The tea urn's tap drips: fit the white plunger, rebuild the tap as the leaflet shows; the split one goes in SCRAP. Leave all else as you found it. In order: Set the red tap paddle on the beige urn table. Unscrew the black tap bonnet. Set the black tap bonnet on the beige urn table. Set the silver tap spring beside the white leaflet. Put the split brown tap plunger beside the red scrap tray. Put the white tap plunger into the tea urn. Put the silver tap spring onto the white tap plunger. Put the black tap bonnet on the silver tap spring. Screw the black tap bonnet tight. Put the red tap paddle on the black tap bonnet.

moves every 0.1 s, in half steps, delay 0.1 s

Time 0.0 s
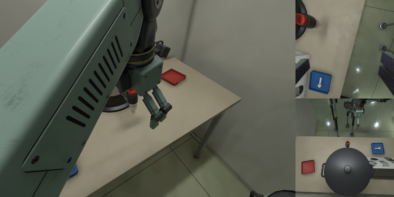C543 R492565314501599516571511431120e469546226

hold
B500498499
B499492498
B498483496
B497475495
B496469493
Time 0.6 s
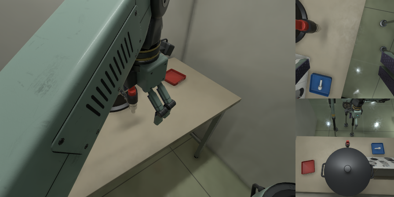C543 R497565319501599517570511430120e473546232

B495465492
B494461491
B494461491
B495462492
B496465492
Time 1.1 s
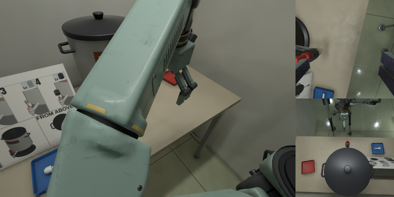C543 R514565336501599516568511428120e487546250

B496471493
B497477495
B498485497
hold
hold
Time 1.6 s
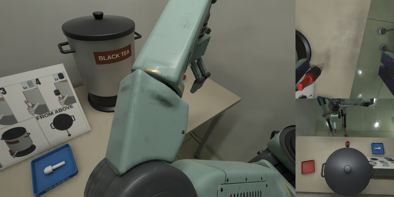C543 R523565346501599516567511427120e495546260

hold
hold
hold
hold
hold
R500488500504492499460
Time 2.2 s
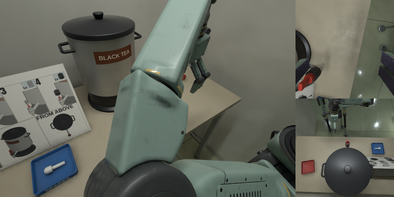C543 R523565345501599516567511427120e495546260

R499476499510484499460
R496464496514476497460
R493462496518470496460
R487464493521466496460
R482470484521468496460
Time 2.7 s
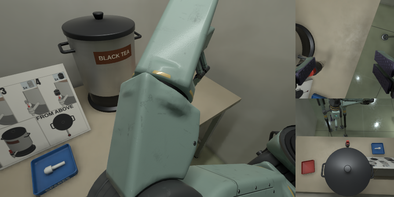C543 R522558345500596528580517443095e498544252

R474480477521468496460
R469488472520468494464
R465494468520468494500
R462496465521468496500
R462498465521468496500
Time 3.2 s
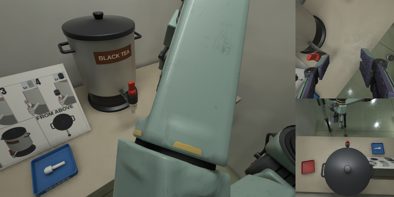C543 R514554338493589544594521472050e502550237

R462500465521468496500
R462502473521468496500
R465508482521468496500
R467514496521468496500
R470518507520470494500
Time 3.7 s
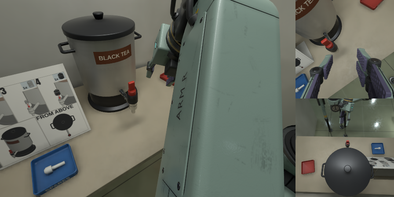C543 R505555331481580557598520504046e508559223

R472522517521468493500
R473524521523468494500
R473526524521470496500
R473528527521470496500
R473528530523468494500
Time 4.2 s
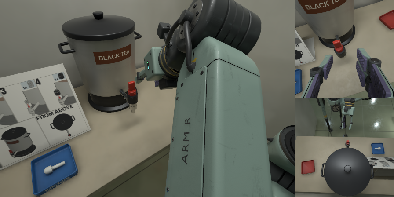C543 R497561336468570564593511534046e510563219

R476528530523470494500
R482524527518476496500
R487518521514482497500
R493510513507490499500
hold
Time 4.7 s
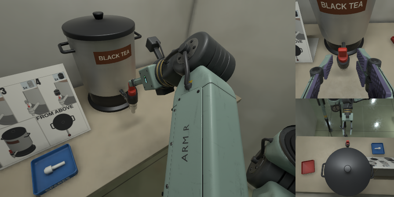C543 R492567343456561566583500555046e510563219

hold
hold
R490514510500500500494
R480528520500502500500
R472538528
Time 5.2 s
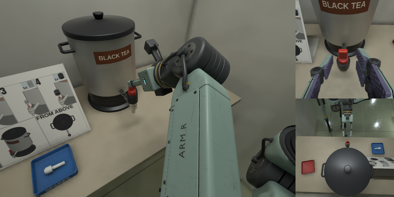C543 R490570345456561566583500555040e509563220

R470542533500502500500
R476536530
R483524523
R492512511
hold
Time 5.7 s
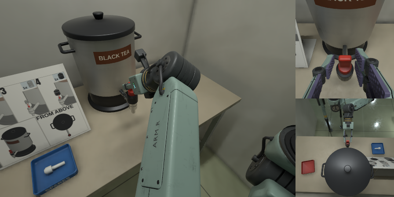C543 R485577352457561567584500554040e505566224

R500500500
R500500500501500501460
hold
hold
hold
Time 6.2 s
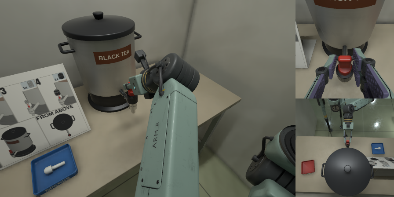C543 R485578352457560567584500554024e505566224

hold
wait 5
R499498499
hold
hold
R499492499
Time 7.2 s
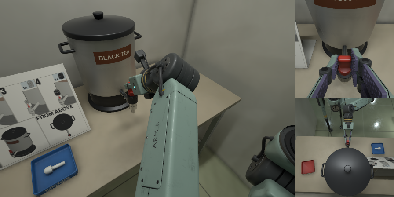C543 R485578352457560567584500554023e505566224

R499486499
R499478499
R500478500
R500474500
R500472500
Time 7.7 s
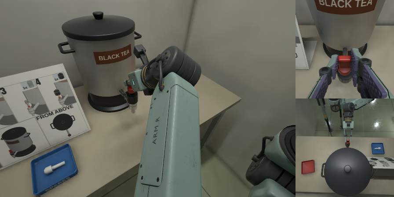C543 R485572351456560567584500554023e505564225

R500484500
hold
R501500501
hold
hold
hold
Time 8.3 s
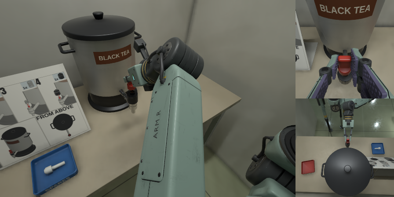C543 R485570351457560567584500554023e505563225

R499496493501504499500
R499494484500508497500
R496508473501510496500
R494530463501510496500
R491554452503512497500
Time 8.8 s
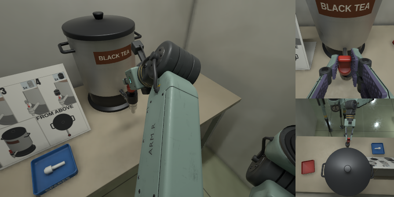C543 R484572346462560570587497549023e507570220

R487570445501514499500
R483576449501514499500
R483580458499514499500
R484588470499514499500
R489598480499514501500
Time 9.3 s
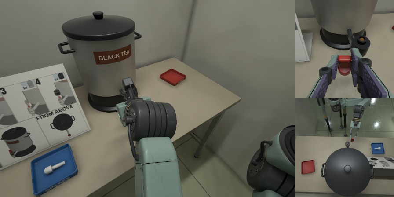C543 R480593335472560575593496537023e517596210

R493602490499514501500
R497602494497514503500
R499596496497514503500
R501584496497512503500
R501562499497508503500
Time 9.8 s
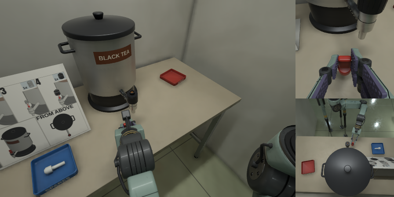C543 R479618333481560578597499525023e526615209

R500542500496504501500
R500528500497502500500
R500520500500500500521
R500512500500500500500
hold
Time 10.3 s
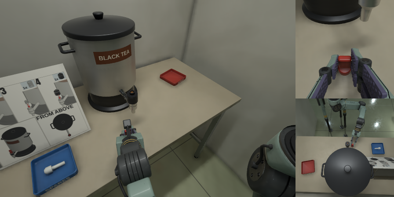C543 R480625333482560578597500523028e528619209

hold
hold
hold
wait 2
R503484486
R507468473499502501514
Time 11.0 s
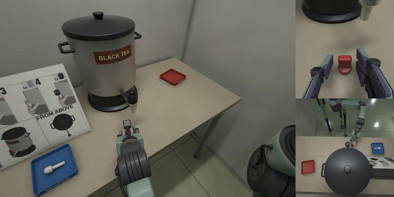C543 R480625333482561577597500523044e528618208

R508450463493506501500
R511442463486512503500
R510438476479520504500
R507438496475526506500
R506436517472528506500
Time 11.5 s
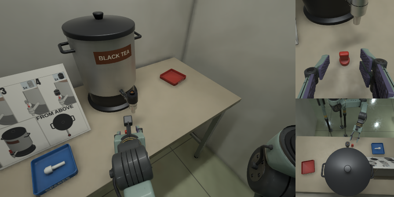C543 R482612325487569572599505513058e523602206

R504436530470526507500
R504438538473526507500
R504438544473526507500
R503438548472526506500
R503438548473526507500
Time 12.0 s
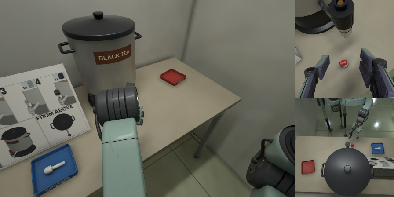C543 R483595334498585553598511486058e504575223

R503438545473526507500
R503436545473526507500
R503438545473526507500
R502440544473526507500
R502452538473526507500
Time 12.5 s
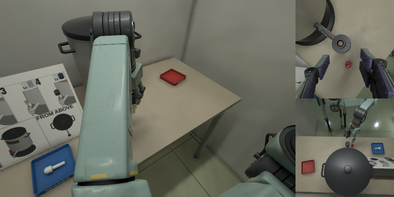C543 R484578346503595530591510460058e495554248

R503468534473526507500
R501490527472526509500
R500510520473524507500
R500524511477520506500
R499528504483516506500
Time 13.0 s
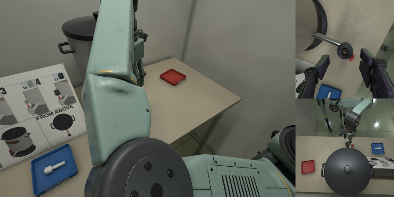C543 R484574353502600505579502439058e494545267

R499518501
R500508500
R501502499500500500500
R500500500
hold
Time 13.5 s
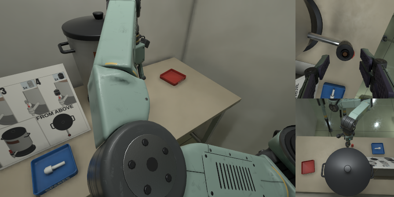C543 R484578353500600500576500435058e494545268

R500502500500500500496
R500518500
R500536500
R500554500
R500560500
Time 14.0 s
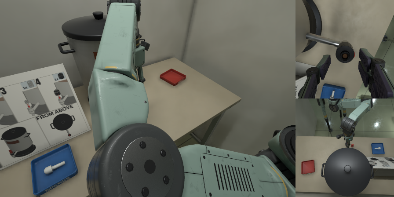C543 R484583353500600500576500435054e492548267

R500552500
R501536499
R501520499
R500506500
hold
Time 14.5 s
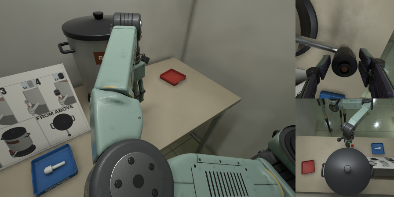C543 R484593353500600500576500435054e491552266

R500500500500500500460
R500500500500500500460
R500500500500500500460
R500500500500500500460
R500500500500500500460
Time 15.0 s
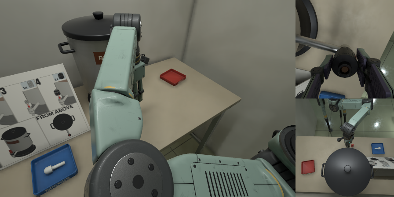C543 R484593353500600500576500435041e491552266

hold
hold
hold
R500500500500456500500
R500500500500410500500
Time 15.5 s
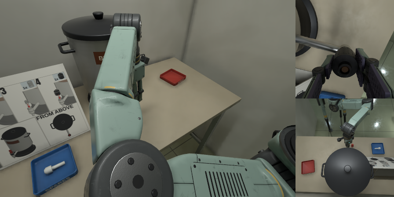C543 R484593353500600500578500437040e491551266

R500500500500390500500
R500500500501386501500e507484496
R500498500501386501500
R500498500501388501500e499504499
R500498500501388501500
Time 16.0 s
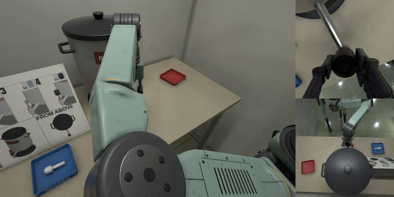C543 R484593353500600500595500530040e493547265

R500498500500388500500e497506500
R500498500500386500500e500498500
R500498500501388501500e497506500
R500498500501388501500e503496500
R500498500500388500500e499504501
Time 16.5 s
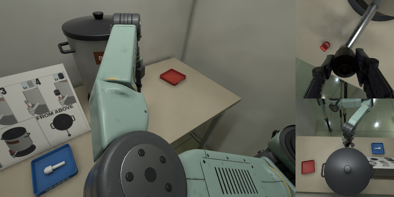C543 R484593353500600500526500597040e493547265

R500498500500388500500e501496501
R500498500500388500500e497504503
R500498500500388500500e503496500
R500498500500386500500
R500498500501388501500e506488500
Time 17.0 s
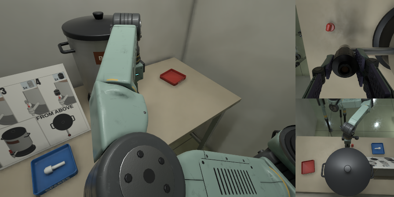C543 R484593353500600500431501573040e494545265

R500498500500398500500e500496500
R500498500500434500500
hold
R500498500500496500500
hold
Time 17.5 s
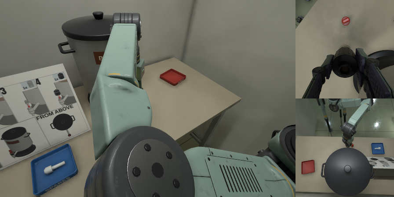C543 R484592353501600500402501522040e495544264

R500498500500504500510
R500498500500532500500
R500500500500564500500
R500502500500588500500
R500500500500600500500e483538506
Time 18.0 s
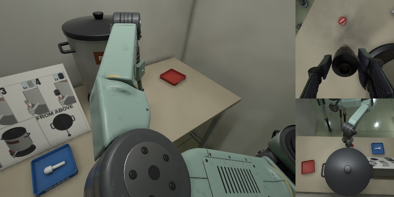C543 R484592353500600500414500550050e493548265

R500500500500606500500
R500500500500608500500
R500500500499608501500
R500500500499608501500e496510504
R500502500500608500500
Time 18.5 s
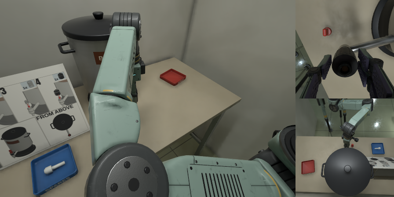C543 R484592353500600500491500600050e490555267

R500500500500608500500e501496499
R500500500500606500500e503492500
R500498500500608500500e501496501
R500500500500606500500e501496499
R500500500500608500500
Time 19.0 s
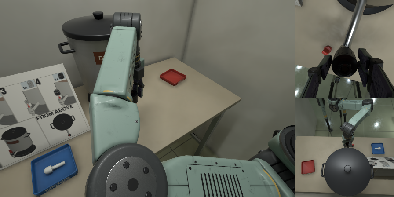C543 R484592353500600500577500563050e490555266

R500500500500608500500e500500500
R500502500500610500500e501498499
R499500499499608501500e500500500
R500500500500608500500e501496501
R500500500499608499500
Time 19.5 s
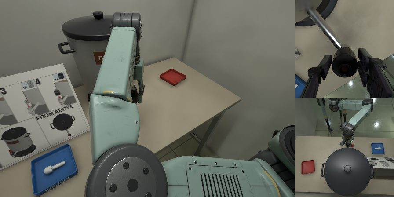C543 R484592353500600500596500472050e490555266

R500500500500608500500e500500500
R500500500500608500500e500498500
R500500500500606500500e500500500
R500500500500608500500e501496501
R500500500500606500500
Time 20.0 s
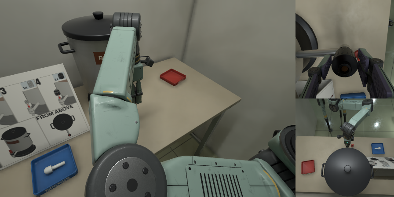C543 R484592353500600500531500405050e490555266

R500498500500610500500e503492500
R500500500500608500500
R500500500499608501500e499502501
R500502500500608500500e501496499
R500500500500608500500
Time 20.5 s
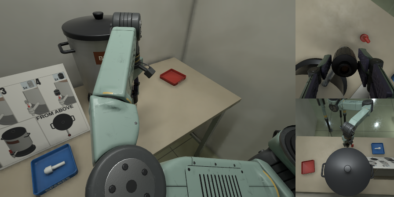C543 R484592353500600500439500421050e490555266

R500498500500602500460
R500500500500566500460
R500502500499516501460
R501500499499458501460
R500500500500412500460e511468494
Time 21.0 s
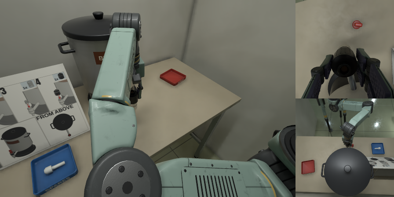C543 R484592353500600500407500463041e489558267

R500500500500388500500
R500500500500386500500
R500500500500388500500
R500500500500388500500
R500498500500386500500e508482497
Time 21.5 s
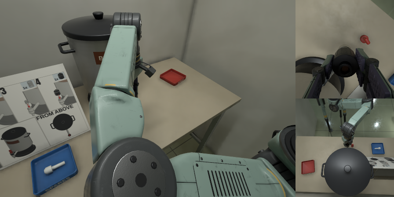C543 R484592353500600500479500402040e493548265

R500498500500386500500
R500498500500388500500e499504499
R500498500501388501500
R500498500501388501500e500500500
R500498500501388501500e501498499
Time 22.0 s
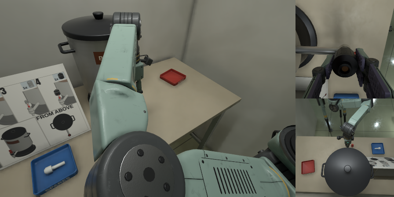C543 R484592353500600500573499432040e494546265

R500498500501388501500e499502499
R500498500501388501500e501496499
R500498500501386501500e500500500
R500498500501386501500e501498499
R500498500501386501500e500500500
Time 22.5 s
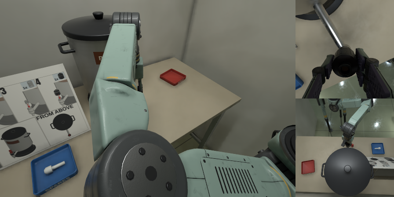C543 R484592353501600500596499527040e493547265

R500498500500388503500e501496499
R500498500500386503500e500500500
R500498500500386503500e503496500
R500498500499388501500e501498501
R500498500499388501500e503494500
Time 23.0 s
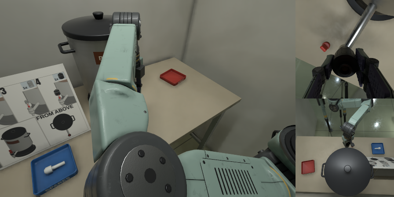C543 R484592353501600500527500596040e494547265

R500498500499388501500e501496501
R500498500500388500500e501498501
R500498500500384500500e496508504
R500498500499386501500e500498503
R500498500500388500500
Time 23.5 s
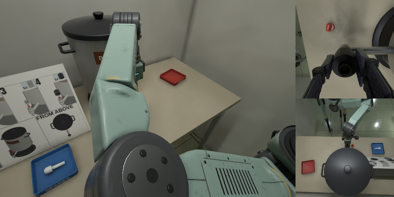C543 R484592353500600500432500573040e493547265

R500498500500396500500
R500498500499432501500
hold
hold
hold
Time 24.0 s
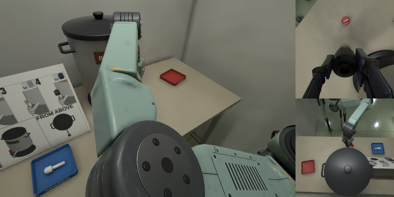C543 R484592353500600500402500522040e496542264

R500498500500500500500
R500498500500506500510
R500498500500532500500
R500498500500564500500
R500500500499588501500
R500502500499602501500e479542507
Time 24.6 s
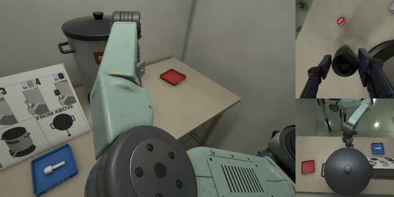C543 R484591353500600500418500558050e494545265

R500502500500606500500
R500502500499608499500
R500500500499608499500
R500500500500608500500
R499500499500608500500e496510501
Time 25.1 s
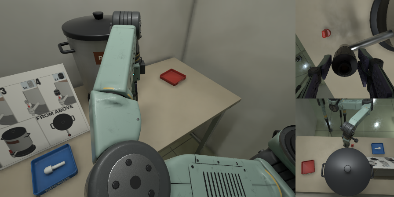C543 R484592353501600500501500600050e490555266

R500500500499606501500
R500500500499606501500e503494500
R501502501500608500500e503496497
R500500500500608500500e500500500
R500500500500606500500e501496499
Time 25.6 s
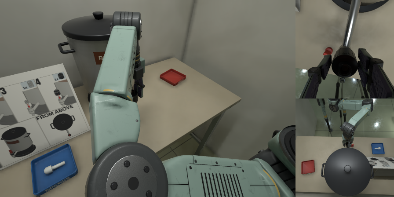C543 R484592353500600500583500555050e490555267

R500500500500606500500
R500500500500608500500e500500500
R500500500499608499500e500498500
R500500500499608499500e500500500
R500500500500606500500e501498499
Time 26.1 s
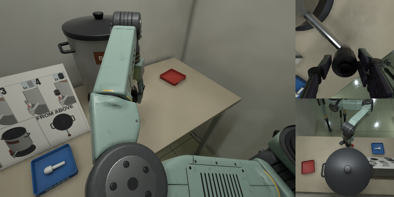C543 R484592353500600500592500462050e490555267

R500500500500606500500
R500500500500606500500e501494499
R500502500500606500500e501496499
R500500500500610500500e500502500
R500500500500606500500e500500500
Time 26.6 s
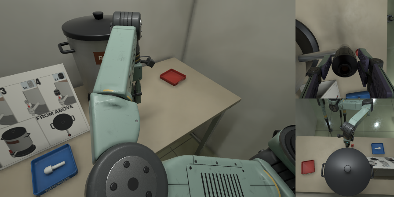C543 R484592353500600500521500402050e490556267

R499500501500606500500
R500500500500608500500e501494499
R500502500500608500500
R499500499499608501500e497508503
R500500500500606500500e501498501
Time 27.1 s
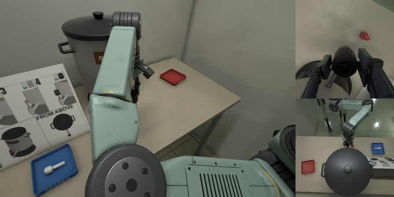C543 R484592353500600500431500427050e489557267

R500500500500600500460
R501500499500562500460e500500500
R500500500500518500460
R500500500499458501460
R500500500500412500490
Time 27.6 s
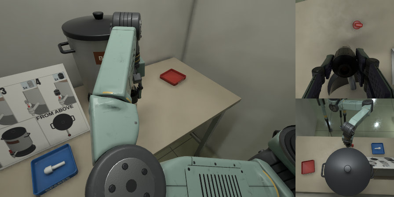C543 R484592353500600500410500456041e490555266

R500498500500388500490
R500498500500386500490
R500498500500386500500
R500498500500386500500e511474497
R500498500500384500500e507484499
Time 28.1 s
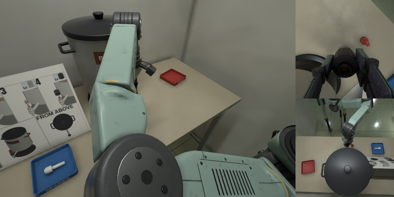C543 R484592353500600500490500400040e493547265

R500498500500388500500e501498499
R500498500500388500500e501498499
R500498500500388500500e500502500
R500498500500384500500e501498499
R500498500500388500500e500500500
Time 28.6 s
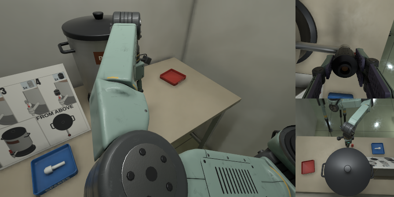C543 R484592353500600500580499440040e494547265

R500498500501388501500e501498499
R500498500500386500500e499502501
R500498500500384500500e500498500
R500498500501386501500e500500500
R500498500500388500500e501498499
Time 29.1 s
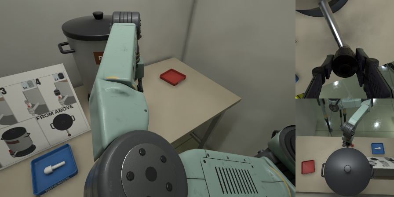C543 R484592353500600500593500536040e494546265

R500498500500386500500e500500500
R500498500499386501500e501496501
R500498500500384500500e500500500
R500498500501386501500e503496500
R500498500499388501500e500500500
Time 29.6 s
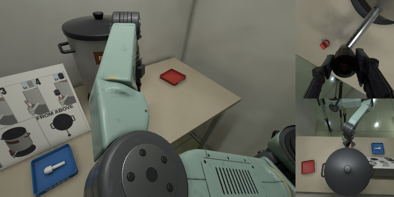C543 R484592353500600500518500598040e494546265

R500498500500386500500e501496501
R500498500500388500500e499500501
R500498500500388500500e501498501
R500498500500388500500e504490501
R500498500500386500500e503494500
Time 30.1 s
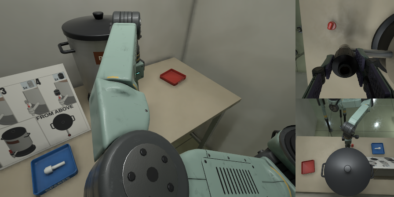C543 R484592353500600500425500567040e494545265

R500498500500394500500
R500498500500432500500e506490500
hold
hold
hold
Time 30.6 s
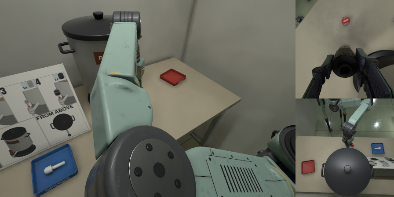C543 R484592353500600500402500522040e495544264

R500498500500532500510
R500498500500566500500
R500498500500592500500
R500500500500602500500
R500500500499606501500
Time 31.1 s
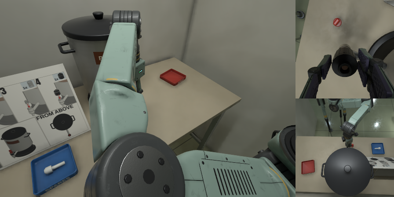C543 R484591353500600500431500572050e492549265

R500500500499606501500e483538511
R500500500500606500500
R500502500499606499500e494514503
R500500500500606500500e500500500
R500500500500610500500e503492500
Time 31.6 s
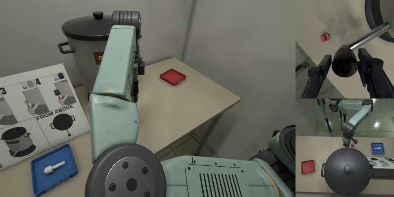C543 R484591353500600500520500598050e490555267

R500500500500608500500e501496499
R500500500500606500500e499502501
R500500500500608500500e501496499
R500500500500608500500
R500500500500606500500e500500500
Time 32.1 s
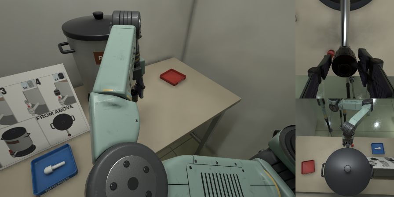C543 R484591353500600500593500537050e490555267

R500500500500606500500e500500500
R500500500499606501500e500500500
R500500500500606500500e501498499
R500500500500606500500
R500500500500608500500e503494497
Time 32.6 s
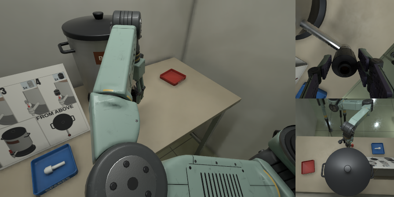C543 R484591353500600500584500446050e490555267

R500500500500608500500
R500500500500608500500e499502501
R500500500499608499500e501496501
R500500500499608501500
R500500500500610500500e503494500
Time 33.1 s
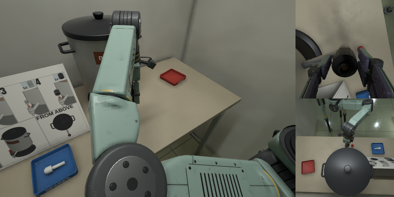C543 R484591353500600500502500400050e490555267

R500500500500608500500
R500500500500608500500e501494499
R501500501500610500500e501494501
R500500500500608500500
R500500500500600500460
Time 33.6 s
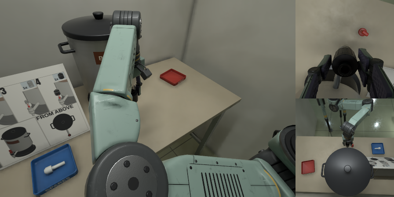C543 R484591353500600500419500442050e490556267

R499500499500564500460
R500500500499516501460
R500500500499458501460
R500500500500414500490
R500498500500392500490
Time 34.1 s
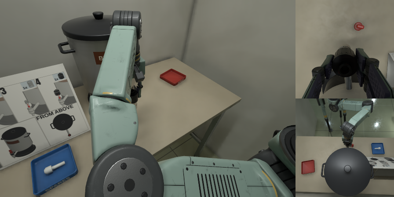C543 R484591353500600500420500440041e489556267

R500498500500388500490e517458491
R500498500500388500500
R500498500500388500500
R500498500500388500500e510478496
R500498500500388500500e506488497
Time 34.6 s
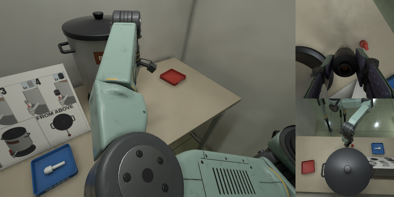C543 R484591353500600500507500400040e493547265

R500498500500388500500e501500499
R500498500501388501500e501500499
R500498500501390501500e499502499
R500498500501388501500e500498500
R500498500501388501500e504492499
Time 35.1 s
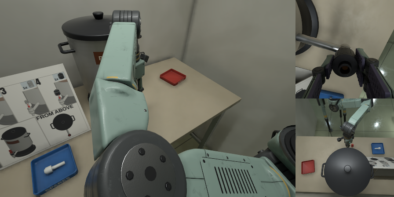C543 R484591353500600500588499453040e493547265

R500498500501386501500e503496497
R500496500501388501500e503494500
R500496500501390501500e500500500
R500496500501392501500e501496501
R500496500500390503500e499500501
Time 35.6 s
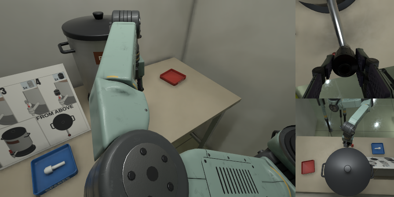C543 R484591353501600500587499549040e494546265

R500496500500386503500e501494501
R500496500500390500500e501498501
R500496500500390500500e504494501
R500494500499396501500e499502504
R500492500499434501500
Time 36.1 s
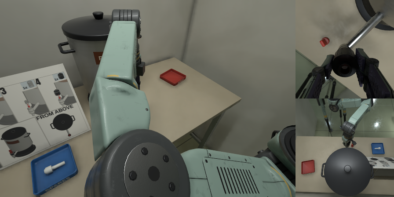C543 R484590353500600500506500600040e494546265

R500488500500474500500
R500490500
hold
hold
R500482500
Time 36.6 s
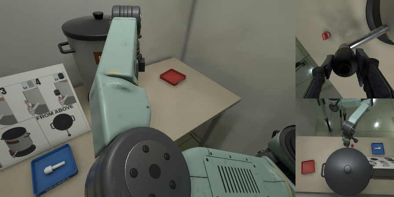C543 R484589353500600500495500600040e494545265

R500462500
R501448501
R503450500500502500500
R510464504500510500500
R520484508500516500500
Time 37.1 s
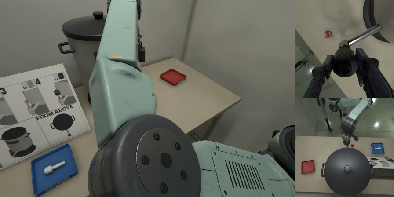C543 R485578353500600500497500600040e496541267

R537510517499522501500
R551532523499528501500
R562552528500532500500
R569562532499534499500e482532527
R569566532499534499500
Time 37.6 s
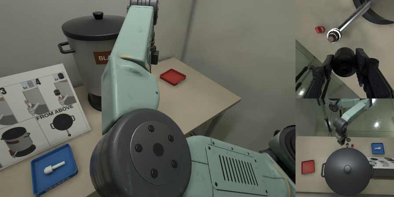C543 R498587360499600499523501597040e494544272

R562568528501532499500
R547576521501532499500
R533588513501534499500
R521598510501536499500
R514600506501536499500
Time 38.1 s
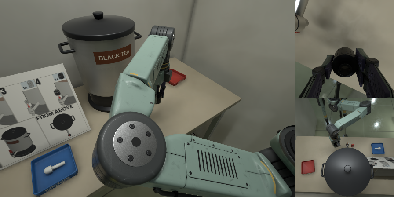C543 R510609365500600500552500586040e489555277

R508592503500532500500
R504582501500528500500
R501562501500520500500
R500542500501512499500
R500526500
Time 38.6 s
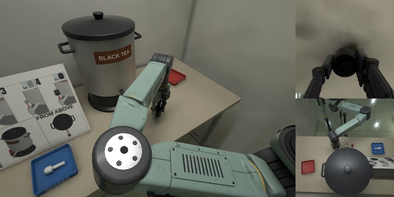C543 R511628365500600500569500572040e486565279

R499520499501502501518
R500512500
R500504500500500500500
R500500500
hold
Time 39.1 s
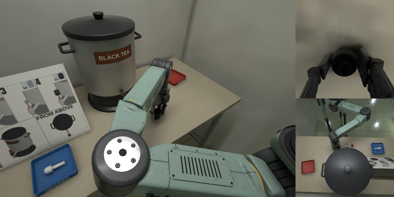C543 R511630365500600500570500572058e486567278

hold
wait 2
R500478500e500498500
R500456500
R500430500504502504500
R499414499510504507478
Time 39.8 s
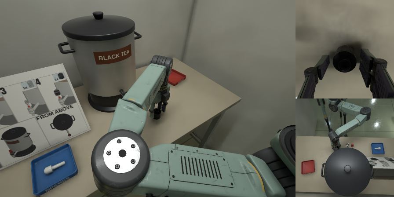C543 R511624365500600501570500572058e486564278

R496406493518508513500
R489408486526510520500
R483416475530512524500
R477424463530512521500
R470430448530512521500e520518390
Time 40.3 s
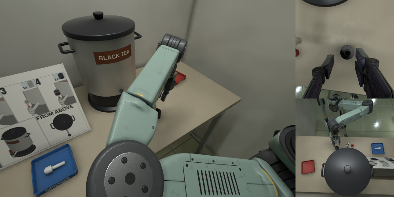C543 R508601361485597521576497565036e491556261

R463434435530512521500e525536381
R462440431530512521500e532550380
R462440431530512521500e538560385
R462446436528512523500e541568399
R462450445528512523500e539578415
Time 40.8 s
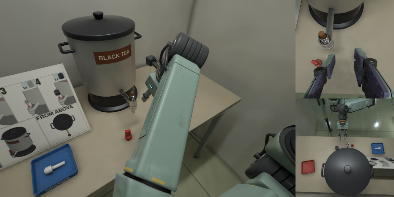C543 R499584345471582549583496556036e499569231

R462472470530510521500
R463492494528510520500
R469510514523510517500
R480516523517508514500
R489512517
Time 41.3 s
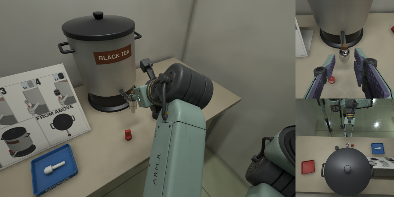C543 R490580341464563569588499547036e504590222

R496506507
hold
hold
hold
R494510511500500500497
R489520523
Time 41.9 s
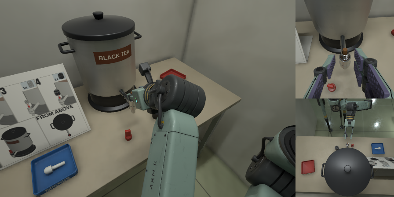C543 R489581343463560571589500546036e504591222

R486528531
R483528534
R485524530
R487518521
R494510511
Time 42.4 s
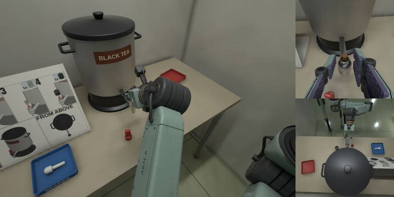C543 R485588350463560571589500546033e500593228

hold
hold
R501500499501500501483
hold
R500500500500500500500
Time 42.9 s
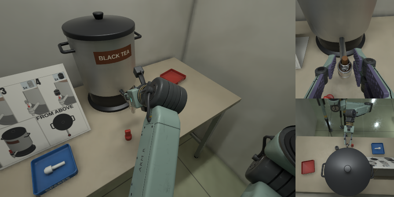C543 R485589351463559571589500546032e500594228

hold
hold
R500500500500500500495
hold
hold
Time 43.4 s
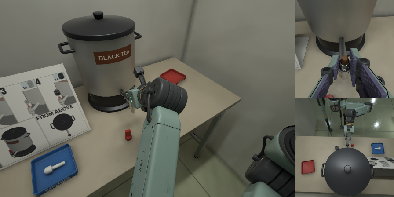C543 R485589351463560571589500546019e500594228

R500480500
R500460500
R500446500
R500442500
R494448497
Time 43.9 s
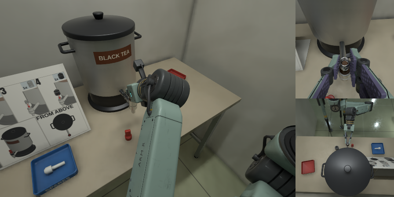C543 R485581351463560571589500546019e498587229

R484460496500498500500
R466486492
R450514487500498500500
R431540482501496501500
R418556480
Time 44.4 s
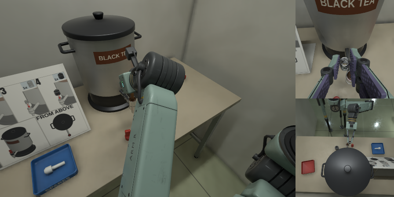C543 R477577349462560571588500547019e499589228

R414560482499496501500
R415560483
R431568487500496500500
R446582492500496500500
R463598494500496500500
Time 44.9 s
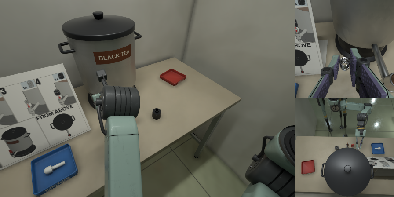C543 R456593345460560570587500549019e503603226

R476606496500496500500
R487608499500496500500
R493602499500496500500
R499582499
R500554497
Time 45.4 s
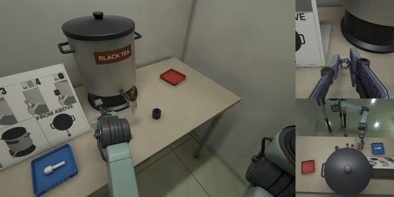C543 R452620344458559569585500552019e510620225

R500528500
R500510500
hold
hold
R500504500
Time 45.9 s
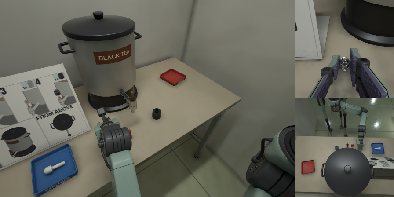C543 R452626344458560568585500552019e511622225

R500510500
R499514499
R499512499500500500515
hold
R500502500
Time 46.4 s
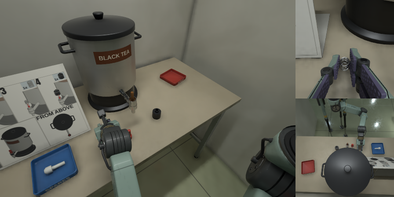C543 R452628344458560568585500552021e512623225

hold
hold
hold
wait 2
R507486490
R514470477500500500496
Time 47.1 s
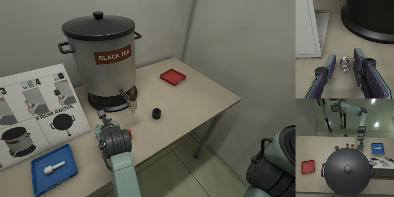C543 R452628344458560568585500552034e512623225

R524448465500500503500
R534434460
R547424467499502504500
R558418479499504504500
R565420491499506504500
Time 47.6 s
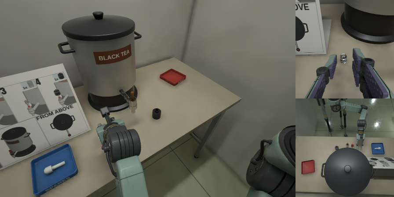C543 R460612336457559568586503552030e515615217

R569420498499508501500
R572418501500508500500
R572420504500510500500
R569422507503510500500
R565428511504512499500
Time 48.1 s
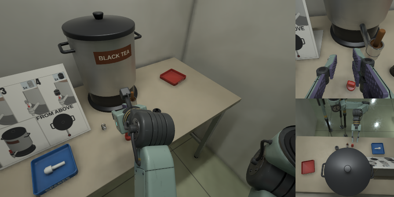C543 R479591335460558571589504546030e512601215

R552444515503512497500
R538464521504512496500
R518486527504510496500
R504502527503506497500
R499506518501504499500
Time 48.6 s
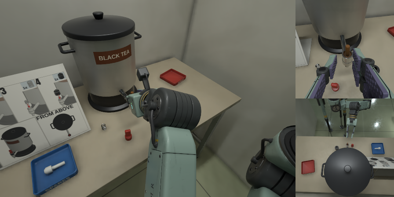C543 R489581340468557576592501538030e508596219

hold
hold
hold
R496508513500500500497
R492518525500500500497
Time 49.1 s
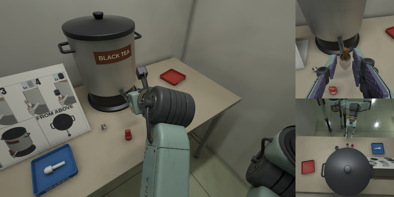C543 R488582342469557576593500537030e507597220

R489526537500500500497
R486528540
R487524533
R490518524
R496508513
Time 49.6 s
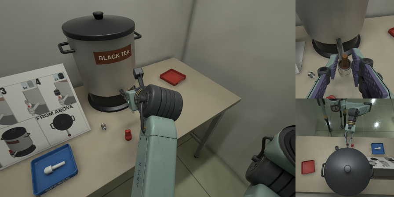C543 R485588350469557576593500537027e502598226

R499504504
hold
R500500500500500500473
hold
hold
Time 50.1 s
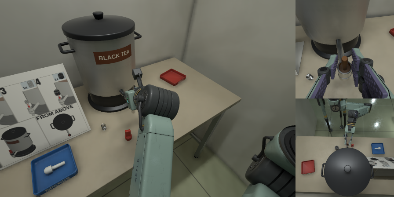C543 R485589352469557576593500537023e502598226

hold
hold
hold
hold
hold
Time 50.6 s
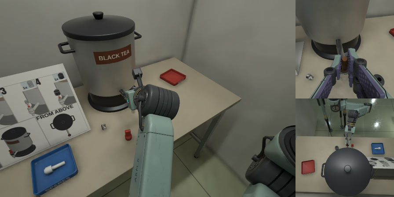C543 R485589352469557576593500537011e502598226

R500480500
R500460500
R500448500
R503446503500502500500
R511458517500506500500
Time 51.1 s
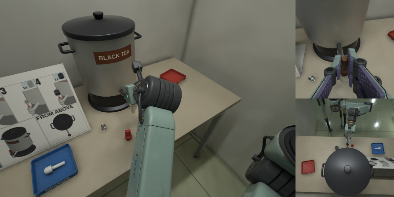C543 R485581352470557576593500537011e500591228

R520474534501508501500
R534494559501512501500
R547508578501514499500
R554520590501514499500
R555526592501512501500
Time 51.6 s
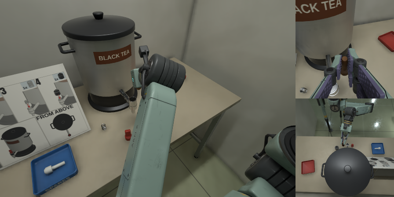C543 R493577365477557579596500528011e492585241

R555532592501512501500
R555534592500514500500
R557536593500514500500
R557534593500514500500
R557534593503514500500
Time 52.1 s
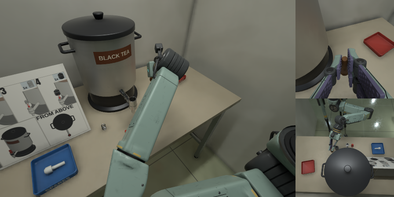C543 R507586390487557581599500516011e485583264

R557536593501514499500
R557536593501514499500
R555534592501512501500
R557534593501512501500
R557536593500514500500
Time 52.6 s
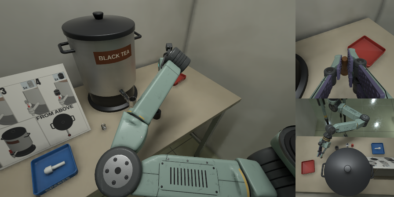C543 R522595414496557582600500504011e485585289

R555540592501514499500
R553544586503514500500
R551552582501514501500
R541556569500514500500
R528554548501512499500
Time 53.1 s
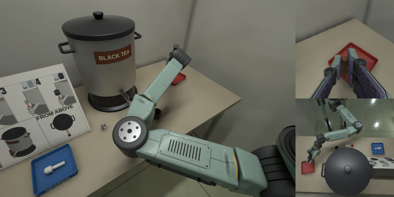C543 R536606437507557582600500491011e490591311

R513544524
R503528508500504500500
hold
R500500500500500500500
hold
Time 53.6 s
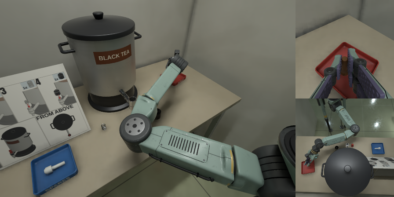C543 R539614442511557582599500486011e491595313

R500500500
R499502499
R499512499
R499524499
R499530499
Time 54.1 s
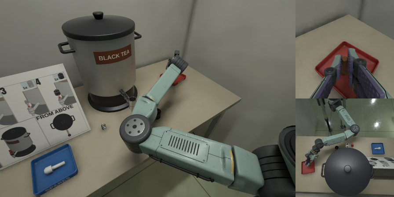C543 R539616442511556582599500487011e491596312

R499530499e499510493
R500524500
R500518500500500500521
hold
R500504500
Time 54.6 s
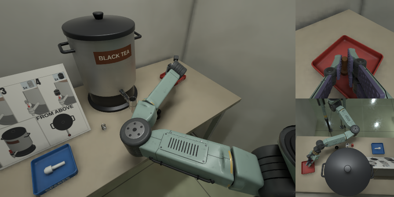C543 R539622442511556582599500487014e491599311

hold
hold
hold
hold
hold
R499484487
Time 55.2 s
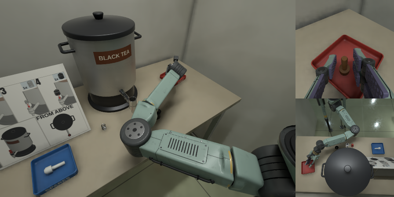C543 R539622442511556582599500487032e491599312

R496468473499500501500
R493448453494502503500
R490438439487504504500
R486428429482504507500
R483426424476506507500
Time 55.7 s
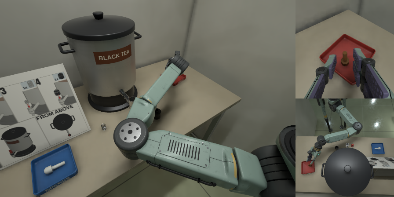C543 R536608429510563577599502485032e487587304

R479430419475508509500
R472432415472508509500
R466440415472508509500
R460442412473510507500
R455452412476510507500
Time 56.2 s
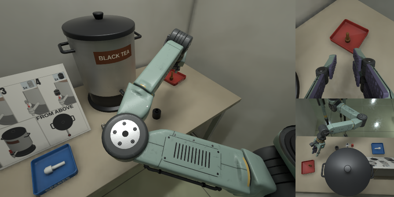C543 R529592407510579560597505477032e486570292

R447458411476510507500
R440466410476512507500
R435474410476512507500
R432484412477512506500
R428490414477510506500e501496453
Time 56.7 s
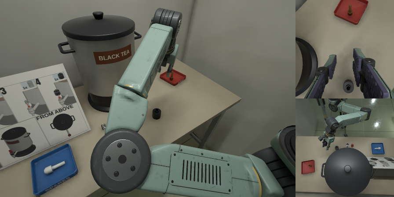C543 R513583384510590543594506467032e486564277

R423496415480510506500e501504453
R421502418482512504500
R421506421482512504500
R421508421483512506500e510486448
R416512420483512506500e514478443
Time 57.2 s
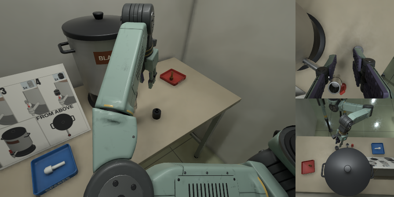C543 R493584362509596527590504456032e487565264

R416514422483512506500e518468448
R416518425484514504500e518474453
R416520425486514506500e517480460
R418524429489514506500e518478462
R416526431489512506500e513484473
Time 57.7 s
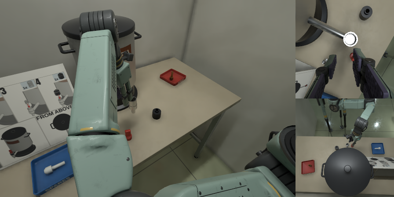C543 R472589342508599514584501445032e492559252

R414528431489514506500e507498479
R416532437489514506500e500512489
R415536438490514507500e499510493
R415538441490514507500e506494492
R415540441493516507500e503494494
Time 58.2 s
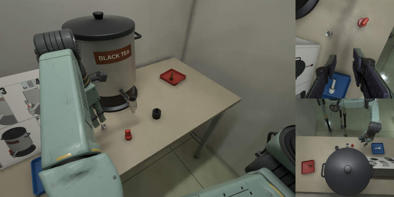C543 R449597325505600504576499435032e493559249

R414542442493516507500
R415548444493516507500
R418552446494516508500
R424558449494518508500
R435560455494518508500
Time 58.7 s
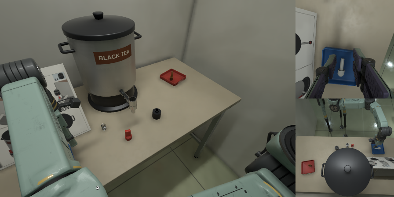C543 R428610310500600499565499424032e492564248

R455556472496514507500
R476544487499510507500
R492524497
hold
R499500501
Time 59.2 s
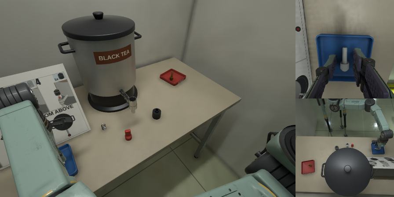C543 R422619306496600497559500419032e491568247

hold
R500504500500500500496
R500516500
R500530500
R499542499
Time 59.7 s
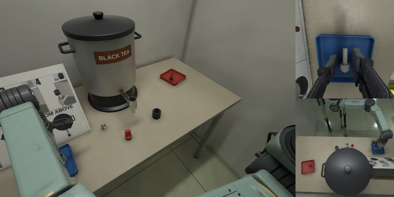C543 R422622306496600497559500419028e491570247

R499548499
R499542499
R499532499
R499518499
hold
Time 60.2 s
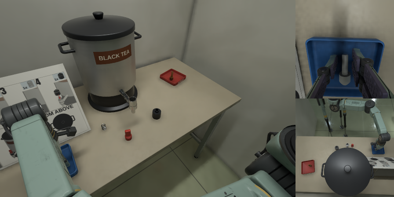C543 R421631306496600497559500419028e491574246

hold
R500498500500502500472
hold
hold
hold
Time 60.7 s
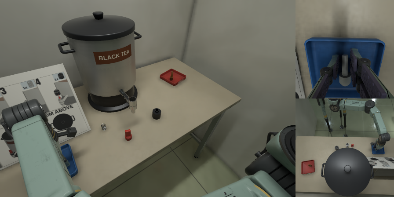C543 R421631306496600497558500419013e491574246

hold
hold
hold
hold
R500482500
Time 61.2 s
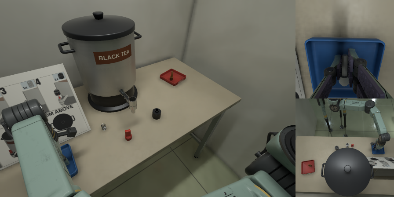C543 R421631306496600497558500419011e491574246

R500458500
R500432500500498500500
R504420501500496500500
R511412508507488501500
R523412514511478503500
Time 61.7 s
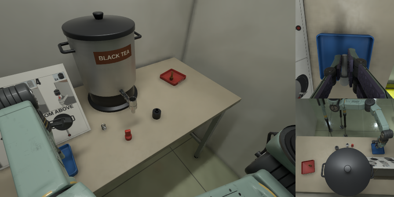C543 R422614306495600499562502421011e492566247

R541420524517472503500
R562430537524472501500
R576444545530476499500
R585452551534480497500
R582460551534484494500
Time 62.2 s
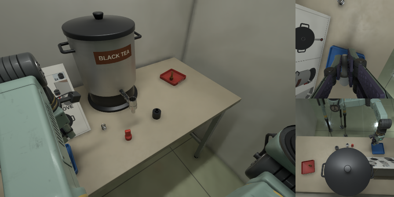C543 R438597316492598519578518440011e498561236

R578458552535488493500
R569458549535490490500
R567458547537492489500
R562458545538494487500
R559458545538494487500
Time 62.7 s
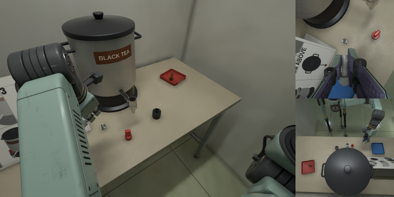C543 R457586328495588547585529455011e502567228

R554458545537496486500
R550462541537496486500
R545464537537496486500
R544466535537498483500
R538472532534498483500
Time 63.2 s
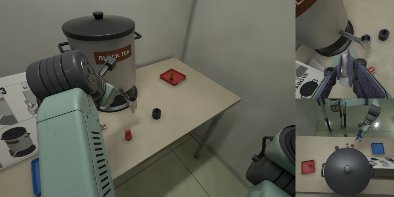C543 R470575339503568573590530468011e503577223

R535480530534498483500
R533484527535498482500
R530488524535500482500
R526494520534500483500
R524500518532500482500
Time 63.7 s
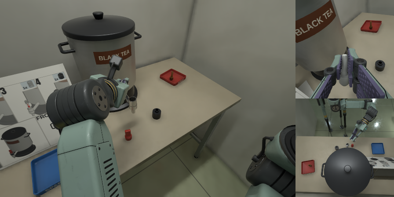C543 R478571346510542590595524478011e504595222

R520506517532500479500
R517512514532500479500
R514516511532498479500
R511520508531498480500
R508526506530500479500
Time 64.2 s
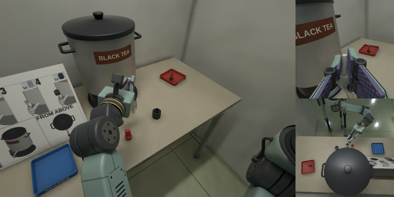C543 R482574349514512598598511484011e510618224

R507530504530502479500
R504526504524500482500
R503522503518500487500
R500512500510500493500
hold
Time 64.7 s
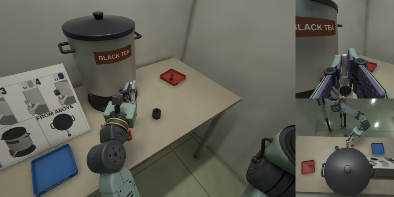C543 R483580350515491598599500485011e519637230

hold
hold
R501510501
R501520501499500501500
R501524501
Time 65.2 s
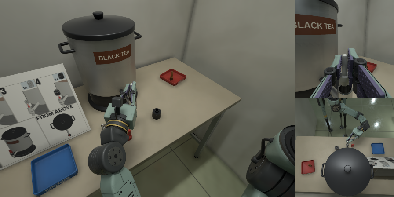C543 R483582350515491598599500485011e520639230

R500524500
R500526500
R500528500
R499528501
R500520500
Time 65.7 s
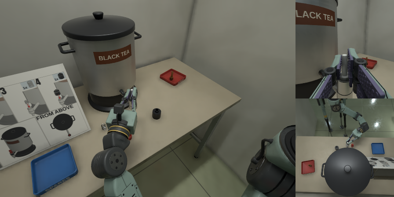C543 R483589350515491598599500485011e524643231

R501512501
hold
hold
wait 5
R500500503500500500521
hold
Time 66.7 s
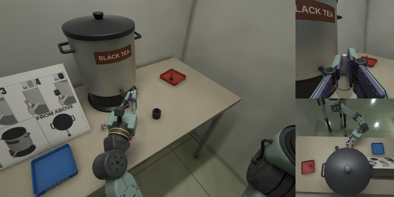C543 R484590350515492599599501485011e524644232

hold
hold
hold
hold
hold
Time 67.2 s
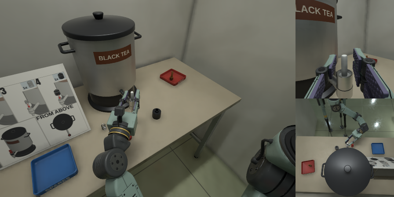C543 R484590350515492599599501485032e524644232

hold
R499494479e507496487
R493490456499498499506e514492475
R487484434492492497500
R483484421482484496500
R477492418476480496500
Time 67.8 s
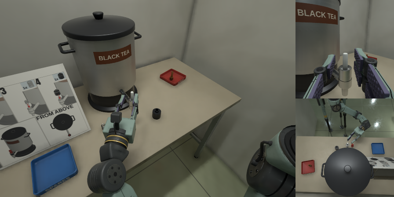C543 R481588338509497600600498491038e528639223

R473506422473476493500
R466528438473478493500
R462544451475478494500
R462552456476480496500
R467550462476480496500
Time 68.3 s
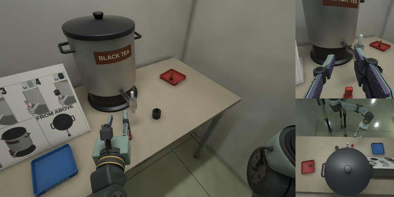C543 R473595322489520597599493512038e536628209

R469552483475478494500
R467554510472476494500
R463558534470476496500
R462560547470474496500
R463558554470474496500
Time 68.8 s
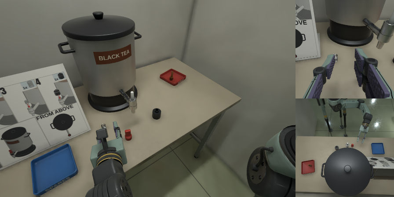C543 R463610325472544585594494534038e531613204

R465556555470476496500
R469546548475480497500
R477534534482484499500
R489516520
R497506508497496500500
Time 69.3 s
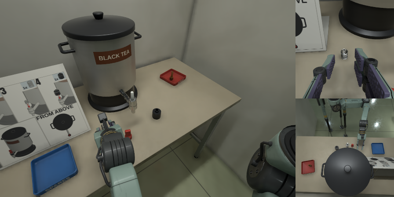C543 R457620335461560570587500549038e516601211

hold
R501500501
R500502503500500500496
R494508511
R487518521
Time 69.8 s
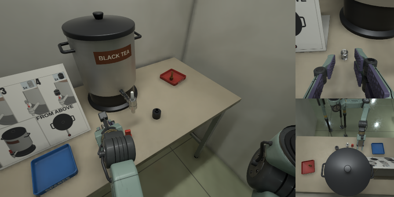C543 R456621336460560570587500550034e515601212

R482526533
R480530534
R485526530
R487518521
R493508510
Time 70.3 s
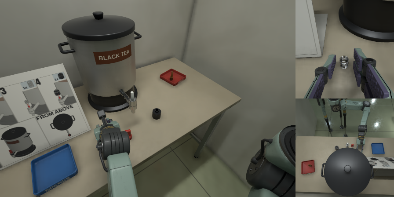C543 R452628344461560570587500549034e510605218

hold
hold
R500500500500500500482
hold
hold
hold
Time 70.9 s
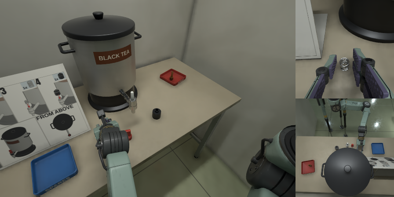C543 R451628344460560570587500549024e509605219

hold
hold
hold
R500500500500500500495
hold
hold
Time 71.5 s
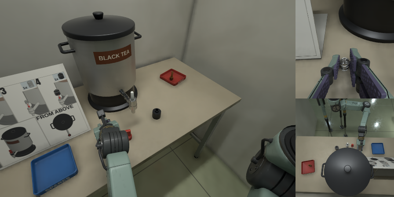C543 R451628344460560570587500549019e509605219

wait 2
R500482500500498500500
R500460500500496500500
R503432500499488501500
R504412501499480501500
R510398504499474501500
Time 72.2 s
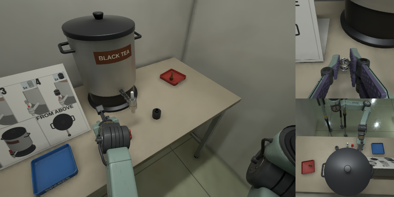C543 R452618344456560567584501555019e507598220

R516396507500474500500e473426521
R528398511501474501500e473420524
R540406514500474500500
R555416518500476500500
R567424521500476500500
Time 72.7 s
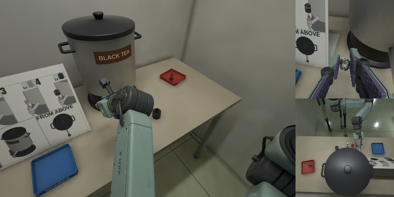C543 R459592347442560555569501573019e500578227

R575428521501476501500
R578432518500478500500
R574440517500480500500
R569450515500480500500
R555474510500482500500
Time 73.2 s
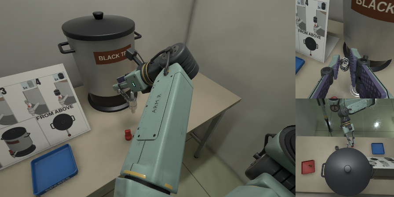C543 R478574351432559543553500585019e497557242

R541496507500484500500
R524518504499488499500
R511528503500490497500
R503520500
R500508500500498500500
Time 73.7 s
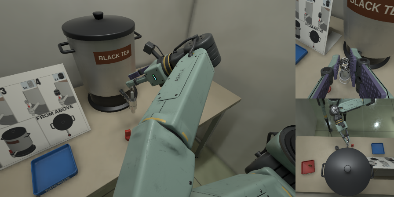C543 R486576352427560534542500591019e496551249

hold
hold
R500508500
R500516500
R500520500
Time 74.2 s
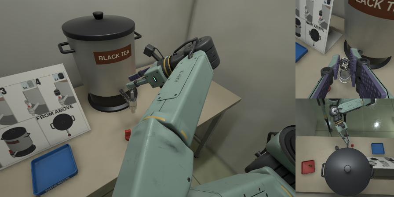C543 R486577352427560533542500591019e496551249

R500522500
R500528500
R500532500
R500532500
R500528500
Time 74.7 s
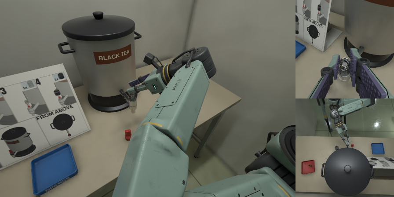C543 R486584352427560534542500591019e495554249

R500522500
R500516500
R501508499
hold
hold
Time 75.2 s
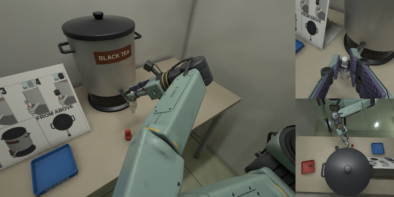C543 R486589352427560534542500591019e494555249

hold
R499500501500500500515
hold
hold
hold
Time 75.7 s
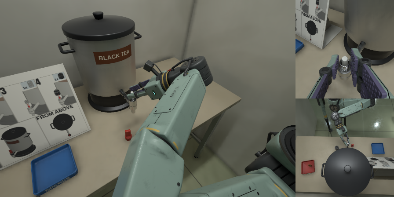C543 R486589352427560534542500591030e494555249

hold
hold
R511486494
R524468487499500499526
R540450483497498492500
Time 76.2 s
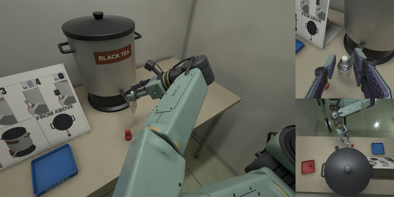C543 R488586351427560533542500591036e495554249

R549444482494498483500
R552450484489496475500
R549468493486496469500
R544494510486496469500
R535520524487496470500
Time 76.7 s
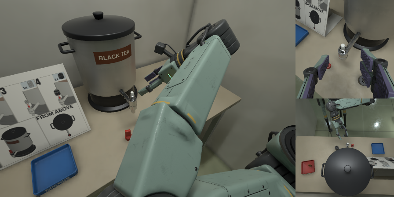C543 R500576349441577526540500592060e496547255

R531548540487494468500
R528564551486494466500
R528574557486496466500
R527576552487496465500
R521580538487496465500
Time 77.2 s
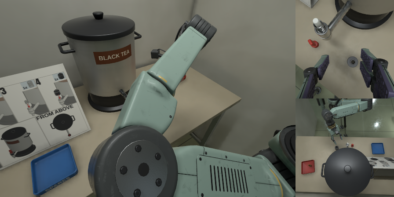C543 R508592361466593512535500594060e491550273

R516584527487496465500
R510590516489494463500
R507586507490494467500
R506572503493496473500e484562507
R504552501494498480500
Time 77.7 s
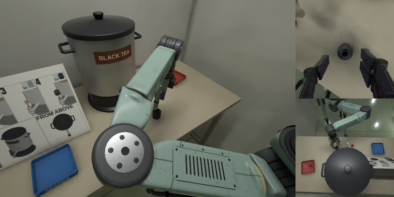C543 R511614365495600501531500595060e486565280

R500526500
hold
R500500500500500500500
hold
R500502500500500500495
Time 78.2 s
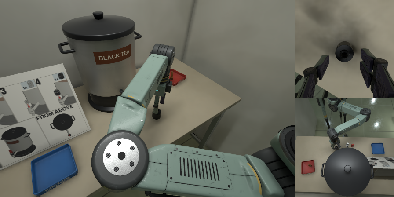C543 R511617366500600500531500595060e485568280

R499516499
R499534499
R497546500
R499552501
R499546501
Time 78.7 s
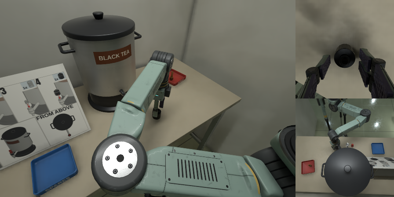C543 R511626366500600500531500595055e485572279

R500534500
R499516499
hold
R500500500
R501500501500500500460
R500500500500500500460
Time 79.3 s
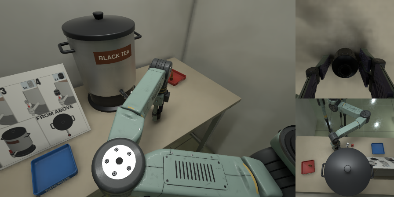C543 R511631365500600500531500595055e485574279

R500500500500500500460
R500500500500500500460
R500500500500500500460
R500500500500500500490
R500500500500500500490
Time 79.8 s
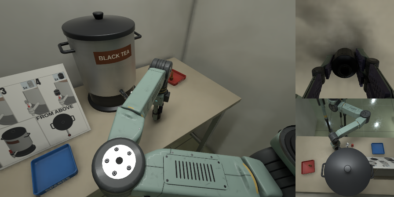C543 R511631365500600500531500595041e485574279

R500500500500500500490
hold
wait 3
R500482500500498500500
R500462500500494500500
R500434500499484499500
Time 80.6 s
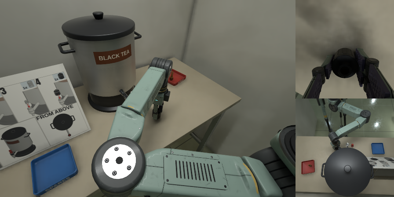C543 R511627366500600500529500596040e485572279

R499416499499474499500
R493404499499468499500e510452504
R489398494497466500500e511450500
R483400492497466500500
R475402489499464499500
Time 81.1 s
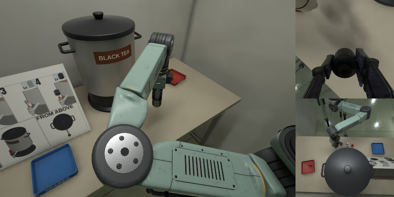C543 R508603364500600499502501600040e488559279

R460414483500466500500
R448424479500468500500
R439430473499468501500
R433432470499468501500
R438438472499470501500
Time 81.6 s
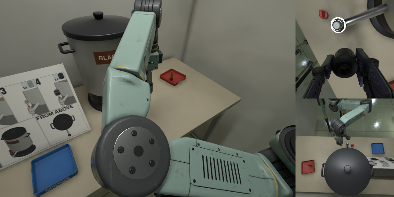C543 R495582359501600499472501596040e492549273

R443448472501472501500
R455472477501474501500
R466496483501476501500
R480516492499480501500e497508489
R490526496500484503500
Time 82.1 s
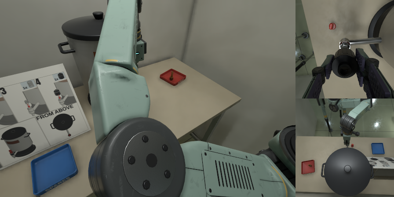C543 R484577353500600500451501587040e493546269

R497520497
R499508499
hold
hold
R501512501
R503524503
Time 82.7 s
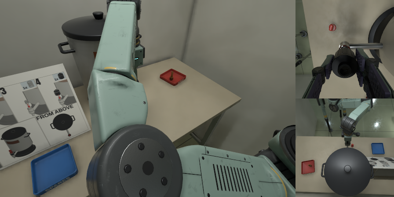C543 R484579353500600500448500585040e493547268

R501534501
R501536501
R500534500
R500530500
R500520500500498500500
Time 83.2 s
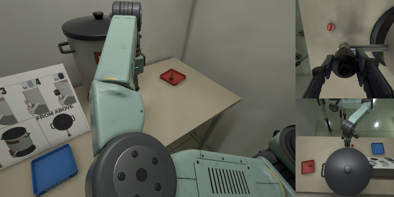C543 R484588353500600500448500585040e491551267

R500512500
R499506499
hold
R500502500
R501504501
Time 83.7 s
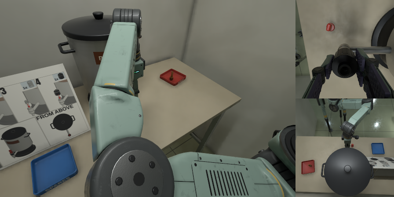C543 R484590353500600500447500585040e491552266

R503504500
R501504499
R501506499
R500508500
hold
hold
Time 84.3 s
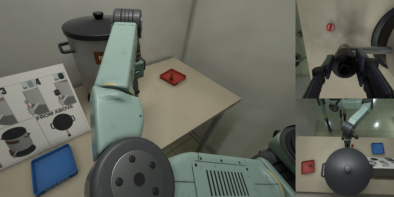C543 R484590353499600500447500585040e491551266

R499504499
R500502497
R497502497
hold
R500502500
R503502503
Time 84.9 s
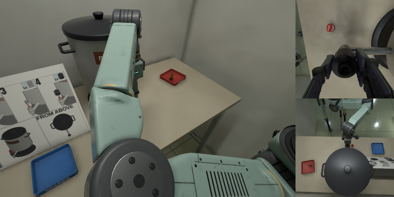C543 R484591353500600500447500585040e491552266

R503500500
R501500496
R500502497
R500504500
R500504500
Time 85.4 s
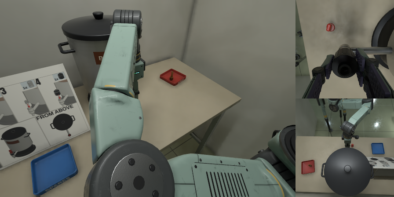C543 R484591353499600500447500585040e491552266

hold
hold
R501500499499544499500
R501500499499586499500
R501500499499608499500e496512501
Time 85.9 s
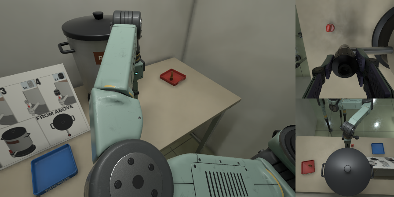C543 R484591353500600500465500594040e490554266

R501500499499608499500
R501500499499606499500e500502500
R501500499499606499500e500498500
R501500499499608499500e500498503
R501500499497610500500e501496499
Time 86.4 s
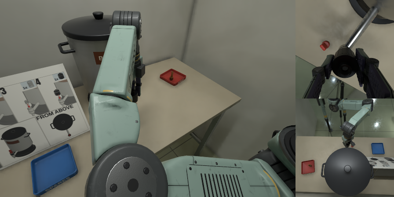C543 R484591353500600501557500582040e490555266

R501500499497606500500
R500500497497608500500e503494500
R500500497499608501500e501496501
R500500497499608501500e499502501
R500500497499606501500e501496499
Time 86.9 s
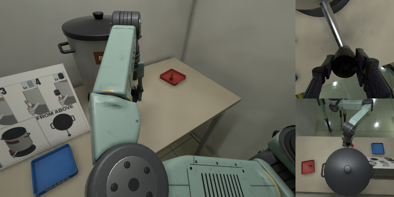C543 R484591353500600501600500500040e490556267

R500500497499608501500
R500500497499608501500e503492500
R500500497499610501500
R500500497499608501500e499502501
R500500497499608501500e501496499
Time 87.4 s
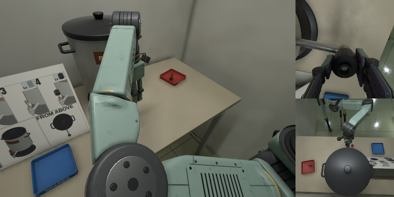C543 R484591353501600500556500417040e489556267

R499500499499606501500
R499500499499606501500e504490499
R499500499500608500500
R499500499500608500500e503494497
R499500499500606500500e503494497
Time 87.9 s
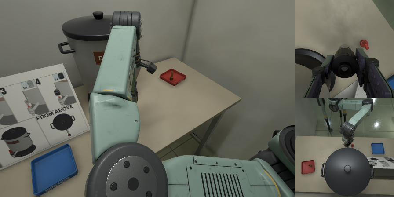C543 R484592353501600500464500407040e490555267

R499500499500606500500
R499500499500608500500
R499500499500598500500e493518504
R500500500500566500500
Re501494499
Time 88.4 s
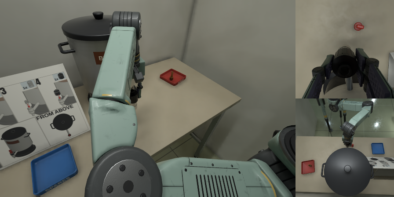C543 R484592353500600500404500472040e489558267

hold
hold
R500500500500466500510
R500500500500432500500
R500500500500408500500
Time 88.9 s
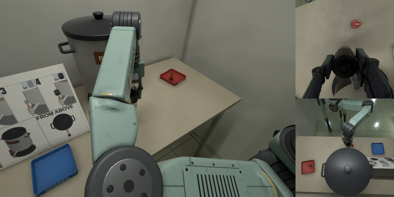C543 R484592353500600500408500461045e489556267

R500500500500398500500
R499500499500392500500
R499500499500388500500e520458491
R500498500501392501500e518464493
R500498500501390501500e507486499
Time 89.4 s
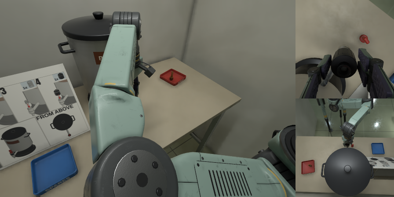C543 R484592353500600499477500403051e494547265

R500500500500392500500e500500500
R500500500501390499500e497506500
R500500500500390500500
R500500500500392500500e500500500
R500500500500390500500e501498499
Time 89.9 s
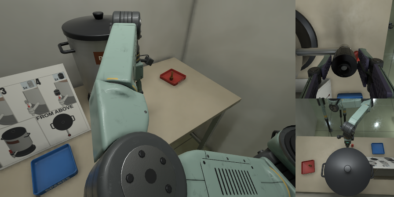C543 R484592353500600499569499427051e494546265

R500500500501392501500e497506497
R500500500500390500500e501496499
R501500501500390500500e496506501
R500500500500392500500e501498499
R500500500501390501500e497506500
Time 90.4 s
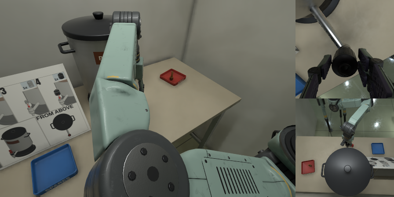C543 R484592353500600500599500516051e494546265

R499498499500390500500e501498499
R500500500500388500500e497506503
R500500500500388500500e503496500
R501500501500392500500e500500500
R500498500500390500500e501496499
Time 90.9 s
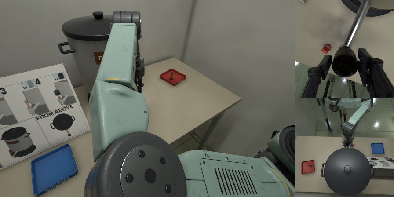C543 R484591353500600500540500592051e494546265

R500500500500390500500e499502501
R499500499500390500500e501498499
R500500500500392500500e500502500
R500500500500392500500e500500500
R500500500500392500500
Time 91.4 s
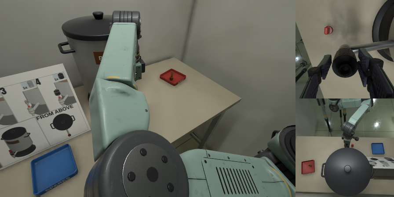C543 R484591353500600500446500584051e494546265

R500500500500390500500e513476496
R500498500501396501460e504492499
R500500500500436500460
R500500500500484500460
R500500500500544500460
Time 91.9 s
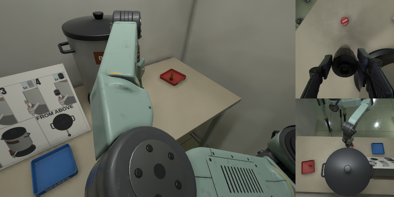C543 R484591353500600500402500522041e495544264

R500500500500588500490e482538504
R500500500500612500490
R500500500500616500490
R500500500500616500500
R503500500500614500500
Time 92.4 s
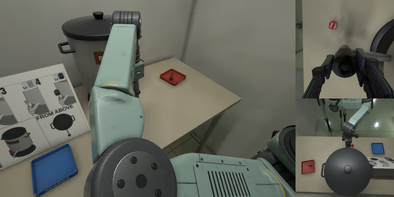C543 R484591353500600500451500587040e491553266

R501500499499616499500e496510504
R501500499499616499500
R501500499499616499500e501494499
R501500499499616499500
R503500497499614501500e501496499
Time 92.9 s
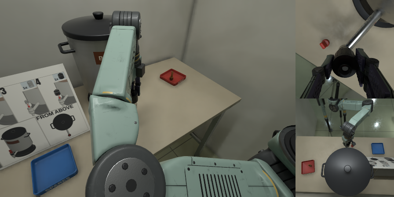C543 R484591353500600500550500586040e489556267

R503500497499614501500e503494500
R503500497497614500500e504490499
R501500496497616500500e503492500
R501500496497616500500e500500500
R500500497499616501500e501496499
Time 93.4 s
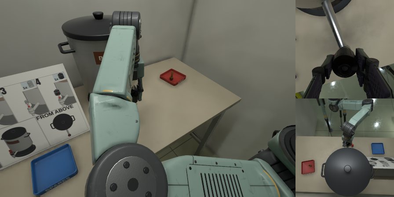C543 R484592353500600501600500501040e490555266

R500500497499616501500
R500500497499616501500e501496499
R500500497499614501500e501498499
R499500496499612501500e503492500
R499500496499616501500e501498499
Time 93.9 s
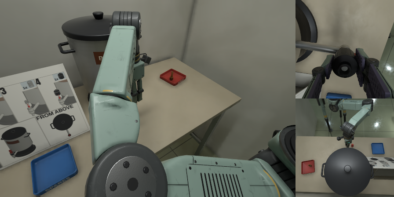C543 R484592353501600500551500414040e490555267

R497500497499614501500e499502499
R497500497499618501500e501498499
R499500499500614500500
R499500499500614500500e501496499
R499500499499616501500e501496499
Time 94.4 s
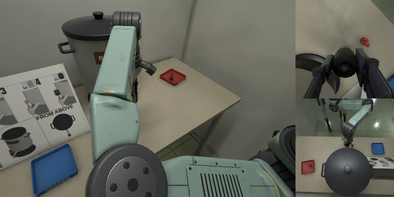C543 R484592353501600500452500412040e490556267

R499500499500614500500
R499500499500610500500
R499500499500570500500
R500500500500526500500
hold
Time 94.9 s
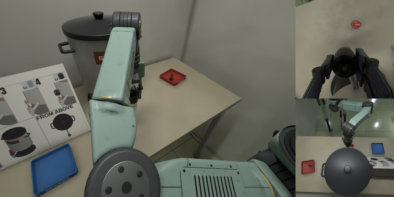C543 R484592353500600500403500476040e488560268

hold
R500500500500466500510
R500500500500432500500
R500500500500406500500
R500498500500396500500
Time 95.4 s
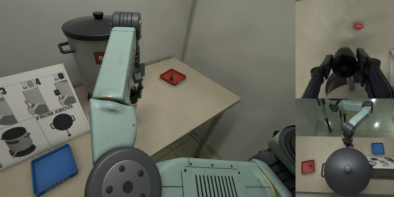C543 R484592353500600500415500447050e489557267

R500500500500394500500e516460490
R500500500500392500500
R500500500501390501500
R499500501501392501500
R500500500500390500500e507486496
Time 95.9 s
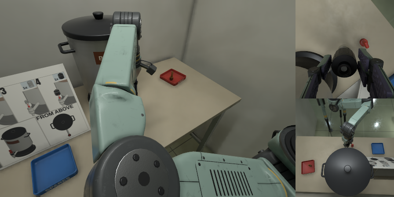C543 R484592353500600500496500400051e493547265

R499500499500390500500e504492499
R500500500500392500500e497506500
R500498500501392501500
R500500500501392501500e497506500
R500500500500390500500
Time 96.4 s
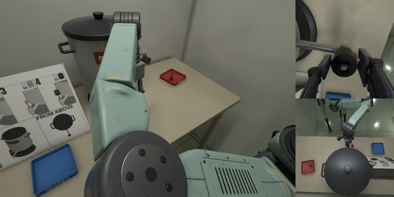C543 R484592353500600500581500441051e494546265

R500502500501390499500e496510501
R500500500500390500500e499502499
R500500500501390501500e494510500
R500500500500390500500
R500500500500390500500e501500499
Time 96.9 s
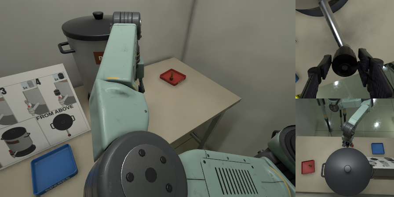C543 R484592353500600500593500535051e494546265

R500500500500390500500e500500500
R500500500500390500500e497506500
R500500500500392500500e500500500
R500500500500392500500e499504501
R500500500500392500500e500500500
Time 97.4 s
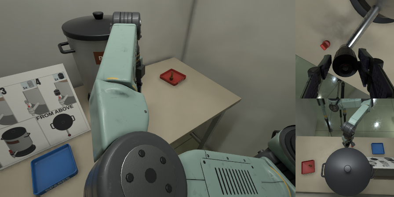C543 R484592353500600500522500598051e493547265

R500500500500390500500e499502499
R500500500500388500500e500500500
R500502500500390500500e504494499
R500502500500392500500e501498499
R500500500500392500500e504490499
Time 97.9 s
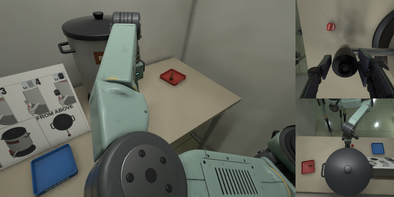C543 R484592353500600500430500572051e494546265

R500498500500398500460
R500500500500436500460
R500500500500484500460
R500500500500544500460
R500500500500590500490
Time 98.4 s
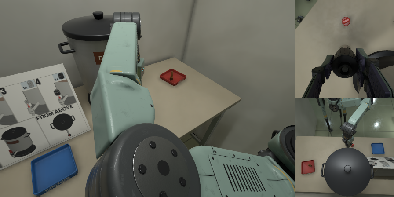C543 R484592353500600500404501527041e495544264

R500500500500610500490e479544504
R500500500500616500490
R500500500500614500500
R500500500500614500500
R501500499500616500500e492522506
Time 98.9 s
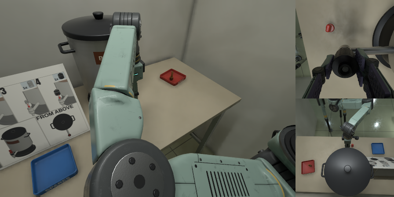C543 R484592353500600500469500595040e490554266

R501500499500618500500e496510501
R501500499499618499500e497508500
R501500499499616499500e501496499
R501500499499616499500
R501500499500614500500e501496499
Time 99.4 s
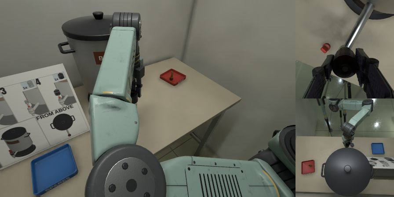C543 R484592353500600500567500574040e489556266

R501500499499614499500
R503500497497614500500e501496501
R501500496499614501500e503494497
R501500496500614500500e500500500
R500500497499616501500e501496499
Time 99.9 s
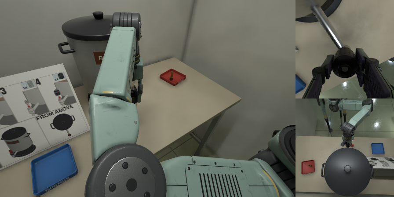C543 R484592353500600501598500480040e490556266

R500500497499616501500
R500500497499614501500e503492500
R500500497499614501500
R500500497499616501500e504488496
R499500496500614500500e501496499
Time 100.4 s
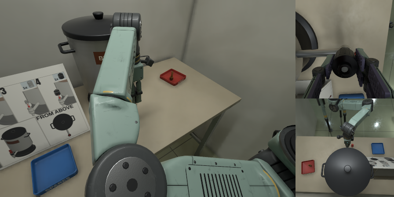C543 R484592353500600500533500405040e490556266

R497500497500616500500e503494497
R499500499499616501500e501498499
R499500499499616501500e499502501
R499500499499614501500e500498500
R499500499499616501500
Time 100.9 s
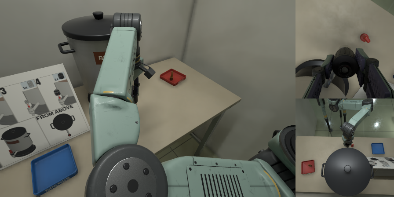C543 R484592353500600500435500424040e490556266

R499500499499606501500
R499500499499570501500
R499498499499528501500
hold
hold
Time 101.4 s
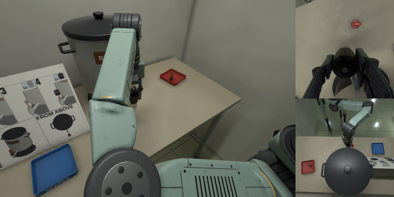C543 R484592353500600500403500476040e488559267

R500498500499466501510e507480499
R500498500500432500500
R500500500500408500500
R499502501500396500500
R500500500500392500500
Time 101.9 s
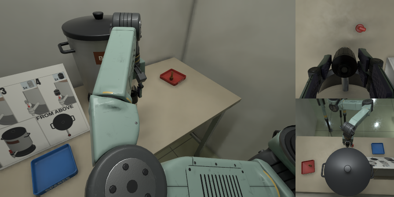C543 R484592353501600500426500432050e491553266

R500498500500392500500
R500500500501390501500
R500500500500390500500e510480496
R500500500500390500500e506488497
R500500500500390500500e497504500
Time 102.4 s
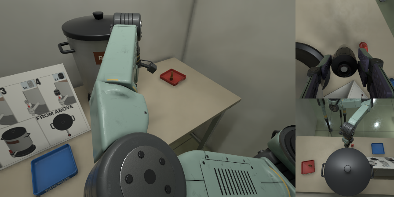C543 R484592353500600500515500401050e494547265

R500500500500390500500
R500500500500390500500e497506500
R499500499501392501500e501500499
R500500500501392501500e500502500
R500500500500392500500e501498499
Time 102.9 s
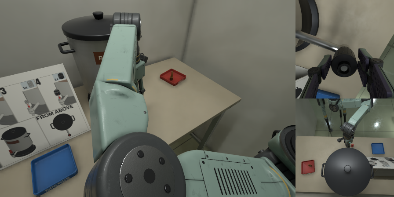C543 R484592353500600500591500459050e494547264

R501500501500392500500e499502501
R500500500500390500500e500500500
R500500500500388500500e497504500
R500500500500392500500e500500500
R500500500500392500500e499504499
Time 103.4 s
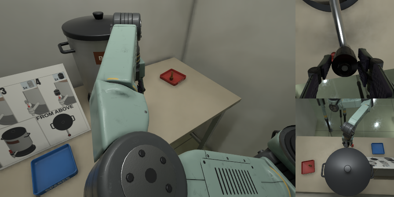C543 R484592353500600500584500554050e493547265

R500500500500392500500e500502500
R500500500501392501500e503494500
R500500500500390500500e501498499
R500500500500390500500e501498499
R500500500500392500500e499504501
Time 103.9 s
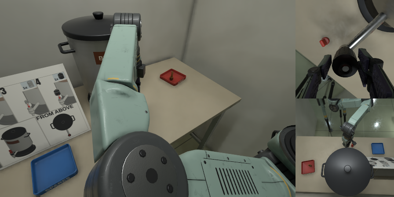C543 R484592353500600500502500600050e494547265

R500500500500392500500e500498500
R500500500500390500500e497504500
R500500500500390500500
R500500500500392500500e513476499
R500498500500398500460
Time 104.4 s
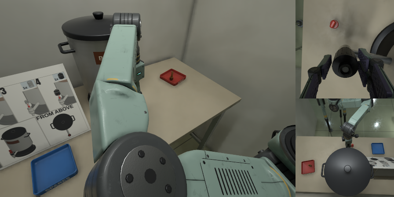C543 R484593353500600500418500557050e495544264

R500500500500434500460
R500500500500484500460
R500500500500540500460
R500500500500582500490
R500500500500604500490
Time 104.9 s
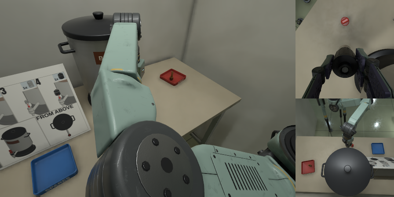C543 R484592353500600500408500540041e495544264

R500500500500606500490e479542504
R500500500500606500500
R500500500500606500500
R501500499500604500500
R501500499499604499500
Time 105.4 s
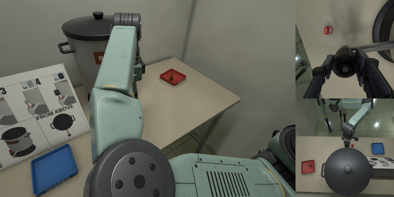C543 R484592353500600500479500598040e490554266

R501500499499606499500e497508503
R501500499499604499500
R501500499499606499500e501498499
R501500499499604499500e501496499
R501500499499606499500
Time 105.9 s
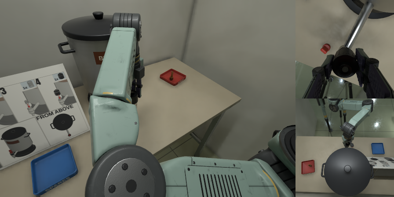C543 R484593353500600500567500574040e490555266

R501500499497608500500e500500500
R500500497499606501500e501496499
R501500499500602500500e501498499
R500500497500566500500
R500500500499528499500
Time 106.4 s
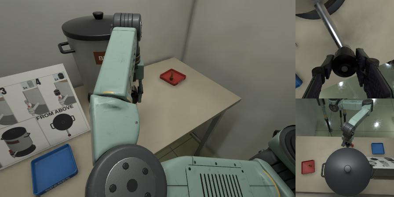C543 R484593353500600500600500494041e490556266

hold
hold
hold
hold
R501500499500502500516
hold
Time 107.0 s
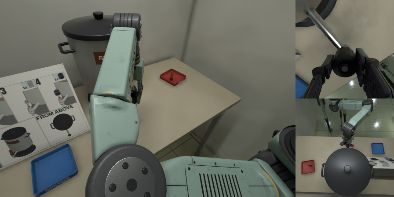C543 R484593353500600500599500489042e490556266

hold
hold
hold
hold
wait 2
R500482500
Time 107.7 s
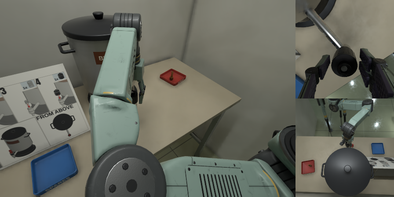C543 R484593353500600500599500488056e490556266

R500462500
R500438500503500500500
R500428500508498500488
R499434493517494500500
R499452484525490500500
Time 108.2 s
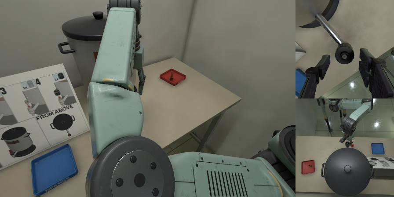C543 R484578353500600506599501490051e492550265

R500484472530488499500
R500512460533488499500
R498542451534488500500
R497562443534488500500
R498574436534488500500
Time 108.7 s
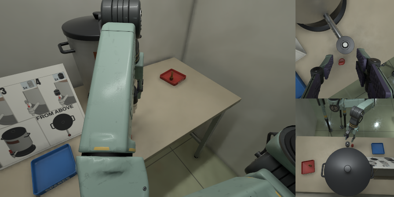C543 R484583342497594534600502501044e495565240

R498574436533488501500
R500578435533486501500
R500576438533488501500
R498574442533488501500
R497572449533488501500
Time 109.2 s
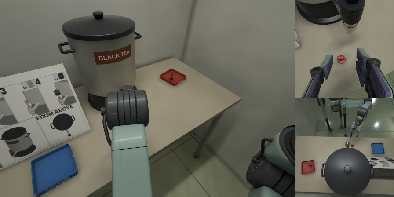C543 R484602326490579560599502514044e513599214

R496570467531488503500
R494562486528490503500
R494548506523492503500
R493534516518494501500
R496516513510496501500
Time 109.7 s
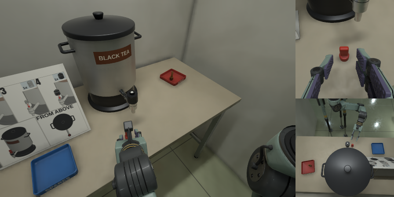C543 R482617323482562577597500522044e532628211

R499506504
hold
R500500500
R500502503500500500496
R497510511
R494520523
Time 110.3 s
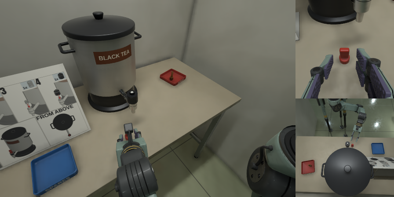C543 R482618324481561577597500523042e533630212

R490528533
R492530537
R493528533
R496520524
R496510513
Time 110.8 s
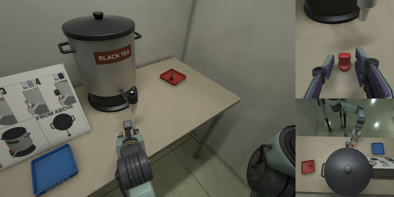C543 R480625332482561577597500523040e529632216

R499502504
hold
R500500500500500500460
R500500500
hold
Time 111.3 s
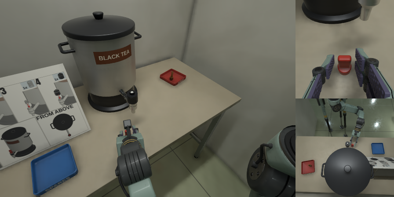C543 R480625333482561577597500523035e529632217

hold
hold
hold
hold
hold
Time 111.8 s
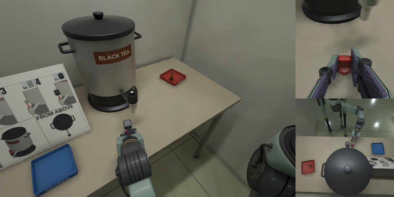C543 R480625333482561577597500523023e529632217

hold
hold
R500482500
R500462500500498500500
R499436501500492500500
R499418501501486499500
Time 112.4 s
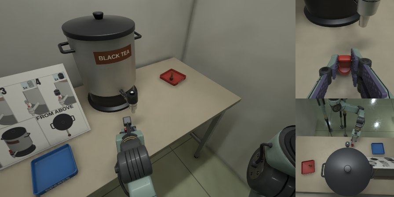C543 R479618333480561577597500526023e525628216

R500404503501484499500
R501398504501482499500
R503398508500482500500
R501400513501484501500
R504414518501486501500
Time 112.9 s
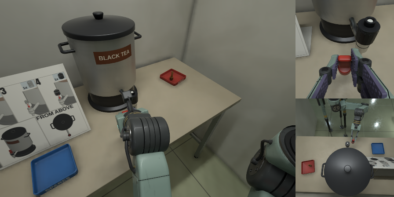C543 R480592335469561573592499540023e512606217

R507426527500488500500
R514436542500488500500
R516440555501488501500
R517448557501488501500
R516460549501490501500
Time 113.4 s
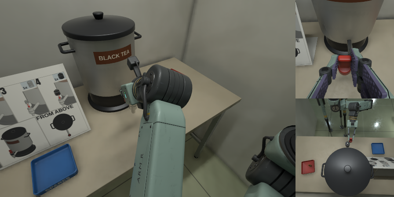C543 R483575346461561568586499550023e500584227

R513478535501494501500
R507494524501496501500
R503502511500496500500
hold
hold
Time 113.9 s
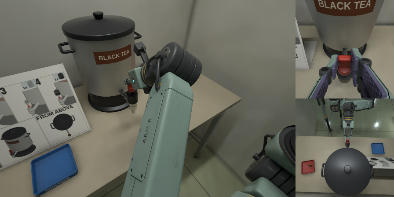C543 R485573351457561567584500554023e497577232

hold
hold
hold
R499500499
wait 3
R500506503
R500510506
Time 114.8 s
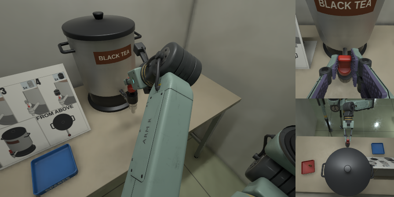C543 R485573351457561567584500554023e497578232

R501512504
R501510501
R499506501
hold
R500500500
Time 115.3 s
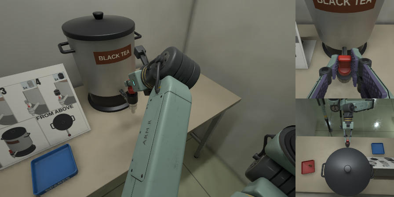C543 R485575352457561567584500554023e497579232

R503500497
R500500497
R499502499
hold
R500502500
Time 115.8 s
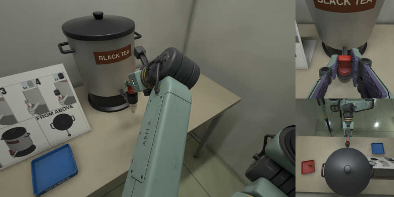C543 R485576352457561567584500554023e497579231

R501502501
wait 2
R500500500
hold
R500504500
R500510500
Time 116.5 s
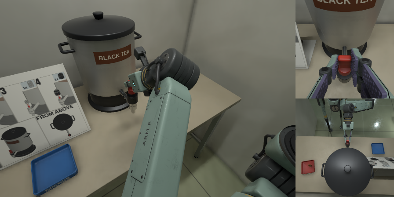C543 R485576352457561567584500554023e497579231

R500512500
R500512500
R500512500
R500514500
hold
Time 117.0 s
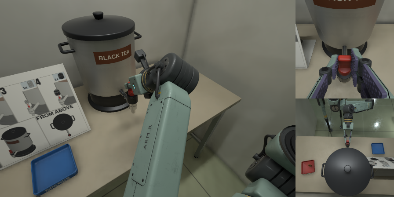C543 R485578352457560567584500554023e498581231

R499512501
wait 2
R499508501
R499504501
R499500501
R499496501
hold
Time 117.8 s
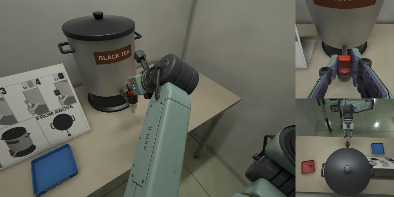C543 R485578352457561567584500554023e498581231

hold
R499498501
R499500501500500500519
hold
hold
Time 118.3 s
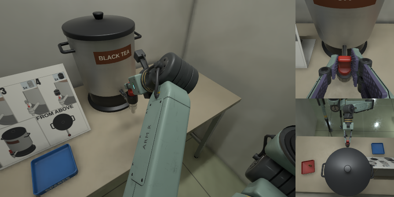C543 R485578352457561567584499554030e498581231

hold
hold
hold
R501498499
R506488492
R511474483
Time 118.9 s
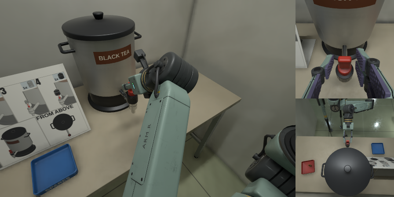C543 R485577351457561567584500554042e498580231

R518456470
R525444460500500500528
R531440449
R538440442
R538446439
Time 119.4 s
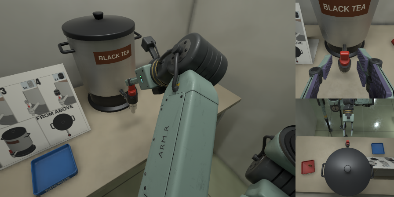C543 R492563340457561567584500554056e503574225

R537452441
R530464453
R520478469
R510490484
hold
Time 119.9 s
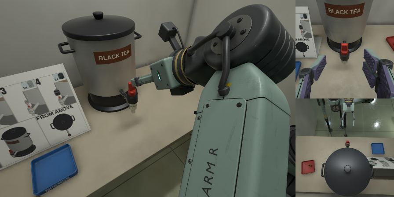C543 R499555330457561567584500554070e508572219

hold
hold
hold
hold
hold
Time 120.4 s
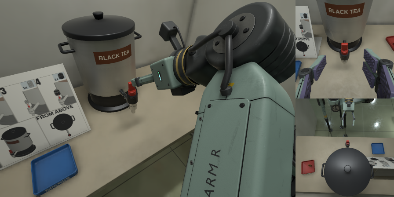C543 R499555330457561567584500554070e508572219

hold
hold
hold
hold
hold
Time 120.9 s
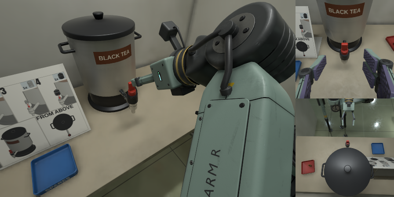C543 R499555330457561567584500554070e508572219

done
